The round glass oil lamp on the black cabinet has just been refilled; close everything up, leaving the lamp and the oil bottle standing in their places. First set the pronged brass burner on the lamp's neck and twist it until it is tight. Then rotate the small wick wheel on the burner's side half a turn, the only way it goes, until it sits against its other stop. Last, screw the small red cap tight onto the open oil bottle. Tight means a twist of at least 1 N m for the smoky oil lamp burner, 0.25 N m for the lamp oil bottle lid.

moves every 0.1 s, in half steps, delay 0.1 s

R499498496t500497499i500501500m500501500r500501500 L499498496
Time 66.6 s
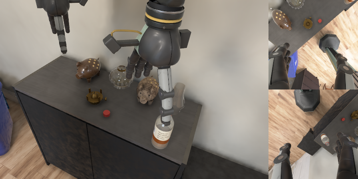C540 R514564325500600499466501594126t500425645i523574647m500574647r477574647e498482250 L445574400500600499533499406126t500576645i523426647m500426647r477426647e446465328

Rt500492496i500508496m500508496r500508496
Ri500507497m500507497r500507497
hold
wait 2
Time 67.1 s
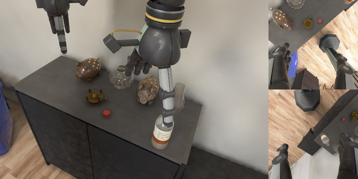C540 R514564325500600499466501594126t500417641i523581644m500581644r477581644e498482251 L445574400500600499534499406126t500576645i523426647m500426647r477426647e446465328

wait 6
R496498495
R495498493
hold
hold
hold
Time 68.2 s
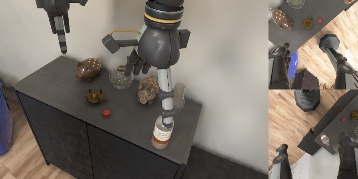C540 R513564325500600499466501594126t500417641i523581644m500581644r477581644e499482250 L445574400500600499533499406126t500576645i523426647m500426647r477426647e446465328

R496512501508512499500 L508508510500486500500t500496500i500504500m500504500r500504500
R494530507518526498500 L519518523500470500500t500493500i500507500m500507500r500507500
R492550514530540500500 L533530537500454500500t500490500i500509500m500509500r500509500
R489562517539552503500 L541538547503442501500t500490500i500510500m500510500r500510500e511516566
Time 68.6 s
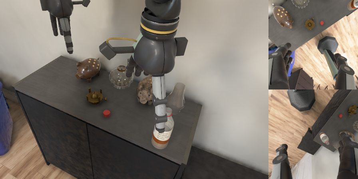C540 R512571327502599511483489598126t500417641i523581644m500581644r477581644e508488244 L449578405500600499552499415118t500569645i523433647m500433647r477433647e448466335

R484568521546558509500 L546544556503434501500t500491500i500510500m500510500r500510500e508520574
R482570521547560513500 L549546557502430499500t500492500i500510500m500510500r500510500
R480574522549560518500e561588450 L549548559502426499500t500494500i500511500m500511500r500511500
R481572524550556520500 L547546559502426499500t500494500i500511500m500511500r500511500
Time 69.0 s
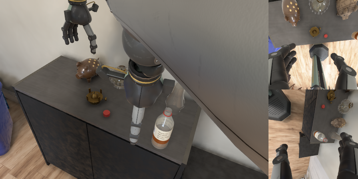C540 R509586333506590543528457586126t500417641i523581644m500581644r477581644e523505232 L461588418500600499588500452095t500559646i523446647m500446647r477446647e450472352

R482574521550554526500 L547548559502428499500t500493500i500504500m500504500r500504500
R484576521550550531500 L549546557502428499500t500492499i500504500m500504500r500504500
R484578521551546535500e533640456 L550546556503428501500t500492499i500503500m500503500r500503500e528558558
R483578523552542538500e521656452 L551546558504428501500t500495500i500505500m500505500r500505500e542570551
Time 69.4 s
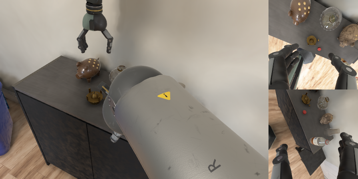C540 R505602340509571570566443548126t500417641i523581644m500581644r477581644e532531224 L472599431500600499600500506081t500551645i523453647m500453647r477453647e453481367

R483580523554538542500e504674447 L553548557504428499500t500502500i500501500m500501500r500501500e540576551
R485582523553536545500e483682449 L551548558504426499500t500500499e530578553
R485580523553532547500e462676461 L549546557502428499500t500498500i500501500m500501500r500501500e522582554
R484580521554526548500e444666476 L549546557502430499500t500484499i500508499m500508499r500508499e514584555
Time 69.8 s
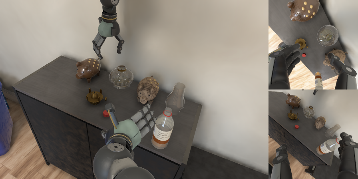C540 R502619346512543589592461507126t500417641i523581644m500581644r477581644e529568214 L484610445499600499582501558078t500550645i523454647m500454647r477454647e460498378

R486576520553520547500e435648490 L545544554502434499500t500498500i500500499m500500499r500500499e506586551
R486568520549516542500e429626505 L541540547502438499500t500501500i500498500m500498500r500498500e500584547
R488554515540510532500e438594512 L534530534502452499500t500504500e499570537
R492534507527504522500 L523518521504468499500t500502500e498550524
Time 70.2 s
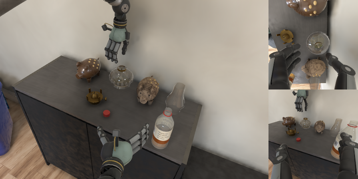C540 R500632351514518597599491488126t500417641i523581644m500581644r477581644e518590213 L492618455499600499552501586073t500546645i523456646m500456646r477456646e460512386

R494518502515502512500 L510508509501484497500
L501500497501496497500
L499496496
R497498497
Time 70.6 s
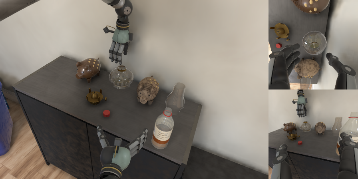C540 R499635352514510598599500486126t500417641i523581644m500581644r477581644e512598215 L494620457500600500542500591074t500547645i523455647m500455647r477455647e460517389

L499498496500500500500
hold
hold
L497496497
R499498498 L497494497
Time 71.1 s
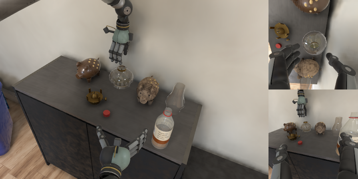C540 R499635352514511598599499486126t500417641i523581644m500581644r477581644e512598215 L494620457500600500542500591074t500547645i523455647m500455647r477455647e460517389

R500496500 L496494495
hold
L498496494
hold
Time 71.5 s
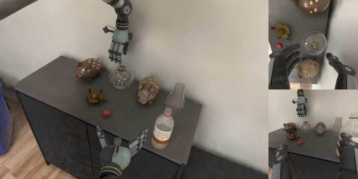C540 R499635352514510598599499486126t500417641i523581644m500581644r477581644e512598215 L494620457500600500542500591074t500547645i523455647m500455647r477455647e460517389

hold
L504512499
L509530501e506546511
R499500498501500502500 L509546501e507566514
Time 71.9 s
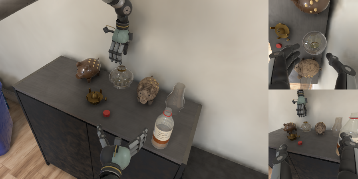C540 R499634352514510598599499486126t500417641i523581644m500581644r477581644e512598215 L494621457500600500542500591074t500547645i523455647m500455647r477455647e460521390

L509552501e507568512
L504548499e502564512
L499542496
L496532495
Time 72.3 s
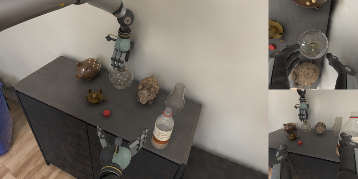C540 R499635352514510598599500486126t500417641i523581644m500581644r477581644e512598215 L496633458500600500542500591074t500547645i523455647m500455647r477455647e462533392

L498524494
L499510496
L499502496
hold
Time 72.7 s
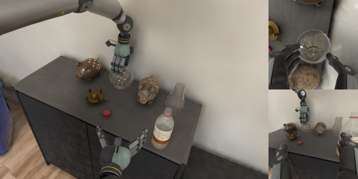C540 R499635352514510598599500486126t500417641i523581644m500581644r477581644e512598215 L496637458500600500542500591074t500547645i523455647m500455647r477455647e461536392

hold
Lt500498500i500502500m500502500r500502500
Lt500495500i500505500m500505500r500505500
hold
Lt500495500i500505500m500505500r500505500
Lt500495500i500505500m500505500r500505500
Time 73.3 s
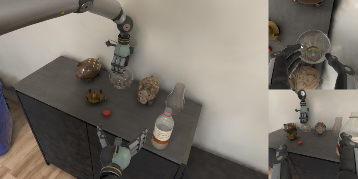C540 R499635352514510598599500486126t500417641i523581644m500581644r477581644e512598215 L496637458500600500542500591067t500544645i523458647m500458647r477458647e461536392

Lt500495500i500505500m500505500r500505500
Lt500495500i500505500m500505500r500505500
Lt500495500i500505500m500505500r500505500
Lt500495500i500505500m500505500r500505500
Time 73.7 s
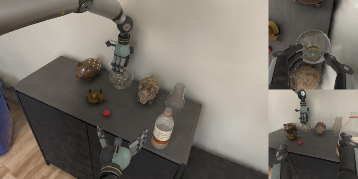C540 R499635352514510598599500486126t500417641i523581644m500581644r477581644e512598215 L496637458500600500542500591056t500538645i523465647m500465647r477465647e461536392

Lt500495500i500505500m500505500r500505500
Lt500495500i500505500m500505500r500505500
Lt500495500i500505500m500505500r500505500
Lt500495500i500505500m500505500r500505500
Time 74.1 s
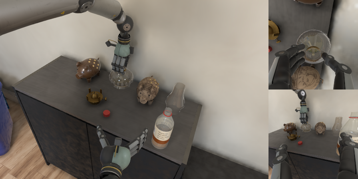C540 R499635352514510598599500486126t500417641i523581644m500581644r477581644e512598215 L496637458500600500542500591046t500533645i523470647m500469647r477470647e461536392

Lt500495500i500505500m500505500r500505500
Lt500499500i500505500m500506500r500505500
Li500505500r500505500
Li500505500r500505500
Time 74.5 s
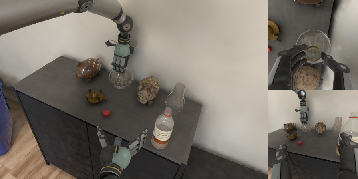C540 R499635352514510598599500486126t500417641i523581644m500581644r477581644e512598215 L496637458500600500542500591042t500530645i523475647m500470647r477475647e461536392

Li500505500m500507499r500505500
Li500506500m500507499r500505500
Li500506500m500507499r500505500
Li500507499m500503499r500506499
Li500507499m500501499
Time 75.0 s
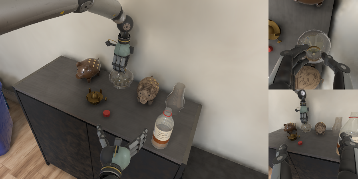C540 R499635352514510598599500486126t500417641i523581644m500581644r477581644e512598215 L496637458500600500542500591041t500532645i523479648m500473647r477482647e461536393

Li500508499r500506500
hold
Li500508499r500505500
Li500508499r500507499
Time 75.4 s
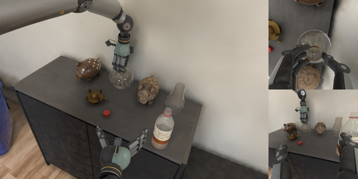C540 R499635352514510598599500486126t500417641i523581644m500581644r477581644e512598215 L496636458500600500542501591041t500532646i523482648m500473647r477485647e461536393

Lt500498499i500508499r500507499
Li500508499r500507499
L500504500502500499500t500498499i500509498r500507499
Lt500499499i500509498
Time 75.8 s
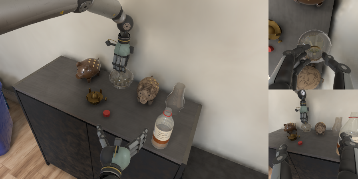C540 R499635352514510598599500486126t500417641i523581644m500581644r477581644e512598215 L496636457500600499542501591042t500533645i523483648m500474646r477488647e461536393

Li500509498r500507499
L499506503502500499500t500499500
Lt500486497i500509496m500506499r500507497
L499506503t500473491i500515493m500513496r500513493
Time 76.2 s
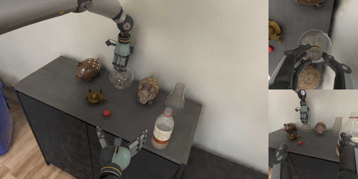C540 R499635352514510598599500486126t500417641i523581644m500581644r477581644e512598215 L496636457500600499543501590042t500534645i523486648m500474646r477491647e461536393

Lt500463484i500521490m500518494r500518490
Lt500465485i500522490r500515492
Lm500518494r500514493
Li500522491r500514494
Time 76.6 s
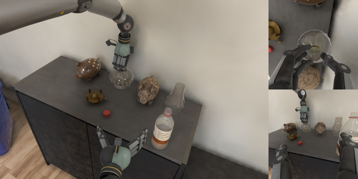C540 R499635352514510598599500486126t500417641i523581644m500581644r477581644e512598215 L496636458499600499543501590037t500530644i523486647m500476646r477494645e461536393

hold
hold
L497496499e504508499
L497490499e501508497
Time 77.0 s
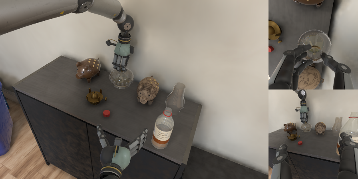C540 R499635352514510598599500486126t500417641i523581644m500581644r477581644e512598215 L496636458499600499543501590037t500530644i523486647m500476646r477495645e461536393

L499482498e501500497
L499476498e502496499
hold
hold
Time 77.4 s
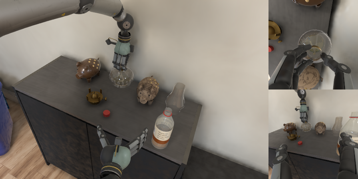C540 R499635353514511598599500486126t500417641i523581644m500581644r477581644e512598215 L496634458500600500542500591037t500530644i523486647m500476646r477495645e462536392

L498490494
hold
hold
hold
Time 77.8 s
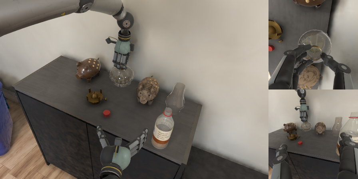C540 R499635352514510598599500486126t500417641i523581644m500581644r477581644e512598215 L496634458500600500543500590037t500530644i523486647m500476646r477495645e462535392

L496486482
L493476469m500519493r500513494
L494468455
L492466450
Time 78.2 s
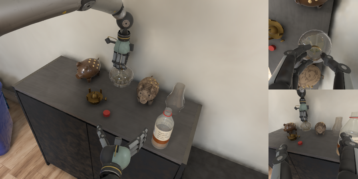C540 R499635353514510598599500486126t500417641i523581644m500581644r477581644e512598215 L495632455500600500543500590037t500530644i523486647m500476646r477495646e465532389

L493470441
L493478434
L496486431
L499488428502500499500
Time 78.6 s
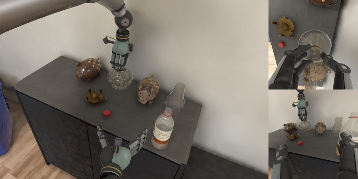C540 R499635352514510598599500486126t500417641i523581644m500581644r477581644e512598215 L494627442500600500543500590037t500530644i523486647m500476646r477494646e476521373

L500490425
L500490423
L498492426
L501494427
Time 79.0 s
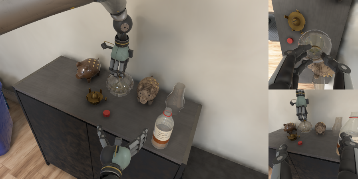C540 R499635352514510598599500486126t500417641i523581644m500581644r477581644e512598215 L495627428500600501543499590036t500530644i523486647m500476646r477494646e482518361

L505496428i500522490m500520493r500512495
L511498426
L514500427e512492446
L516502428e509492450
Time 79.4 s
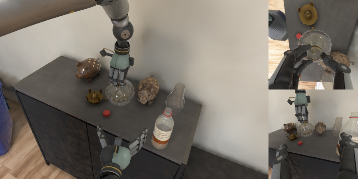C540 R499635352514510598599500486126t500417641i523581644m500581644r477581644e512598215 L497627410500600500543500590036t500530644i523486647m500476646r477494646e486515344

L521506430
L527508435
L530508442
L528508449
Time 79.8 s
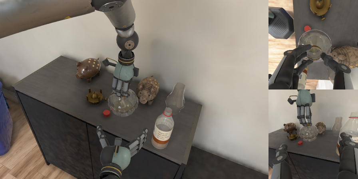C540 R499635352514510598599500486126t500417641i523581644m500581644r477581644e512598215 L502630396500600500543500590036t500530644i523486647m500476646r477494646e488515333

L522508460
L513510472
L505512485
L501514496
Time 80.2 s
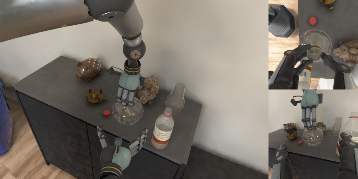C540 R499635352514510598599500486126t500417641i523581644m500581644r477581644e512598215 L507633388499600500543500590036t500530644i523486647m500476646r477494646e489517329

L498514501
L496514499
L497506497
L499498496
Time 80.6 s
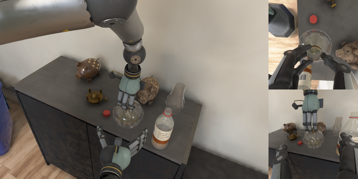C540 R499635352514510598599500486126t500417641i523581644m500581644r477581644e512598215 L507637389499600500543500590036t500530644i523487647m500476646r477495646e490519330

hold
hold
L497502499t500474491i500517493m500515495r500508496
Lt500491498i500506498m500505499r500503499
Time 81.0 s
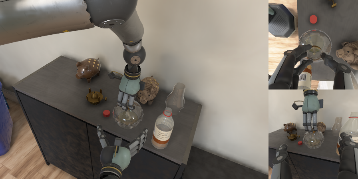C540 R499635352514510598599500486126t500417641i523581644m500581644r477581644e512598215 L507637389499600500543500590037t500530644i523487647m500476646r477495646e490519330

L499500496t500501500i500499500m500499500r500499500
hold
Li500499500m500499500r500499500
Lt500499500i500499500m500499500r500498500
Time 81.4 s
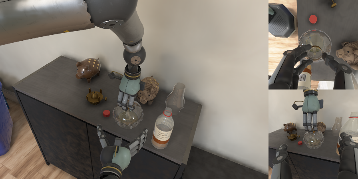C540 R499635352514510598599500486126t500417641i523581644m500581644r477581644e512598215 L507637389499600500543500590041t500533644i523486647m500475646r477494646e490519330

Lt500501500i500496500m500497500r500496500
Lt500505499i500490499m500493500r500489500
Lt500510499i500485499m500490500r500483500
Lt500514500i500482500m500488501r500479501
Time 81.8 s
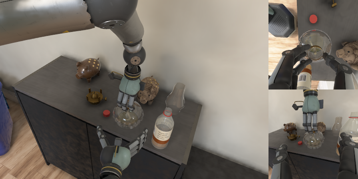C540 R499635352514510598599500486126t500417641i523581644m500581644r477581644e512598215 L507637388499600500543500590049t500537644i523479647m500470646r477487646e490519330

Lt500513500i500482500m500488500r500478501
Lt500512501i500484500m500488500r500478501
Lt500511501i500486500m500488500r500481500
Lt500511501i500488500m500488500r500485500
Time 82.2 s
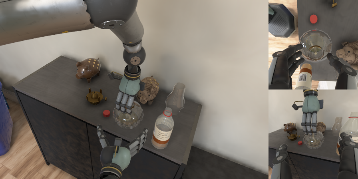C540 R499635352514510598599500486126t500417641i523581644m500581644r477581644e512598215 L507637388500600500543500590078t500551645i523459647m500456647r477461647e490519330

Lt500511500i500489500m500488500r500487500
Lt500510500i500490500m500490500r500489500
Lm500494500
Lt500503500m500498500
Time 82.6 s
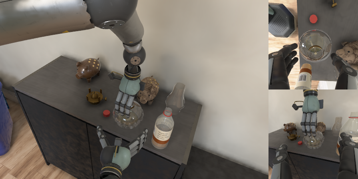C540 R499635352514510598599500486126t500417641i523581644m500581644r477581644e512598215 L507637388500600500543500590101t500562645i523446647m500443647r477446647e490519330

Lt500499500m500501500
hold
L497496499t500498500
Lt500498500
Lt500497500
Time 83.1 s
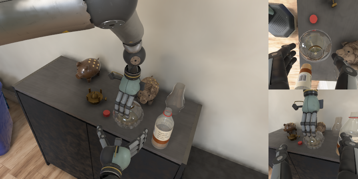C540 R499635352514510598599500486126t500417641i523581644m500581644r477581644e512598215 L507637389500600500543500590103t500563646i523443647m500442647r477443647e490519330

hold
L497494499t500497500
L497474499
L496454501
L481448511500498500500
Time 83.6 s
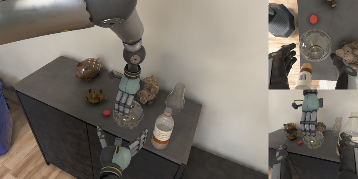C540 R499635352514510598599500486126t500417641i523581644m500581644r477581644e512598215 L507633389500600500543500590100t500559646i523443647m500442647r477443647e489516329

L463452526500496500500e489470517
L442470545500494500500e490478538
L424492560500494500500
L417516564500494500500
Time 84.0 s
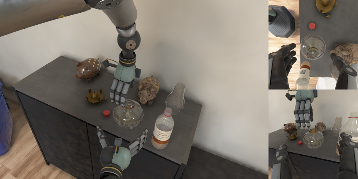C540 R499635352514510598599500486126t500417641i523581644m500581644r477581644e512598215 L497625396500600500540500592099t500559646i523443647m500442647r477443647e487511335

L420532561500494500500
L421538557500494500500
L423540556500494500500
L424536555500494500500
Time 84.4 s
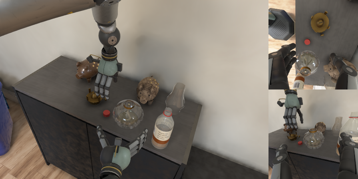C540 R499635352514510598599500486126t500417641i523581644m500581644r477581644e512598215 L480633410500600500536500593099t500559646i523443647m500442647r477443647e486518351

L431534549500494500500
L444528538
L462516525503498501500
L481506511
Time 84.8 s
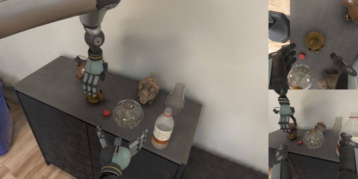C540 R499635352514511598599500486126t500417641i523581644m500581644r477581644e512598215 L467640420500600499533501594099t500559646i523443647m500442647r477443647e483524362

L494500500
hold
hold
hold
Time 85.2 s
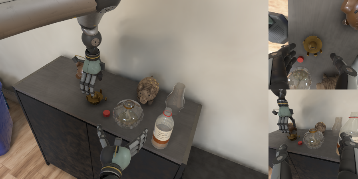C540 R499635352514510598599500486126t500417641i523581644m500581644r477581644e512598215 L465641421499600500532500595099t500559646i523443647m500442647r477443647e483524362

hold
hold
L501498497
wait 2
L499498498
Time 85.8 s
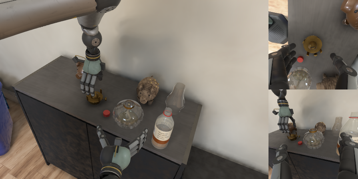C540 R499635352514510598599500486126t500417641i523581644m500581644r477581644e512598215 L466641421499600500532500595099t500559646i523443647m500442647r477443647e483524362

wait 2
L497516497499498498500
L495536498
L493550498e496532518
L493558498
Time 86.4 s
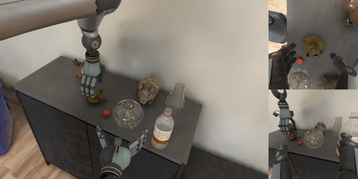C540 R499635352514510598599500486126t500417641i523581644m500581644r477581644e512598215 L465645421500600500532500595099t500559646i523443647m500442647r477443647e482527364

L495556498
L496550495
L497536497
L497526497
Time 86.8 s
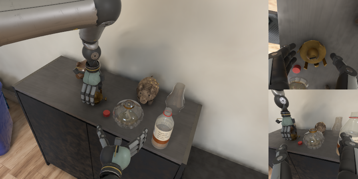C540 R499635352514510598599500486126t500417641i523581644m500581644r477581644e512598215 L464658421500600500531500595099t500559646i523443647m500442647r477443647e482537368

L499514498
hold
hold
hold
R501512515 Lt500497500i500503500m500502500r500502500
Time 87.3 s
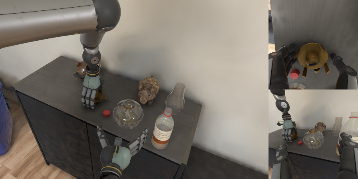C540 R499635352514510598599500486126t500417641i523581644m500581644r477581644e512598215 L464661421500600500531500595099t500559646i523443647m500442647r477443647e482538368

R502526533 Lt500496500i500504500m500504500r500503500
R505542554 Li500504500r500504500
R507554566e469520573 Lt500497500i500504500m500504500r500504500
R508550567499500498500 Li500504500m500504500r500504500
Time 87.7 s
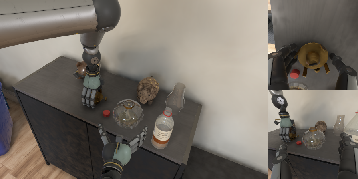C540 R500642361514510598599500486126t500417641i523581644m500581644r477581644e507603227 L464661421500600500531500595093t500556645i523447647m500446647r477446647e482538368

R506538564 Lt500498500i500504500m500504500r500504500
R508528563 Lt500497500i500504500m500504500r500504500
R509520560 Lt500497500i500504500m500504500r500504500
R507514553 Lt500496500i500505500m500504500r500504500
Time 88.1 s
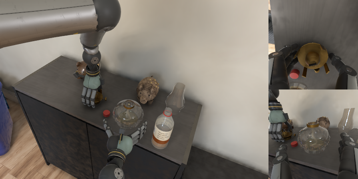C540 R502650375514510599599499486126t500417641i523581644m500581644r477581644e501605238 L464661421500600500531500595087t500554645i523451647m500450647r477450647e482538368

R504510545e474496556 Lt500496500i500505500m500504500r500504500
R505506537e477494547 Lt500496500i500505500m500505500r500504500
R504500528e475498537 Lt500496500i500505500m500505500r500504500
R501498515e483500519 Lt500496500i500505500m500505500r500505500
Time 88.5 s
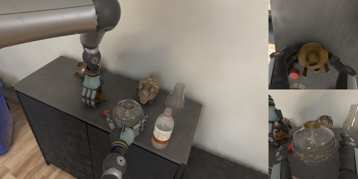C540 R503653386514510599599499486126t500417641i523581644m500581644r477581644e495605249 L464661421500600500531500595078t500550645i523456647m500454647r477455647e482538368

Lt500496500i500505500m500505500r500505500
R499498498 Lt500496500i500505500m500500499r500505500
Lt500501500i500505500m500499500r500505500
Li500505500r500505500
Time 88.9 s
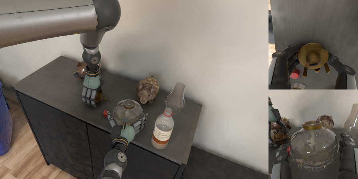C540 R504653388514510598599499486126t500417641i523581644m500581644r477581644e493605251 L464661421500600500531500595073t500547645i523463647m500457646r477461647e482538368

Li500505500r500505500
Li500500499r500505500
Li500499500r500505500
Lr500506500
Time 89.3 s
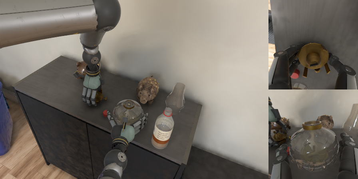C540 R504653388514510598599499486126t500417641i523581644m500581644r477581644e493605251 L464661421500600500531500595075t500549645i523465647m500456647r477466647e482538368

Lt500485499i500508499m500507500r500506499
Rt500502501i500494502m500494502r500494502 Lt500470495i500515497m500514498r500512497
Rt500503501i500493502m500493502r500493502 Lt500460490i500520495m500520497r500518495
Rt500505503i500481507m500481507r500481507 Lt500467491r500518495
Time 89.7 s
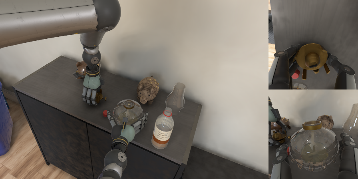C540 R504653388514510598599499486126t500417641i523578645m500578645r477578645e493605251 L464661421500600500531500595061t500541645i523471645m500462646r477470646e482538368

Rt500523509i500479506m500493503r500479506 Lt500464489i500520496m500522496r500524494
Rt500533511i500479505m500503499r500479505
Rt500533509i500478503m500499498r500478503
Rt500534508i500478503m500494501r500478503
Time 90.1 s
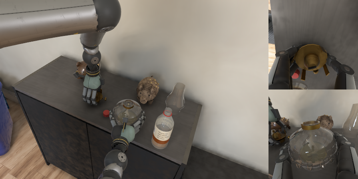C540 R504653388514510598599500486126t500429647i523564649m500575646r477560650e493605251 L464661421500600500531500595059t500540644i523472645m500463646r477471646e482538368

R501496497500500500500t500534507m500494501r500478502
hold
Rt500535507
hold
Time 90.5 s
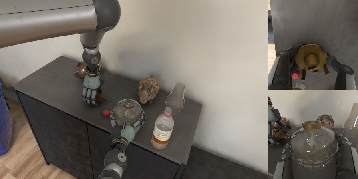C540 R504653388514511598599500486126t500430648i523565649m500574645r477558651e493605251 L464661421500600500531500595059t500540644i523472645m500463646r477471646e482538368

Rm500494502 L499496496
hold
hold
hold
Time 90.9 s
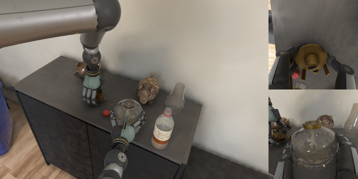C540 R504653388514511598599500486126t500431649i523565649m500575645r477559651e493605251 L464661421500600500531500595059t500540644i523472645m500463646r477471646e482538368

hold
hold
hold
L499478498
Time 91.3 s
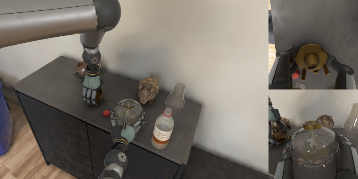C540 R504653388514511598599500486126t500431649i523565649m500575645r477559651e493605251 L464661421500600500531500595059t500540644i523472645m500463646r477471646e482538368

L499456498500498500500
L501436496
L504426492500494500500
L525430482502478499500
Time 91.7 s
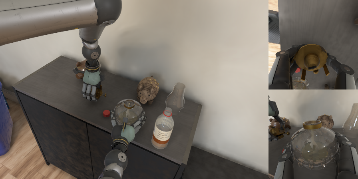C540 R504653388514511598599500486126t500431649i523566649m500575645r477559651e493605251 L464653421500600500531500595059t500540644i523472645m500463646r477471646e482532366

L548434469503460501500
L566438459503448503500
L575442453503440503500e505440443
L578442452504436501500e498440448
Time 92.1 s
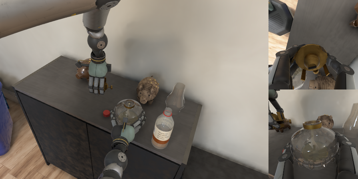C540 R504653388514511598599500486126t500431649i523566649m500575645r477559651e493605251 L474639416499600501505499600059t500540644i523472645m500463646r477471646e484519356

L577442455504434501500
L578442452504434501500
L575444453504438501500
L575446455504440501500
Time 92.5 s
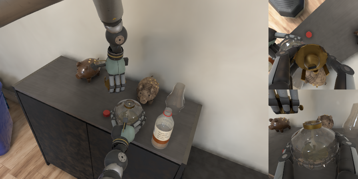C540 R504653388514511598599500486126t500431649i523566649m500575645r477559651e493605251 L493625404497600503452496588059t500540644i523472645m500463646r477471646e483504341

L566450459504446501500
L550462467504458499500
L532474478504472499500
L515486488502486499500
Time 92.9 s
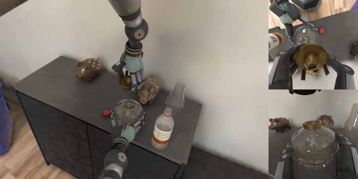C540 R504653388514511598599500486126t500431649i523566649m500575645r477559651e493605251 L505617397495600504426493567059t500540644i523472645m500463646r477471646e481499336

hold
hold
hold
hold
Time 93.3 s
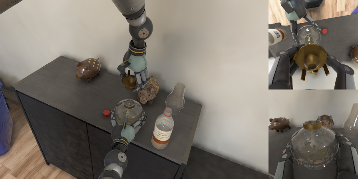C540 R504653388514511598599500486126t500431649i523566649m500575645r477559651e493605251 L508615396495600505422493562059t500540644i523472645m500463646r477471646e480498335

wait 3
L497514491
L496534482
L495550476
L497556475
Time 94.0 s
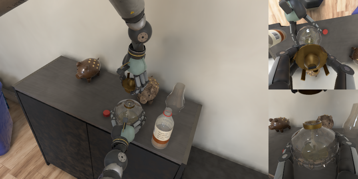C540 R504653388514511598599500486126t500431649i523566649m500575645r477559651e493605251 L507620394495600505422493562059t500540644i523472645m500463646r477471646e483502335

L498554482
L497544491
L498530494
L499522496
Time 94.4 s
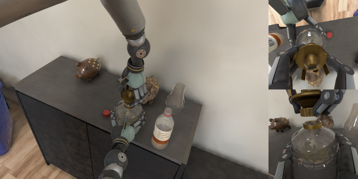C540 R504653388514511598599500486126t500431649i523566649m500575645r477559651e493605251 L507632392495600505422493562059t500540644i523472645m500463646r477471646e485508335

L499518498
L499514498502502499500
L499506498502518499500
L501502497500540500500
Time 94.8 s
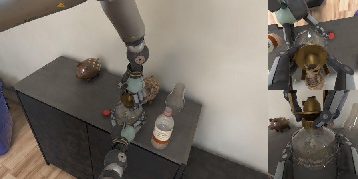C540 R504653388514511598599500486126t500432649i523566649m500575644r477559651e492605252 L507635392496600505423493564059t500540644i523473645m500463646r477472646e486511335

L501502497501564502500e508518486
L503502497501582502500
L503502497501590502500
L502502495501594502500
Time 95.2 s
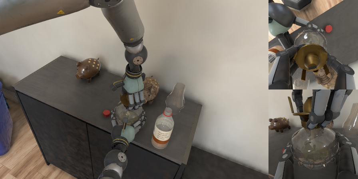C540 R504653388514511598599500486126t500432649i523566649m500575644r477560651e492605252 L507636392499600507463493593059t500540644i523473645m500463646r477472646e488514331

L502502495501594502500
L502502495501592502500
L502502493501594502500
L502502493501592502500
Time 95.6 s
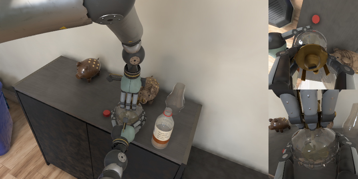C540 R504653388514510598599500486126t500432649i523566649m500576644r477560651e492605251 L508636392504600507531493595059t500540644i523473645m500463646r477472646e490519327

L503500490501592502500e505520496
L501500491501594502500
L501502491500594500500
L499502492500592500500
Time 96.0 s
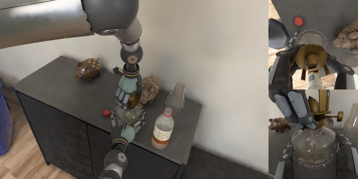C540 R504653388514510598599500486126t500432649i523567649m500576644r477560650e493605251 L508636391507600504584492553059t500540644i523473645m500463646r477472646e491523327

L499500492501592502500
R499494498 L498500490501594502500
L498500490500592500500e503520509
L497502492498592501500e502514512
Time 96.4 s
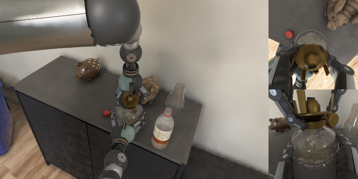C540 R504653388514510598599500486126t500432649i523567649m500576644r477560651e493605251 L508636391508600499599492488059t500540644i523473645m500463646r477472646e492528327

L495502493501594502500e500504517
L495500493501594502500e500506513
L495500493500592500500e499500515
L496500495500592500500e499502515
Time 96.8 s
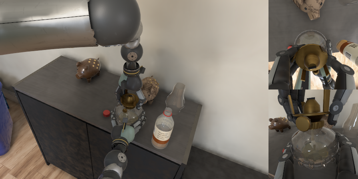C540 R504653388514510598599499486126t500432649i523567649m500576644r477560651e493605251 L508636390505600495568493427059t500540644i523473645m500463646r477472646e491528330

L496500495501590502500e500510513
L496500495501594502500e501510508
R499494498 L495500498500592500500
L495500498500588500500e499500509
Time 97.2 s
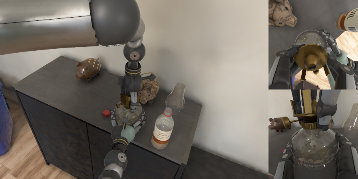C540 R504653388514511598599500486126t500432649i523566649m500576644r477560651e493605251 L507637390501600493516493401059t500540644i523473645m500463646r477472646e492528331

L497500497500572500500
L497500497500552500500
L497498497500530500500
Li500518496r500521495
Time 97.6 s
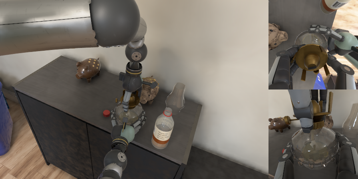C540 R504653388515511598599499485126t500432649i523567649m500576644r477560650e493605251 L507637390497600494463493407059t500540644i523473645m500463646r477472646e492529331

hold
hold
L499500496t500481497i500509499m500511499r500511498
Lt500501500i500501500m500501500r500501500
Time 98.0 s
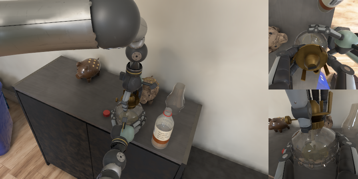C540 R504653388516511598599499484126t500432649i523567649m500576644r477560650e492606251 L507637390497600494461493408059t500540644i523473645m500463646r477472646e492529330

Li500499500m500499500r500499500
hold
Lt500499500m500499500
Li500500499m500499500r500499500
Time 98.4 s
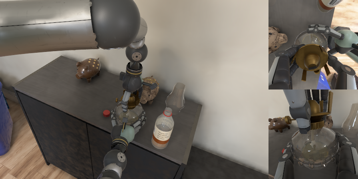C540 R504653388515511598599500485126t500432649i523567649m500576644r477560650e493606251 L507637390497600494460493409064t500543644i523470646m500462646r477470646e492530331

L497498497500502500500t500503500i500496500m500496500r500495500
Lt500508500i500487500m500491500r500486500
Lt500513501i500479501m500487501r500479500
L499496498t500512500i500481500m500488500
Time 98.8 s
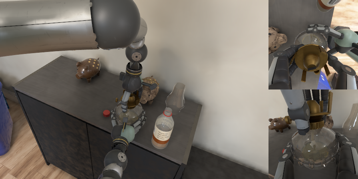C540 R504653388514511598599500486126t500432649i523566649m500576644r477560650e493605251 L507637390497600493459493409074t500547644i523462646m500455646r477461646e492530331

Lt500511500i500486500m500490500r500487500
Lt500508500i500492500m500493500r500492500
Lt500505500m500496500
Lt500501500m500499500
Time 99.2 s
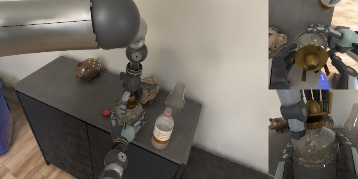C540 R504653388514511598599500486126t500432649i523566649m500576644r477560650e493605251 L507637390497600494459493409097t500558645i523445646m500444646r477445646e492530331

hold
Lt500499500
L499486498
L500468500
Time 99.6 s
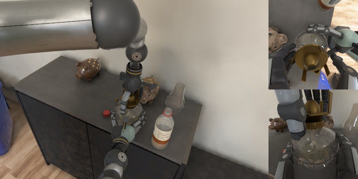C540 R504653388514511598599500486126t500432649i523566649m500576644r477560650e493605251 L507636390497600494459493409098t500558645i523444646m500443647r477443646e492529331

L500462500503486501500
L499472498503460501500e495474504
L499482496504442501500e495474504
L499488496505432502500e495478504
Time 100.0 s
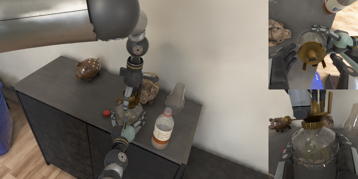C540 R504653388514511598599500486126t500432649i523566649m500576644r477560650e493605251 L507630391498600495484495401098t500558645i523444646m500443647r477443646e491524330

L499494496505430502500
L497494499504428501500
L497494497504428501500
L499492496506430500500
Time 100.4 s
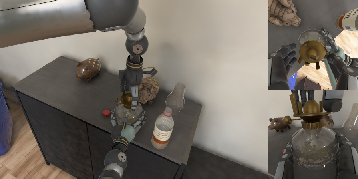C540 R504653388514511598599500486126t500432649i523566649m500576644r477560650e493605251 L507629391498600496536497407098t500558645i523444646m500443647r477443646e490520330

L497492497506428500500e494480502
L496494495504430499500e494478507
L497494497504430499500
L497494499504436499500
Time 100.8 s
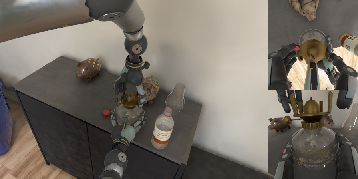C540 R504653388514511598599500486126t500432649i523566649m500576644r477560650e493605251 L507628391500600499579499438098t500558645i523444646m500443647r477443646e489515330

L499494498504446499500
L499496496502460499500
L499496496502476499500
hold
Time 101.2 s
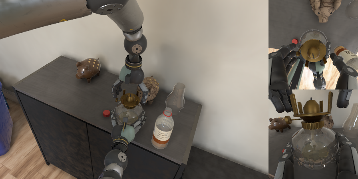C540 R504653388514511598599500486126t500432649i523566649m500576644r477560650e493605251 L507628391500600500594500465098t500558645i523444646m500443647r477443646e488514330

L499496496500498500500
hold
hold
hold
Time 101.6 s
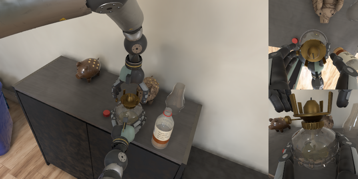C540 R504653388514511598599500486126t500432649i523566649m500576644r477560650e493605251 L507628391500600500594500467098t500558645i523444646m500443647r477443646e488513330

Lt500481500i500497502m500518501r500498502
Lt500473500m500521501
Li500497501m500521500r500497501
Li500494500m500513499r500494500
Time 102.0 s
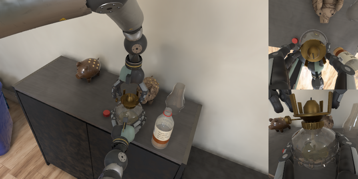C540 R504653388514511598599500486126t500432649i523566649m500576644r477560650e493605251 L507628391500600500594500467064t500541645i523440648m500459647r477441648e488513330

Li500494500r500494500
Li500494500r500494500
Li500494500r500494500
Li500493499r500494499
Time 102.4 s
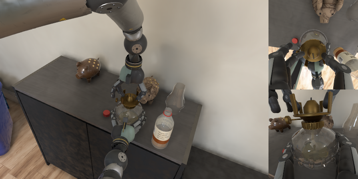C540 R504653388514511598599500486126t500432649i523566649m500576644r477560650e493605251 L507628391500600500594500467046t500532645i523432648m500468647r477432648e488513330

Li500494499r500494499
hold
hold
L499502498500506500500
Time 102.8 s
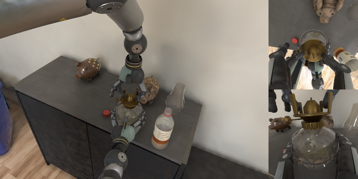C540 R504653388514511598599500486126t500432649i523566649m500576644r477560650e493605251 L507628391500600500594500467045t500531645i523426647m500468647r477426647e488513330

L501508502500512500500e502508512
L501514502500516500500e503512509
L499516498500516500500t500499500e505516507
L497516499501522502500t500498500e506520504
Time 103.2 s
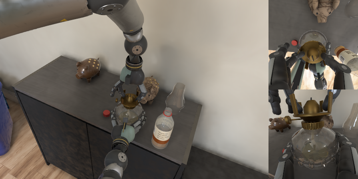C540 R504653388514511598599500486126t500432649i523567649m500576644r477560650e493605251 L508629391501600500590499457044t500531644i523426647m500469646r477426647e488515331

L497516497501532502500t500496500m500501501
L497516497501536502500t500494499
L497516499501538502500t500493499m500501502
L498514501501540502500m500501503
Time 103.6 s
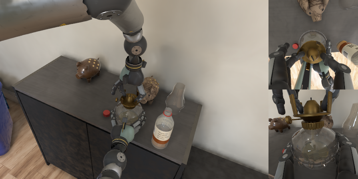C540 R504653388515511598599500485125t500433649i523567649m500576644r477560650e492606252 L508629391501600500579499438042t500528643i523426647m500469646r477426647e489517330

L499514498501542502500t500493499
L499514498500542500500
L499516496498542501500
L499516496498532501500
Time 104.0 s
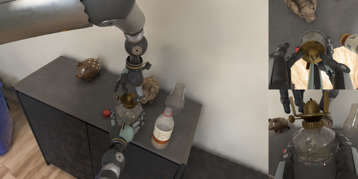C540 R503653388517511598599500483123t500435650i523567649m500575644r477560651e491606252 L508629392500600501564500423041t500527643i523426647m500468647r477426647e489518329

hold
Rt500529505i500473504
hold
L497514497499510498500t500501502i500502500m500503500r500501500
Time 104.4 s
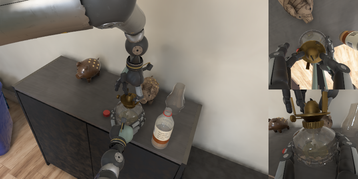C540 R503653387518511598598500482122t500436650i523567649m500575644r477560651e491606252 L508629392500600501560501420041t500526643i523426647m500468647r477426647e490519329

L497508497499498498500t500500502i500505500m500506500r500505500
L496500495499486498500i500508500r500508500
L496480495500490500500i500509500r500510500e494480502
L494456496499498498500i500510499m500505499r500510499
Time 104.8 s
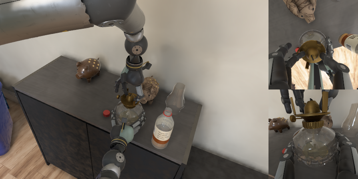C540 R504653388516510598599500484122t500435650i523567649m500575644r477559651e492606251 L508628392500600500567500426037t500527645i523435647m500472647r477435647e489517329

L483434500500500489500i500510499r500510499
L468430505500496477500i500510500m500502500r500510500e477440502
L449454512499492462500i500510500r500510500e470434534
L435482520497490450500i500511500r500511500e470448569
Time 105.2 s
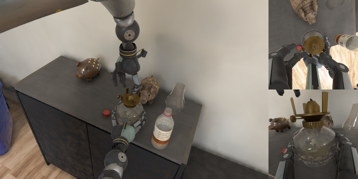C540 R504653387514511598599500486122t500436650i523567649m500575644r477560651e493605251 L502616393517599500568488428034t500527645i523448647m500475647r477448647e484504330

L428496524496488444500i500511500r500511500e468468605
L430498524495488444500i500511500r500511500e457482639
L434498522493490447500i500511500r500512500
L437498519492490450500i500512500r500512500
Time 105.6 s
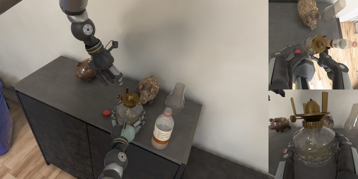C540 R504653388514511598599500486122t500436650i523567649m500575644r477559651e493605251 L488615399555583500563458435034t500527645i523461647m500475647r477461647e474499359

L444498516494492453500i500512500r500512500
L448498515493494458500t500499500i500507500r500507500
L451500512493496462500t500489497i500503499m500506499r500503499e374540633
L464510507488500462500t500499500i500501500m500501500r500501500e353544622
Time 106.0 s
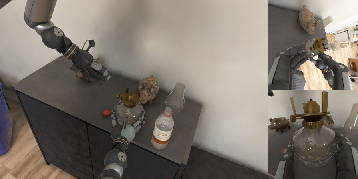C540 R504653388514511598599500486122t500436650i523567649m500575644r477559651e493605251 L477614403579562500550436441030t500525645i523471647m500476647r477472647e451506391

L479522501483504459500t500502500i500504500m500499500r500504500e343564607
L487528500483506466500e371580577
L495522498487506477500e420566544
L502516495493506486500e457542522
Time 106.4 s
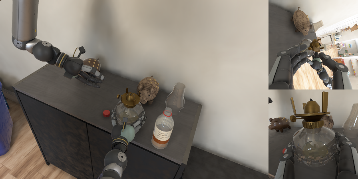C540 R504653388514511598599499486122t500436650i523567649m500575644r477560651e493605251 L475619405591541492531421447032t500525645i523474647m500476647r477475646e428517406

L507514491494506489500i500501500
L505514492493506492500
L502514495493506492500e439530514
L501516497492506490500e401530515
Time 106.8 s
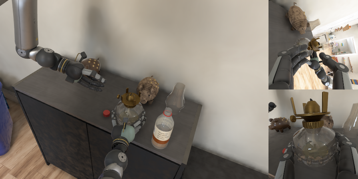C540 R504653388514511598599500486122t500436650i523567649m500575644r477559651e493605251 L477622404593532486522416451033t500526645i523475646m500476647r477476646e416527411

L498512505495504491500e375526508
L500512500495506491500e356542497
L512522485488512485500e357586488
L518536485481516477500
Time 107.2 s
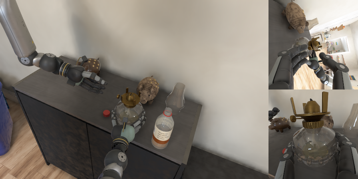C540 R504653388514511598599500486122t500436650i523567649m500575644r477560651e493605251 L477625404595525481513412454033t500526645i523475646m500476647r477476646e394532411

R499496498 L520542491480518475500
L515540494484516478500e451636460
L514532493484514480500e488614466
L508518493490508489500
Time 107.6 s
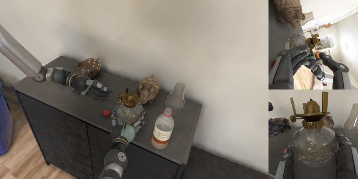C540 R504653388514511598599500486122t500436650i523567649m500575644r477560651e493605251 L482635402594502466490406468033t500526645i523475646m500476647r477476646e374568403

hold
R499496496
L497498497502500499500
L499498496
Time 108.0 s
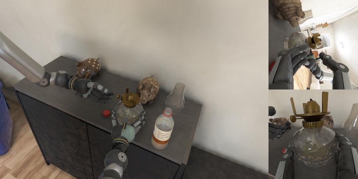C540 R504653388514511598599500486122t500436650i523567649m500575644r477559651e493605251 L482636402593500464488405470033t500526645i523475646m500476647r477476646e374570402

hold
hold
L510494498
L526492501501502502500
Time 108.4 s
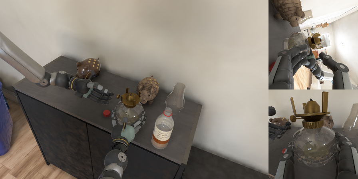C540 R504653388514511598599500486122t500436650i523567649m500575644r477560651e493605251 L483636402593500464488406469033t500526645i523475646m500476647r477476646e374571402

L533492498
L532494495
L526496490
L522496490
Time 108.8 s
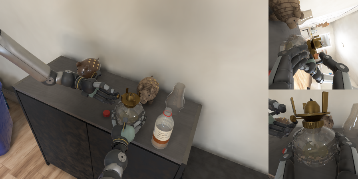C540 R504653388514511598599500486122t500436650i523567649m500575644r477559651e493605251 L490635401593500464488405470033t500526645i523475646m500476647r477476646e377572402

L514496491
hold
hold
hold
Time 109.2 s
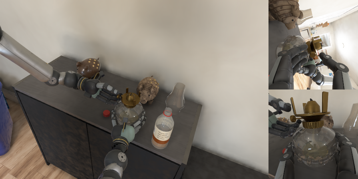C540 R504653388514511598599500486122t500436650i523567649m500575644r477559651e493605251 L492635401593500464488405469033t500526645i523475646m500476647r477476646e378573402

Lt500498500i500503500m500503500r500502500
Lt500495500i500505500m500505500r500505500
Lm500505500
Lt500495500i500505500m500505500r500505500
Lt500495500i500505500m500505500r500505500
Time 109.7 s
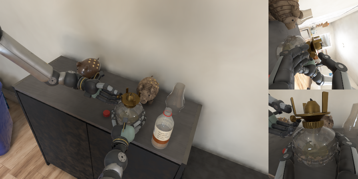C540 R504653388514511598599500486122t500436650i523567649m500575644r477559651e493605251 L492635401593500464489405469023t500522645i523480646m500481647r477480646e378573402

Lt500495500i500505500m500505500r500505500
Lt500496500i500505500m500501500r500505500
Lt500496500i500505500r500505500
Lt500496500i500505500r500505500
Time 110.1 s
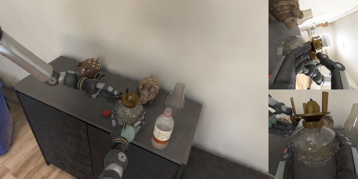C540 R504653388514511598599500486122t500436650i523567649m500575644r477559651e493605251 L492635401593501464489405469017t500517645i523486647m500482647r477486647e378573402

Lt500495500i500505500r500505500
Lt500501500i500505500r500505500
Li500505500r500505500
Li500505500r500505500
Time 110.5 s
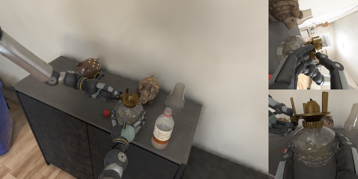C540 R504653388514511598599500486122t500436650i523567649m500575644r477559651e493605251 L492635401593500464488405469017t500516645i523491647m500482647r477491647e378573402

Lt500494498i500501499m500504499r500501499
Lt500487496i500503498m500507498r500503498
Lt500482493i500506497m500510497r500506497
Lt500484493m500510496
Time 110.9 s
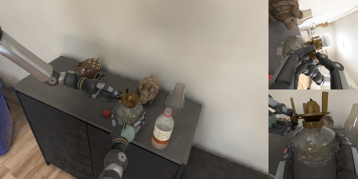C540 R504653388514511598599500486122t500436650i523567649m500575644r477559651e493605251 L492634401593500464488406469013t500513644i523496645m500482647r477496645e378573402

Lt500485493m500512496
Li500503499m500514496r500503499
hold
hold
L497498499483500506500t500486494
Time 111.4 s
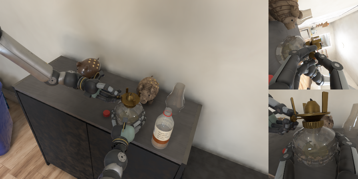C540 R504653388514511598599499486122t500436650i523567649m500575644r477560651e493605251 L492634401593500464488406469013t500512644i523501643m500482647r477501643e378572402

L499496498465500515500m500514495
L499496498444498523500
L499498498427498529500
L499498498422500531500
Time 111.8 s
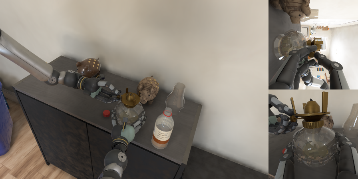C540 R504653388514511598599500486122t500436650i523567649m500575644r477559651e493605251 L492634401593500464501400501013t500511644i523501643m500481647r477501643e377572402

L499498498420500531500m500516495
L499498498420498531500
L499498498420498531500
L499498498420500531500
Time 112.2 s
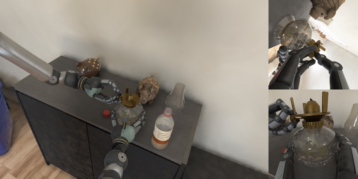C540 R504653388514511598599500486122t500436650i523567649m500575644r477559651e493605251 L493634401593500464522421558013t500511644i523501643m500480648r477501643e376574401

L499498498422500531500
L499498498421498533500
L499498496421498533500
L499498496420498531500m500517494
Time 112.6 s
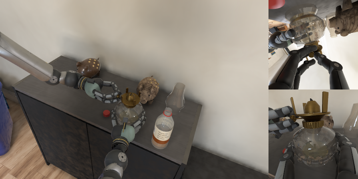C540 R504653388513510599599500486122t500436650i523567649m500575644r477559651e493605251 L493635402593501464536483592013t500511644i523501643m500480648r477501643e376574401

L499498496420498531500
L499498496420498531500
L499498496420498531500
L497498497420500531500
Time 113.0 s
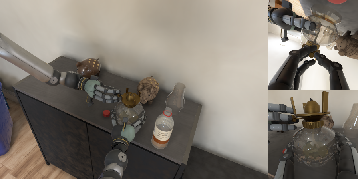C540 R504653388513510599599500486122t500436650i523567649m500575644r477559651e493605251 L493635401593500464532546583013t500511644i523501643m500481647r477501643e376575400

L497496497420500531500
L499496496421498533500
L499496496421498533500
L497496497422498531500
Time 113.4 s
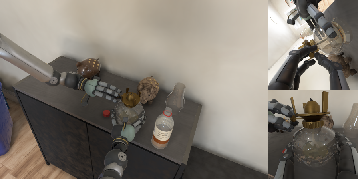C540 R504652388514511598599501486122t500436650i523567649m500575644r477559651e493605251 L492636401593501464515591540013t500511644i523501643m500481647r477501643e376575400

L497496497422498531500
L499496496420498531500
L498494494422500531500
L498494494437500525500
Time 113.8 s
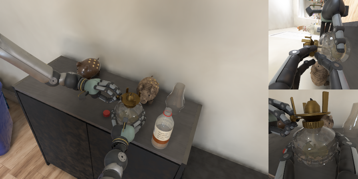C540 R504653388514511598599501486122t500436650i523567649m500575644r477559651e493605251 L492636401593500464493598481013t500512644i523501643m500481647r477501643e376576400

L496496495454500519500
L496496495476500511500
L499496496492500503500
hold
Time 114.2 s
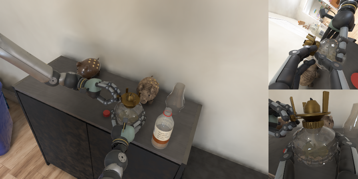C540 R504653388513510599599500486122t500435650i523567649m500575645r477559651e493605251 L492636401593500464484591461011t500512644i523501643m500483647r477501643e376575400

hold
L497494497t500490496m500511497
Lt500496499m500504499
Lt500501500m500499500
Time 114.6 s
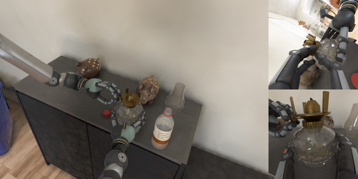C540 R504653388513510599599500486122t500435650i523567649m500575645r477559651e493605251 L492636401593500464485591461012t500512645i523501643m500483647r477501643e376575400

L497496497i500499500r500499500
Lt500500499i500498500m500499500r500498500
Lt500499499m500499500
Lt500501499i500496500m500497500r500496500
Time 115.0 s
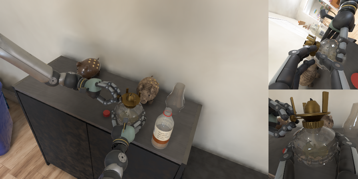C540 R504653388514511598599500486122t500436650i523567649m500575645r477559651e493605251 L492636401593500464485591461017t500516645i523500643m500481647r477500643e376575400

Lt500505499i500489502m500494500r500489502
Lt500510499i500482502m500491499r500482502
Lt500514499i500480502m500490499r500480502
Lt500513500i500481502m500489500r500482502
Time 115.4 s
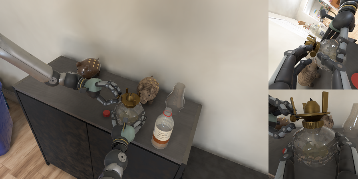C540 R504653388514511598599500486122t500436650i523567649m500575645r477559651e493605251 L492635401593500464485591461030t500522644i523487645m500475647r477487645e376575400

Lt500511500i500484501m500489500r500484501
Lt500511501i500486501m500488500r500486501
Lt500511501i500487501m500488500r500487501
Lt500516500i500488500m500488500r500488500
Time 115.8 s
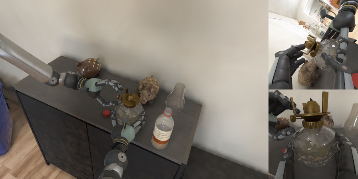C540 R504653388514511598599500486122t500436650i523567649m500575645r477559651e493605251 L492635401593500464485591461056t500533645i523466647m500459647r477466647e376575400

Lt500522500i500488500m500489500r500488500
Lt500527499i500488500m500489500r500488500
Lt500533498i500488500m500489500r500488500
Lt500539496i500488500m500488500r500488500
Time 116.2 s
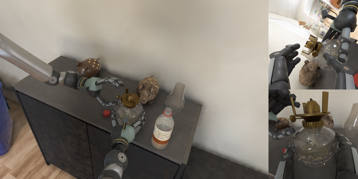C540 R504653388514511598599500486122t500436650i523567649m500575645r477559651e493605251 L492634401593499464486591461076t500539645i523451647m500445647r477451647e375575401

Lt500543494
Lt500543492m500496500
Lt500543490m500500499
Lt500543489m500502500
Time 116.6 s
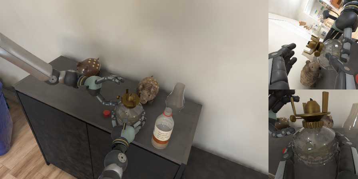C540 R504653387514511598599500486122t500436650i523567649m500575645r477559651e493605251 L492633402593499464486591461089t500545646i523443647m500438647r477443647e376574401

L496520489t500544488m500503500e506504500
Lt500544488m500503500e509504501
L497522491m500503500
L493524492
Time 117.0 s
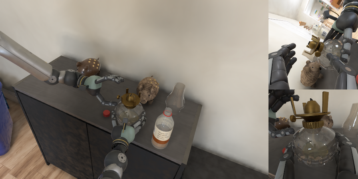C540 R504653387514511598599500486122t500436650i523567649m500575645r477559651e493605251 L492632401593499463486591461089t500547645i523443647m500441647r477443647e376573401

L476524498t500542488
L457522505501498504500
L452494515511496500500t500516495e493464511
Rt500530505 L443490514521494505500t500510497r500499500e500432523
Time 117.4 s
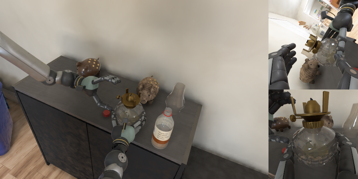C540 R504653388514511598599499486122t500436650i523567649m500575645r477559651e493605251 L487635403593501464485591462115t500575640i523443647m500442647r477443647e375572401

R499496496 L460466513539492507500t500487505
L472458504550490509500t500481506
L479452501557490511500t500483505
R501496496 L481454501556492514500
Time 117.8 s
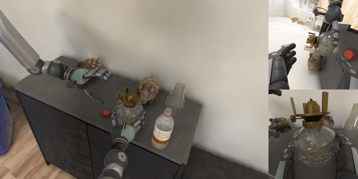C540 R504653388514511598599500486122t500436650i523567649m500575645r477559651e493605251 L478628406595519475479598495105t500564644i523443647m500442647r477443647e381543409

L482452502557494515500
L482452504555498516500
R497496497 L482454502554500519500
L484454502554502521500
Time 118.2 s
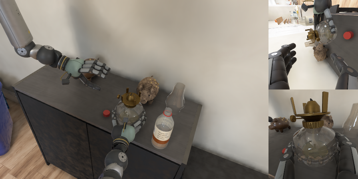C540 R504653388514511598599500486122t500436650i523567649m500575645r477559651e493605251 L475618407592539490466588534100t500560645i523443647m500442647r477443647e396516408

L493460498553508523500e573402467
L504468494548516527500e577410459
L520478486543522531500
L535486481540528532500
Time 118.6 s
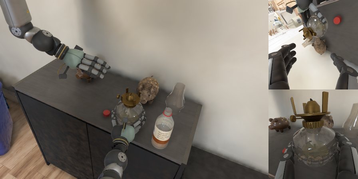C540 R504653388514511598599500486122t500436650i523567649m500575645r477559651e493605251 L476612406581558499457561567100t500560645i523443647m500442647r477443647e412495399

L539490479534532534500
L541490479533534537500
L541490479530536536500
L539488479529538534500e629468393
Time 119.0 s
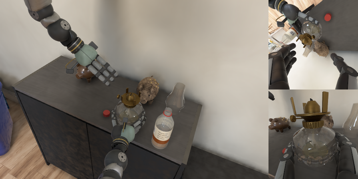C540 R504653388514511598599500486122t500436650i523567649m500575645r477559651e493605251 L485611402563578498465530589100t500560645i523443647m500442647r477443647e434482382

L540488481527538533500e649492373
L546488479523542534500e649516360
L545490477519544535500e631538364
L543490478517546534500e600544383
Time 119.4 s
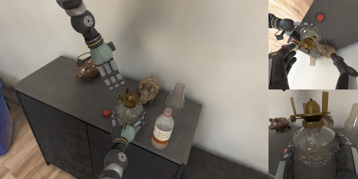C540 R504653388514511598599500486122t500436650i523567649m500575645r477559651e493605251 L493610398540592497490507599100t500560645i523443647m500442647r477443647e464484353

L543490478514546533500
L541492479512546534500
L538498482511548530500
L536506482512552526500
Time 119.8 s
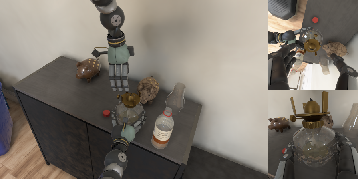C540 R504653388514511598599500486122t500436650i523567649m500575645r477559651e493605251 L502609394515599497525499597100t500560645i523443647m500442647r477443647e475491337

L529518485514552516500
L520526486516550509500
L511526490513540506500
L508518493510528503500
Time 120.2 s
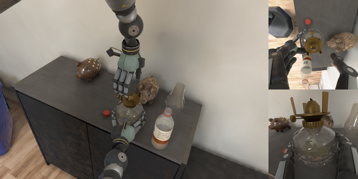C540 R504653388514511598599500486122t500436650i523567649m500575645r477559651e493605251 L507615392506600504558494581100t500560645i523443647m500442647r477443647e481499329

L503508497505516502500
hold
hold
hold
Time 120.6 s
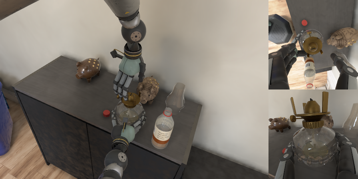C540 R504653388514511598599500486122t500436650i523567649m500575645r477559651e493605251 L508616392505600506563493577100t500560645i523443647m500442647r477443647e482501327

Rt500496499i500506499m500507497r500505500
Rt500494498i500505499m500511495r500504500
Rt500493497i500505499m500512494r500504500
Ri500505499m500504498r500504500
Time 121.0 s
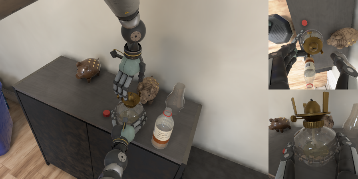C540 R504653388514511598599500486126t500431649i523572648m500584640r477563651e493605251 L508616392505600506563493577100t500560645i523443647m500442647r477443647e482501327

Rt500499499i500506498m500497501r500505499
Rt500503501i500505498m500494503r500508498
Rr500512496
Rm500497502r500515494
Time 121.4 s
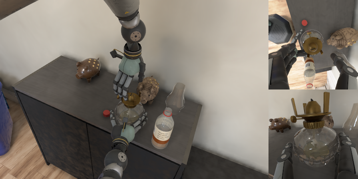C540 R504653388514511598599500486126t500432649i523578646m500582642r477570650e493605251 L508616392505600506563493577100t500560645i523443647m500442647r477443647e482501327

Rt500502501m500497502r500518491
Rm500495502r500519489
Rr500508496
Rm500495501r500495503
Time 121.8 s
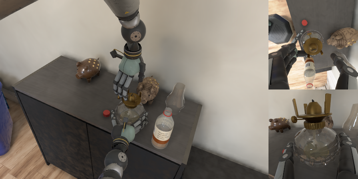C540 R504652388514510598599500486126t500433649i523578646m500579643r477589640e493605251 L508616392505600506563493577100t500560645i523443647m500442647r477443647e482501327

R496498495r500489506
R494494479m500497501r500491505
R491490459m500498501
R490486438m500500501r500498501
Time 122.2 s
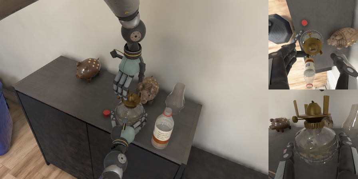C540 R503652384514511598599500486126t500433649i523578646m500577643r477579646e496606246 L508616392505600505563493577100t500560645i523443647m500442647r477443647e482501327

R490484425t500496498m500502500e536498429 L501500496
R491482418t500491496i500501499m500502500r500500499e537494427 L502514499500498500500
R494480419502502499500t500489495r500501499e533494426 L505534502
R508472423500506500500t500490495m500501501e529492428 L507552502500498500500
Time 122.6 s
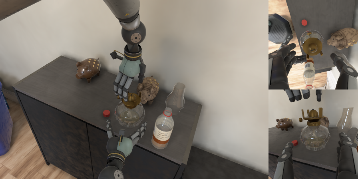C540 R501648367515511598599500485126t500427647i523579645m500579643r477578646e503605230 L508620392505600505562493578100t500560645i523443647m500442647r477443647e484503329

R525462423500512500500t500493496r500501499e528486426 L508560504499498498500
R541452425500518500500e525482429 L503556503
R548448427498520501500t500497498e521480430 L499548498
R552444428498522501500e518478434 L499536496
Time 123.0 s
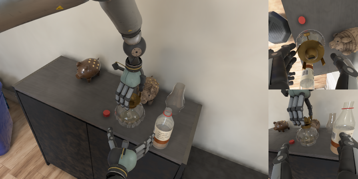C540 R510639351526512596596500473126t500421643i523579645m500580644r477579645e509601214 L510632393505600505562493578100t500560645i523443647m500442647r477443647e487511333

R552446426500522500500e515478437 L497526499
R549450431500522500500e513478442 L497514499
R542456440498518501500e508480452
R530464455500514500500e506486464
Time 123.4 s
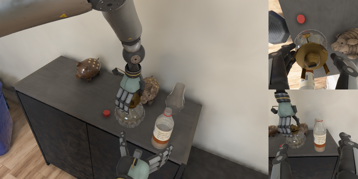C540 R521629336541514590591500459126t500420642i523579645m500580644r477579645e512597201 L510636392505600505562493579100t500560645i523443647m500442647r477443647e488514334

R521474471500510500500
R512486485
hold
hold
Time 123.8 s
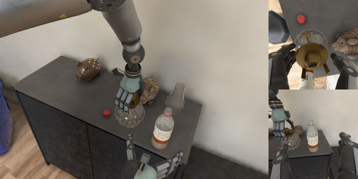C540 R524625332545514588589500455126t500420642i523579645m500580644r477579645e512595197 L510636393505600505562493579100t500560645i523443647m500442647r477443647e488514334

hold
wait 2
R496502501 L498498501
hold
hold
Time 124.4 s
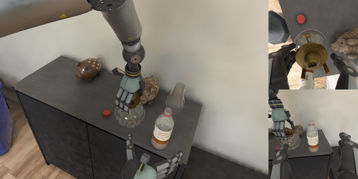C540 R524626332545514588589500455126t500420642i523579645m500580644r477579645e512595198 L510636393506600505562493578100t500560645i523443647m500442647r477443647e488514334

R497498499
hold
Rt500506503i500493502m500493503r500493502 Li500501500m500501500r500501500
Rt500510503i500489502m500489503r500490502 Lt500497500i500504500m500504500r500504500
Rt500513502i500488501m500487501r500488501 Lt500496500m500504500
Rt500513501i500489500m500488500r500489500 Lt500495500i500504500m500504500r500504500
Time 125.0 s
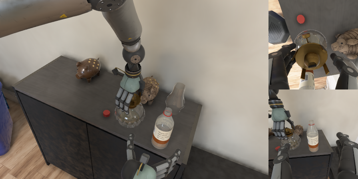C540 R524626332545514588589500455122t500429645i523568647m500569647r477569647e512596198 L510636393505600505561493579095t500558645i523446647m500445647r477445647e488514334

Rt500510500i500490500m500490500r500490500 Li500504500m500505500r500504500
Rt500507500i500491500m500495500r500495500 Lt500497500i500504500r500504500
Rt500505500i500496500m500496500r500495500 Lt500497500i500504500m500505500r500504500
Rt500505500i500497500m500496500r500495500 Lt500496500i500504500m500505500r500504500
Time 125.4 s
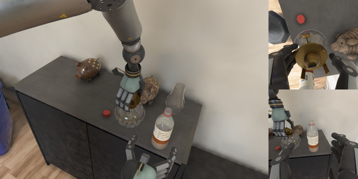C540 R524626332545514588589500455103t500439646i523558647m500560647r477559647e512596198 L510636393505600505561493579087t500554645i523450647m500450647r477450647e488514334

Rt500501500i500499500m500500499r500499500 Lt500496500i500504500m500505500r500504500
Rt500506501i500493500m500494500r500495500 Lt500496500i500505500m500505500r500504500
Rt500498499i500499500m500499500r500499500 Lt500496500i500505500m500505500r500504500
Rt500501499m500498500r500499500 Lt500496500i500505500m500505500r500505500
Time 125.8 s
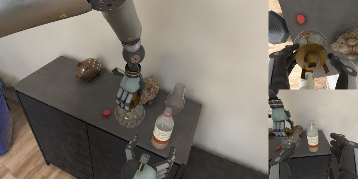C540 R524626332545514588589500455096t500442646i523554647m500555647r477555647e512596198 L510636393505600505561493579077t500550645i523455647m500456647r477454647e488514334

Rt500507500i500497500m500496500r500496500 Lt500496500i500505500m500505500r500505500
Rt500519501i500491501m500490501r500490501 Lt500496500i500505500m500505500r500505500
Rt500501500i500501500m500500501r500500501 Lt500496500i500505500m500505500r500505500
Rt500495499m500504500r500504500 Lt500496500i500505500m500499500r500505500
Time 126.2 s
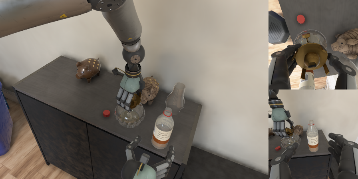C540 R524626332545514588589500455081t500451646i523550647m500550647r477550647e512596198 L510636393505600505561493579068t500546645i523461647m500460647r477460647e488514334

Lt500495500i500505500m500499500r500505500
Lt500495500i500505500r500505500
Lt500495500i500505500r500505500
Lt500501500i500501500r500505500
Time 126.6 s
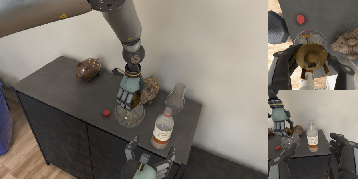C540 R524626332545514588589500455094t500444645i523555647m500555647r477555647e512596198 L510636393506600505561493579066t500542645i523466647m500459647r477466647e488514334

Lt500501500r500505500
Lr500505500
Lt500499500i500501500r500501500
Lt500484498i500508498m500508499r500506498
Lt500470494i500515497m500515498r500513497
Lt500462489i500520495m500520497r500519495
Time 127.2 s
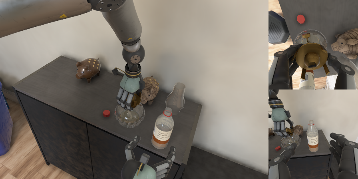C540 R524626332545514588589500455094t500443645i523555647m500555647r477555647e512596198 L510636393506600505561493579064t500542645i523467647m500460647r477470647e488514334

Li500518496
Lt500463488i500520496m500521497r500520495
L497494499
L496484501t500464488
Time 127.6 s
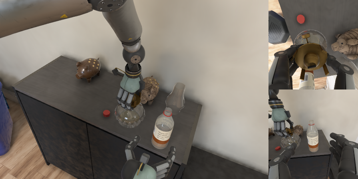C540 R524626332545514588589500455094t500443645i523555647m500555647r477555647e512596198 L510636393505600505561493579059t500538644i523469645m500462646r477471646e488514334

L495470504
L492464503
L492464501
L496476499
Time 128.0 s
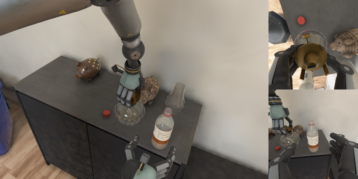C540 R524626332545514588589500455094t500443645i523555647m500555647r477555647e512596198 L509631393506600505562493578059t500538644i523469645m500462646r477471646e486510333

L497488499
hold
hold
hold
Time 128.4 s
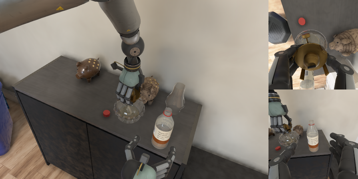C540 R524626332545514588589500455094t500443645i523555647m500555647r477555647e512596198 L509630394505600505562493578059t500538644i523469645m500462646r477471646e486510333

hold
hold
L487492511
L475490524
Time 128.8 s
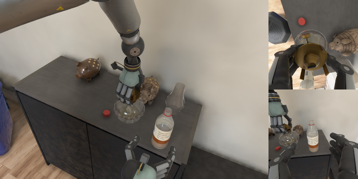C540 R524626332545514588589500455094t500443645i523555647m500555647r477555647e512596198 L508630394506600505562493578059t500538644i523469645m500462646r477471646e486510334

L463488537
L457486546e492496543
L456486561501496502500e490498555
L460488570501492502500e489504562
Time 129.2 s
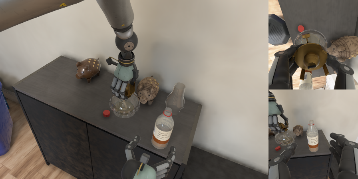C540 R524626332545514588589500455094t500443645i523555647m500555647r477555647e512595198 L501628403505600505561493579059t500538644i523469645m500462646r477471646e485509342

L466492574501492502500e487510562
L471492572501492502500e485512563
L478492574503492501500e483514564
L485494576503494501500e480516567
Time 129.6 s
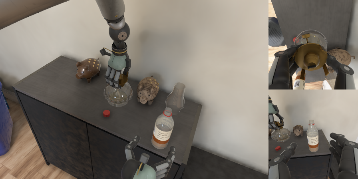C540 R524626332545514588589500455094t500443645i523555647m500555647r477555647e512596198 L494627420503600505556494582059t500538644i523469645m500462646r477471646e481511355

L492496577
L500498577
L507498576
L507500576
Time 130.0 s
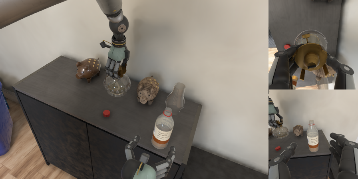C540 R524626332545514588589500455094t500443645i523555647m500555647r477555647e512595198 L493628438503600506555493583058t500538644i523469645m500462646r477472646e476516370

L510502573
L510506569
L511508553e468560557
L508510540500500500500e469560548
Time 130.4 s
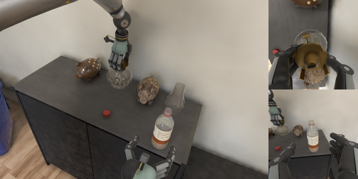C540 R524626332545514588589500455094t500443645i523555647m500555647r477555647e512595198 L495630454503600506554493584058t500538644i523469645m500462646r477472646e468527384

L505512519e478546532
L502514506e491536516
L499514498e496528508
L498512494e496520506
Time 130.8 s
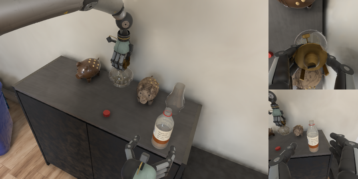C540 R524626332545514588589500455094t500443645i523555647m500555647r477555647e512595198 L497634459503600506554493584058t500538644i523469645m500462646r477472646e466533388

L499504496e496510506
hold
hold
hold
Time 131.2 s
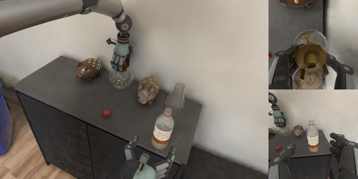C540 R524626332545514588589500455094t500443645i523555647m500555647r477555647e512595198 L496636459503600506554493584058t500538644i523469645m500462646r477472645e465535388

hold
hold
L499502496t500481496i500510499m500511499r500510499
Lt500500501i500501500m500501500r500501500
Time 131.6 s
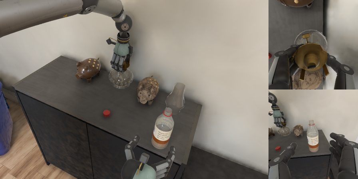C540 R524626332545514588589500455094t500443645i523555647m500555647r477555647e512595198 L496636459503600506554493584058t500538644i523469645m500462646r477472645e465535389

Lt500501500i500499500m500499500r500499500
L501500496
Lt500499500m500499500
Li500501500m500499500r500499500
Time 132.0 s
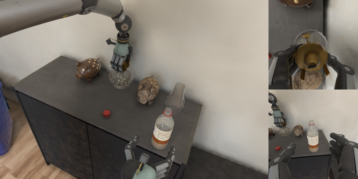C540 R524626332545514588589500455094t500443645i523555647m500555647r477555647e512595198 L496636459503600506554493584063t500541644i523467646m500460646r477470646e465535389

Lt500503500i500496500m500495500r500495500
Lt500508500i500488500m500491500r500486500
Lt500513500i500482500m500489500r500483500
Lt500512500i500483500m500489500r500484500
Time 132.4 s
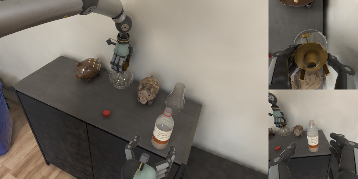C540 R524626332545514588589500455094t500443645i523555647m500555647r477555647e512595198 L497636459503600506555493584070t500544644i523462646m500456646r477465646e466535388

Lt500511500i500488500m500490500r500487500
L497498497t500510500i500491500m500490500r500488500
hold
Lt500503500m500497500r500495500
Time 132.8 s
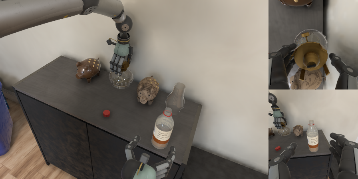C540 R524626332545514588589500455094t500443645i523555647m500555647r477555647e512595198 L497636459503600506554493584097t500557645i523444646m500443646r477446646e466535388

Lt500501500m500501500
hold
hold
hold
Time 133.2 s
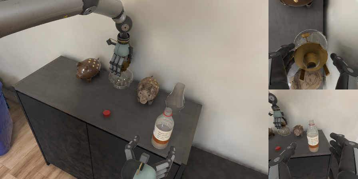C540 R524626332545514588589500455094t500443645i523555647m500555647r477555647e512595198 L497636459503600506554493584102t500560645i523442646m500441646r477441646e466535388

L499486496
L499468496
L499450496
L498434494
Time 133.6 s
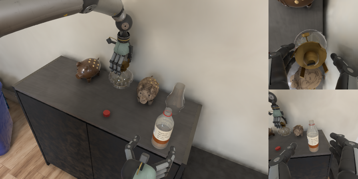C540 R524626332545514588589500455094t500443645i523555647m500555647r477555647e512595198 L496634459503600506554493584102t500560645i523442646m500441646r477441646e466533388

L497428491500496500500
L494430483497490499500
L484440463496474501500
L477452436494454502500
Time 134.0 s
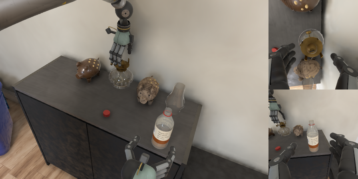C540 R524626332545514588589500455094t500443645i523555647m500555647r477555647e512595198 L496620458503600506552493585102t500560645i523442646m500441646r477441646e466523385

L474466418494440502500
L474480412494436502500
L474496412496438501500
L478510417498442501500
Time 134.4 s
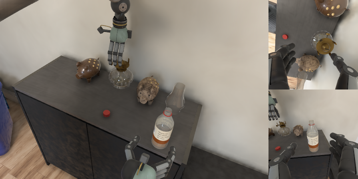C540 R524626332545514588589500455094t500443645i523555647m500555647r477555647e512595198 L491613442501600502513498599102t500560645i523442646m500441646r477441646e472509372

L485514431498452501500
L490510448500464500500
L493506469500480500500
L495502487500492500500
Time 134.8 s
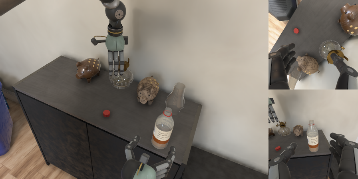C540 R524626332545514588589500455094t500443645i523555647m500555647r477555647e512595198 L488616426500600501475499597102t500560645i523442646m500441646r477441646e475502360

L499498496
hold
hold
hold
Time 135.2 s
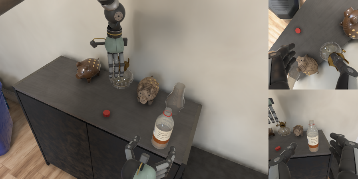C540 R524626332545514588589500455094t500443645i523555647m500555647r477555647e512595198 L488616426500600501474499596102t500560645i523442646m500441646r477441646e475502360

hold
hold
L499498498
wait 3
Lt500501500i500497500m500499500r500497500
Lt500505501i500488499m500496501r500488499
Lt500510501i500473494m500490501r500471493
Lt500512500i500464486m500488500r500468489
Lt500507501m500490500r500472486
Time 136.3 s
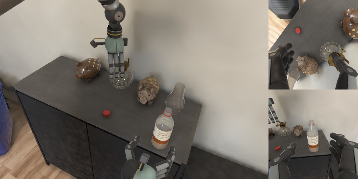C540 R524626332545514588589500455094t500443645i523555647m500555647r477555647e512595198 L488616426500600501474499596112t500565645i523428645m500436647r477428645e475502360

Lt500507499i500485491r500483489
Li500492494r500491493
Lt500503499
Li500498498m500501500r500499499
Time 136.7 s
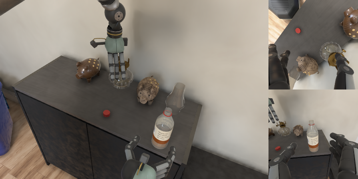C540 R524626332545514588589500455094t500443645i523555647m500555647r477555647e512595198 L488616426500600501474499596126t500575645i523399631m500425647r477399630e475502360

L497504491500494500500t500496500m500504500
L494518479500486500500t500492500m500507499
L491536463500474500500t500490500m500509499
L485552448500462500500t500489500m500510500e526528473
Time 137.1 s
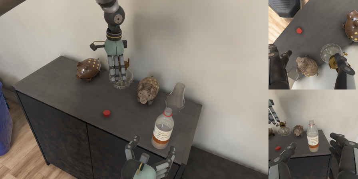C540 R524626332545514588589500455094t500443645i523555647m500555647r477555647e512595198 L487620421500600500463500593117t500568645i523400631m500434647r477399631e476503359

L484562438502454499500t500491500m500510500e539546460
L483570430502450499500t500493500m500510500e536548459
L483570432502450499500t500494500m500511500e532550460
L482562439500454500500t500494500m500511500e527546469
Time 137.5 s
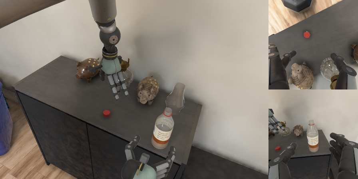C540 R524626332545514588589500455094t500443645i523555647m500555647r477555647e512596198 L484633409500600500436499577097t500559645i523400631m500444647r477399631e482510352

L484550450500462500500t500493499m500511500e517530481
L489538464501474497500t500493499m500511500
L494522479501486497500t500492500m500512500
L497508491500494500500t500492500m500511500
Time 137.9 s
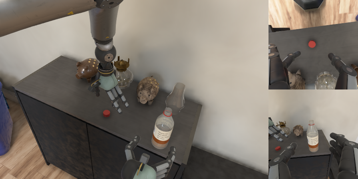C540 R524626332545514588589500455094t500443645i523555647m500555647r477555647e512595198 L481644399500600501419500558076t500552645i523400631m500458647r477399631e486517347

Lt500491500m500505500
Lt500491500m500504500
Lt500491500m500502500
Lt500491500
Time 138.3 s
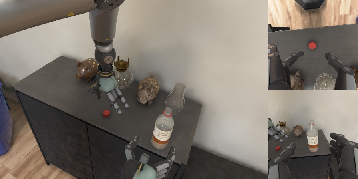C540 R524626332545514588589500455094t500443645i523555647m500555647r477555647e512595198 L481644399500600501418500557059t500543645i523400631m500466647r477399631e487517347

Lt500493499i500499499m500514497r500499499
Lt500499500i500497498m500501500r500498498
L499506496t500498500m500497500
L499522496r500497497
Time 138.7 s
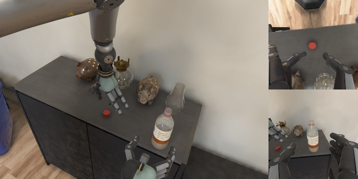C540 R524626332545514588589500455094t500443645i523555647m500555647r477555647e512595198 L481645399500600501418500557049t500537645i523399630m500470646r477400631e487518347

L499540496
L499552496e511556507
L499554496497500499500e512564504
L499548496
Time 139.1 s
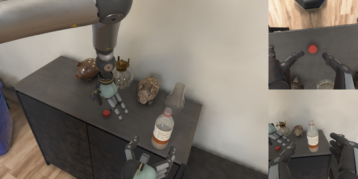C540 R524626332545514588589500455094t500443645i523555647m500555647r477555647e512595198 L482656398500600499418500557051t500535645i523398629m500467646r477400631e489528348

L499540498
L499530498502500499500e504534499
L497518499e503528497
Le502516495
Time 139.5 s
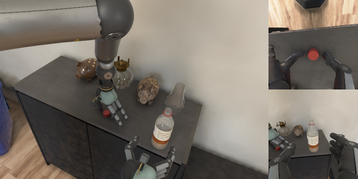C540 R524626332545514588589500455094t500443645i523555647m500555647r477555647e512595198 L481663398500600500418500557051t500535645i523397629m500467646r477400631e489535348

hold
L497500499m500500501
hold
hold
R502516512 Lt500496500m500503501r500498498
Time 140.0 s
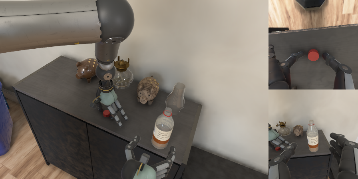C540 R524626332545514588589500455094t500443645i523555647m500555647r477555647e512596198 L482663398500600500418500557050t500535645i523397629m500467646r477400631e490535348

R508538527 Lt500495500m500505500
R514558544e488524554 Lt500495500m500505500
R519570553500502500500e484528566 Lt500495500m500505500
R521568558e481528571 Lt500495500m500505500
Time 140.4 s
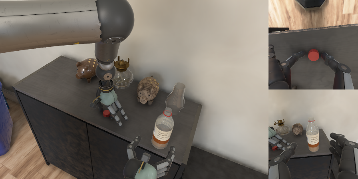C540 R526633337545514588589500455094t500443645i523555647m500555647r477555647e510599204 L482663398501600500418501557044t500532645i523397629m500469647r477400632e490535348

R523556558e481524569 Lt500494500m500505500
R525540557e484514568 Lt500494500m500505500
R527528556e487508564 Lt500494500m500505500
R525516551e489504557 Lt500494500m500505500
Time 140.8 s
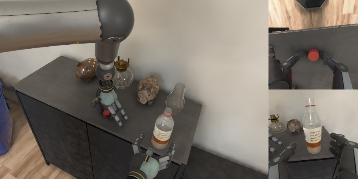C540 R532647352545514588589500454094t500443645i523555647m500555647r477555647e506604222 L482663398501600500418501557034t500525645i523397629m500473647r477401632e490535348

R522512543e491502550 Lt500494500m500505500
R519506535e492500543 Lt500494500m500505500
R514502527e493498534 Lt500493498i500501501m500511497
R507500514e496498523 Lt500481491i500505504m500531487r500500499
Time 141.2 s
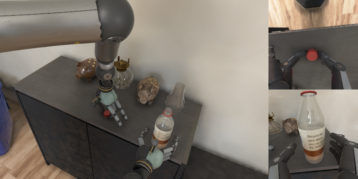C540 R537650361545514588589500454094t500443645i523555647m500555647r477555647e504604231 L482663398501600500418501557028t500520646i523397629m500474647r477401632e490535348

Lt500471484i500506505m500546474r500503502
R497498499 Lt500468481i500506505m500548470r500505504
Lt500469482i500506505m500549470r500505503
Li500506505r500503502
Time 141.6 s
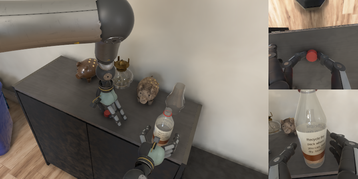C540 R538650363546514588589500454094t500443645i523555647m500555647r477555647e504604232 L481663398500600500418500557023t500517644i523404634m500476646r477407638e490535348

Lt500473486i500507505m500545474r500502501
Lt500470483i500507504m500548470
R499498496 Li500505503m500549470r500498499
Li500506503
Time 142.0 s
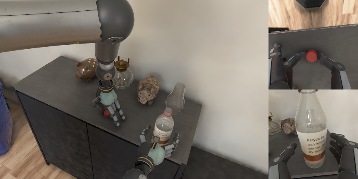C540 R538650363545514588589500454094t500443645i523555647m500555647r477555647e504604232 L481663398500600500418500557023t500517644i523411640m500476646r477414642e490535348

Li500507504
hold
R499498498 Lt500473486i500505502m500545474
Rt500521500i500482500m500482500r500482500 Lt500470484m500549470
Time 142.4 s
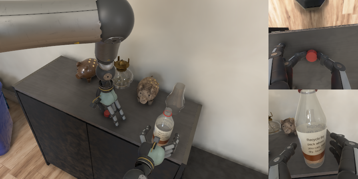C540 R538650363545514588589500454094t500443645i523555647m500555647r477555647e504604232 L481663398500600500418500557023t500517644i523418644m500476646r477412641e490535348

Rt500530501i500480501m500480501r500480501 Li500502501
Rt500531499i500480499m500480499r500480499 Li500502501
Rt500528497i500481498m500481498r500481498
Rt500531493i500480497m500480497r500480497
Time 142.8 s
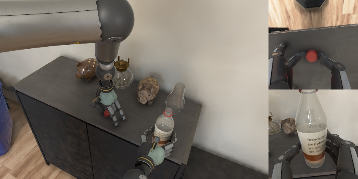C540 R538650363545514588589500454062t500461647i523540647m500540647r477540647e504604232 L481663398500600500418500557023t500517644i523422645m500476646r477412640e490535348

Rt500534491
Rr500480496 Lt500475487i500501500m500543476r500501500
Rt500535491 Lt500476489m500541479
Lt500473486m500546473r500499500
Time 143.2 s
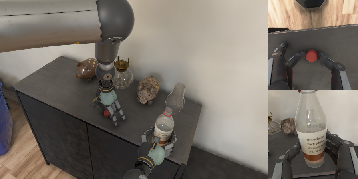C540 R538650363545514588589500454061t500461647i523539647m500539647r477538647e504604232 L481663398500600500418500557023t500517644i523423645m500476646r477414642e490535348

Lt500470483i500499500m500549469
hold
Lt500475487i500501500m500543476r500501500
Lt500476488i500501500m500542478r500503501
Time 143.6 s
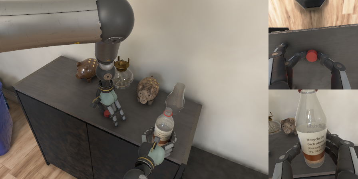C540 R538650363545514588589500454061t500461647i523539647m500539647r477538647e504604232 L481663398500600500418500557023t500517644i523423645m500477646r477412641e490535348

L499488498t500472485m500547472r500504502
L499468498t500470483i500499500m500549469r500505502
L500446500t500475487i500500501m500543476r500506503
L499432498t500480491i500504502m500536483r500507503
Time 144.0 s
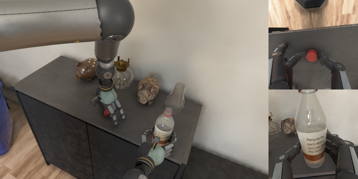C540 R538650363545514588589500454061t500461647i523539647m500539647r477538647e504604232 L481660398500600500418500557023t500517644i523423645m500477646r477417643e490533347

L501422497t500486495m500528489r500507503
L506412498t500487495i500501500m500526490r500504502
L509402497i500498499r500501500
L511396494500498500500t500482493m500531487r500499499
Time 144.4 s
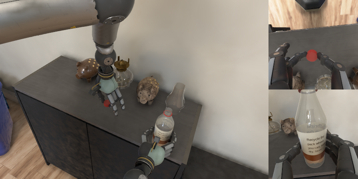C540 R538650363545514588589500454061t500461647i523539647m500539647r477538647e504604232 L482641398500600500418500557024t500518644i523426647m500477646r477425646e488517341

R497490499 L512390493t500479491i500497499m500535484r500498499
R497478499 L512388493498498501500t500476489m500539480
R490472508 L526400490t500473486m500543476e473438474
R473480520502498499500 L552418485500498500500t500470484m500546472
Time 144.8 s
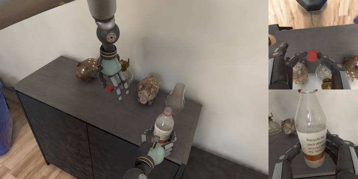C540 R538647363546514588589500454061t500461647i523539647m500539647r477538647e505604231 L485618397500600500417500556024t500518644i523423646m500477646r477423645e483502333

R457488535 L577444478t500468482m500548469
R450494544500498500500e480502544 L593464474t500473486i500501500m500542476r500501501
R445498552500496500500e476502551 L599474474t500479491i500503501m500535483r500505502
R445498552e470504552 L591480475t500485494i500504501m500527489
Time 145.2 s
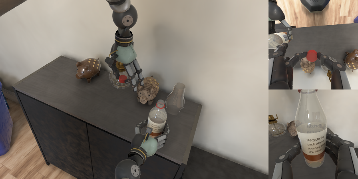C540 R530646370544514589590500455061t500461647i523539647m500539647r477538647e502605237 L501607393500600500417500556023t500518644i523423646m500477646r477423645e481499329

R443498549500496500500e469506548 L576482476499498498500t500486495i500502500m500525490r500502500
R451496541e472502540 L551486483i500499500r500498499
R460500532500498500500 L532490488499500498500i500497499r500497499
R473506519500498500500 Lr500497499
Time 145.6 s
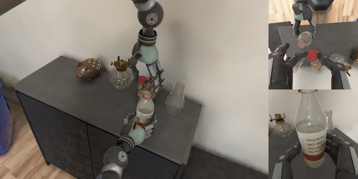C540 R519646381542514590591500458061t500461647i523539647m500539647r477538647e496606247 L518603389500600500416501555024t500519645i523426646m500477646r477426646e481499329

R486512507
R494516500 L499498496
R499512496 L499498496
R499504496
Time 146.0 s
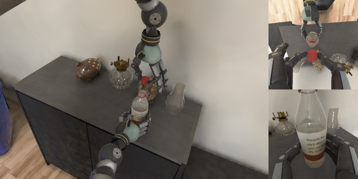C540 R515650384541514590591500459061t500461647i523539647m500539647r477538647e491607250 L519603389501600499416501555024t500519645i523424646m500477646r477424646e481499329

hold
R499500498
hold
hold
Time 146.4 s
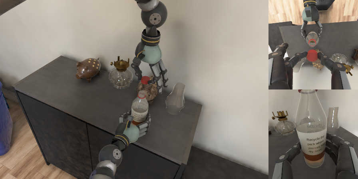C540 R515650384541514590591500459061t500461647i523539647m500539647r477538647e491607251 L519603389501600499416501555024t500519645i523423646m500477646r477424646e481499329

hold
Le496492512
Le490484519
L497500497e487482517
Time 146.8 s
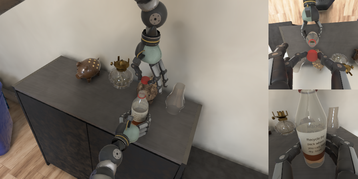C540 R515650384541514590591500459061t500461647i523539647m500539647r477538647e491607251 L519603389501600499416501555024t500519645i523423646m500477646r477424646e480497331

L493510486e495492504
L488524474
L490536474
L494542483
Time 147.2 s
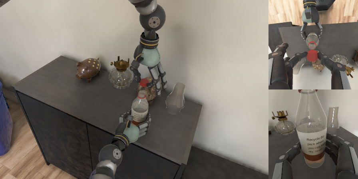C540 R515650384541514590591500459061t500461647i523539647m500539647r477538647e491607251 L518607386501600499416501555024t500519645i523423646m500477646r477424646e480497329

L497536492
L499526498
L497520499
L497516499500502500500
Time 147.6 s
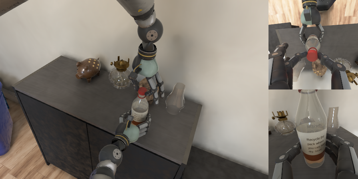C540 R515650384541514590591500459061t500461647i523539647m500539647r477538647e491607251 L517614385501600499416501555024t500519645i523423646m500477646r477424646e482500330

L499508498500518500500
L499504498500538500500t500483493i500499500m500527489r500499500
L499504498500560500500t500479491m500531486
L499504498500580500500t500476489m500536483
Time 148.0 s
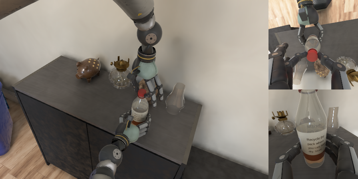C540 R515650384541514590591500459061t500461647i523539647m500539647r477538647e491607251 L517616385501600499428501570024t500519645i523423645m500478646r477423645e484503329

L499504498498592501500t500473487m500540479
L499502498499594503500t500470484m500543475e509522497
L501504497499594503500t500467482m500547471e505514502
L501504497498594501500e504510505
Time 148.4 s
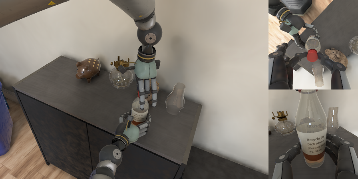C540 R515650384541514590591500458061t500461647i523539647m500539647r477538647e491607251 L517616385500600499486501599023t500519644i523422645m500478645r477422645e485506327

L499502498498596501500t500468482e504508505
L499502498498596501500e503508503
L501502497498594501500e503508501
L501502496500592500500e503506501
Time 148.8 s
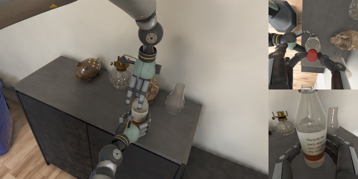C540 R515650384541514590591500458061t500461647i523539647m500539647r477538647e491607251 L518616386500600499554501584023t500518644i523422645m500478645r477422646e486507328

L501502496501592502500e501502502
L501502496499594503500e501502504
R499500498 L501502496498592501500e502504506
L499504496498592501500e499500504
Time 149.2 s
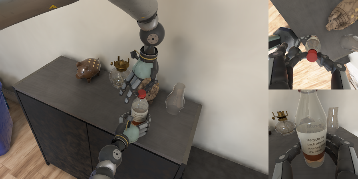C540 R515650384541514590591500458061t500461647i523539647m500539647r477538647e491607251 L518616386499600500595501531023t500518644i523422645m500478645r477422646e486507327

L498502494498594501500e499498503
L498502494498592501500e501500502
L498504494501592502500e501500502
L498504494501594502500e499500503
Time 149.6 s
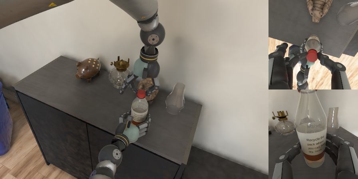C540 R515650384541514590591500459061t500461647i523539647m500539647r477538647e491607251 L519616386499600500593501464023t500518644i523422645m500478645r477422646e485506327

L496502495499594503500e498498505
L496502495498592501500e498498507
L497504497498590501500e500498506
L494502496499592503500e501500502
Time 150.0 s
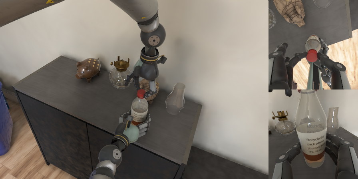C540 R515650384541514590591500459061t500461647i523539647m500539647r477538647e491607251 L519616385500600501549501413023t500518644i523422645m500478645r477422646e484505327

L494502496499594503500e499500504
L494504496498594501500e500500506
L495502498498592501500e501502504
L495502498501592502500e501504504
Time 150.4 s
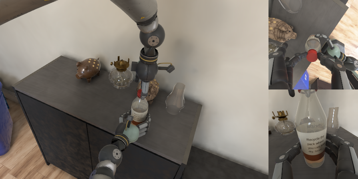C540 R515650384541514590591500459061t500461647i523539647m500539647r477538647e491607251 L519616384500600501491501400023t500518644i523422645m500478645r477422646e484504327

L495504498501574502500e500502506
L495502498498554501500
L496502499498534501500
hold
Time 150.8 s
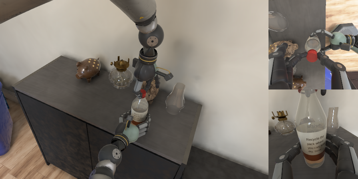C540 R515650384542514590591500458061t500460647i523539647m500539647r477538647e490607251 L519617384501600501438501422023t500518644i523422645m500478645r477422646e484504327

hold
Lt500474487m500540478
Lt500490496m500517494
Lt500501500m500500501
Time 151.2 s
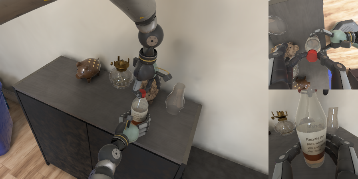C540 R515650384542514590591500458061t500460647i523539647m500539647r477538647e490607251 L519617384501600501436501423023t500518644i523422645m500478645r477422646e484504327

hold
Lm500499500
Lt500501500
Lt500502500m500498499
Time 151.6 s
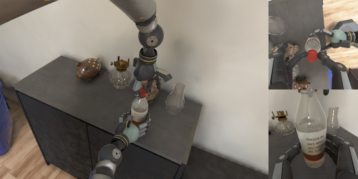C540 R515650384541514590591500458061t500460647i523539647m500539647r477538647e491607251 L519617384501600501436501423027t500520644i523422645m500475646r477422646e484504327

Lt500509500i500493496m500494500r500493496
Lt500514500i500486492m500490500r500486492
Li500483490m500493500r500481488
Lt500506500i500487491m500497500r500484490
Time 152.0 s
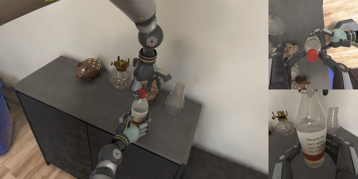C540 R515650384541514590591500458061t500461647i523539647m500539647r477538647e491607251 L518617384501600501435501424044t500530644i523413640m500468646r477413640e484504327

Li500489492m500501501r500490493
L499496498i500492494r500494495
L499482498e494486507
L497462499t500500501i500498498r500497498e485472506
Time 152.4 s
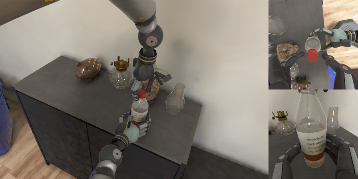C540 R515650384541514590591500459061t500461647i523539647m500539647r477538647e491607251 L518617384501600501435501424048t500533644i523399631m500468647r477400631e484503327

L488444502e477458506
L478432510i500499499e474456503
L458438524i500497497e482470504
R499498498 L437456538r500498498
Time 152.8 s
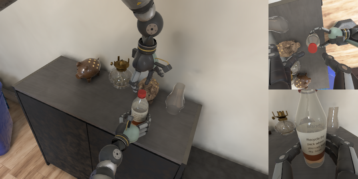C540 R515650384541514590591500459061t500461647i523539647m500539647r477538647e491607251 L515604386501600501435501424048t500534645i523400632m500468647r477399631e479494327

R499486498 L430470543r500498498
R502474495 L432474542
R515472484 L445478531
R531484467502502499500e529492474 L462484518
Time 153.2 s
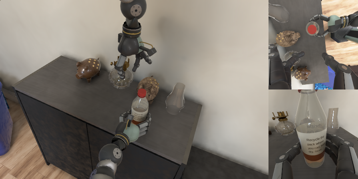C540 R516647384541514590591500459061t500461647i523539647m500539647r477538647e494606248 L501598396501600501435501424048t500533645i523400631m500468647r477399631e476491330

R543490454e533492467 L479490508
R551494447502504499500e532492459 Lr500497497
R556496443e531492457
R555496446500504500500e527492458
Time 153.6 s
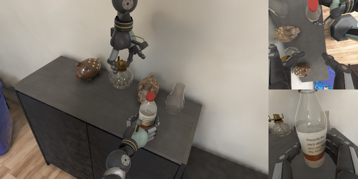C540 R526646374543514589590500456061t500461647i523539647m500539647r477538647e501605239 L497597398501600501435501424048t500533645i523400631m500468647r477399631e476490331

R550496452e522492462
R540498458500502500500e518494468
R529502468e510498481
R518508480502502499500e502502493
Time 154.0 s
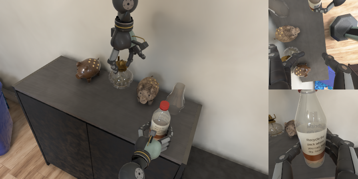C540 R536646364545514588589500454061t500461647i523539647m500539647r477538647e505603231 L497597398501600501435501424048t500533645i523400631m500468647r477399631e476490331

R507514489e495504504
R501518496
R499510498
hold
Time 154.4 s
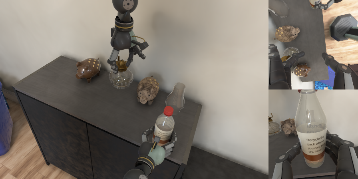C540 R538650363546513588589500454061t500461647i523539647m500539647r477538647e504604232 L497597398501600501435501424048t500533645i523400631m500468647r477399631e476490331

hold
Rt500517497i500504500m500504500r500503500
Rt500474497i500521499m500521499r500521499
Rt500468494i500521498m500521498r500521498
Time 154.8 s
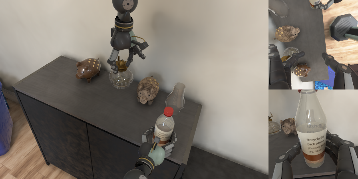C540 R538650363546513588589500454063t500462647i523543648m500543647r477542647e504604232 L497597398501600501435501424048t500533645i523400631m500468647r477399631e476491331

Ri500521497m500521497r500521497
R497500497t500483496i500506499m500506499r500507499
Rt500500501i500497501m500497501r500498501
Rt500508502i500493501m500493501r500494501
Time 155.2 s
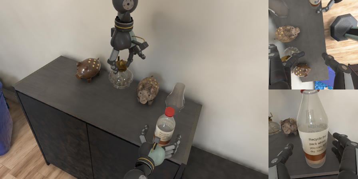C540 R538650363546513588589500454113t500432643i523562646m500563646r477562645e503604232 L497597398501600501435501424048t500533645i523400631m500468647r477399631e476491331

Rt500509502r500495501
Rt500506501
hold
Rt500502500
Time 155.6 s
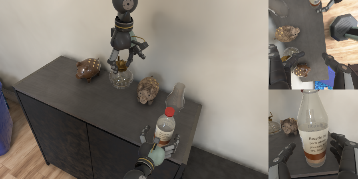C540 R538650362546513588589500454099t500440645i523556647m500557646r477557647e503604232 L497597398501600501435501424048t500533645i523400631m500468647r477399631e476491331

hold
R497496497
R491494482
R482490464
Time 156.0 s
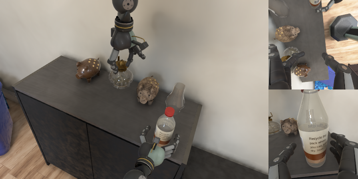C540 R538650362546513588589500454097t500442645i523556647m500557646r477556647e504604230 L497597398501600501435501424048t500533645i523400631m500468647r477399631e476491331

R470484443
R463476428
R461462423e521486424
R461448429
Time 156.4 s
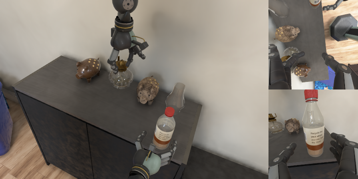C540 R531646349546514588589500454096t500442645i523556647m500557646r477556647e507603215 L497597398501600501435501424048t500533645i523400631m500468647r477399631e476491331

R467438438
R469432443
R470428447e515472443
R472434453e514472452
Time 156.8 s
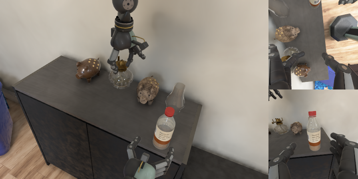C540 R525634337546514588589500454096t500442645i523556647m500556646r477556647e509600204 L497597398501600501435501424048t500533645i523400631m500468647r477399631e476491331

R480452463e508480465
R487466475
R493482488
R497494497
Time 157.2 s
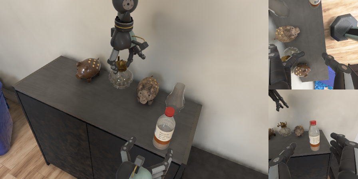C540 R521623329546514588589500454096t500442645i523556647m500556646r477556647e511595195 L497597398501600501435501424048t500533645i523400631m500468647r477399631e476491331

hold
hold
hold
hold
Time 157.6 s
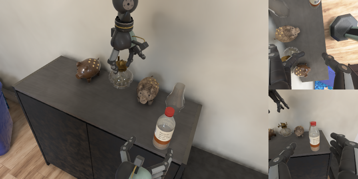C540 R521623329546513588589500454096t500442645i523556647m500556646r477556647e511596195 L498597398501600501435501424048t500533645i523400631m500468647r477399631e476491331

R497498499
hold
hold
hold
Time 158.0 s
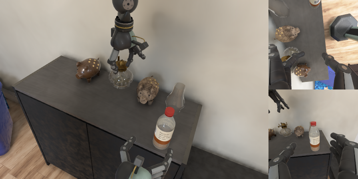C540 R521623329546513588589500454096t500442645i523556647m500556646r477556647e511596195 L498597398501600501435501424048t500533645i523400631m500468647r477399631e476491331

done
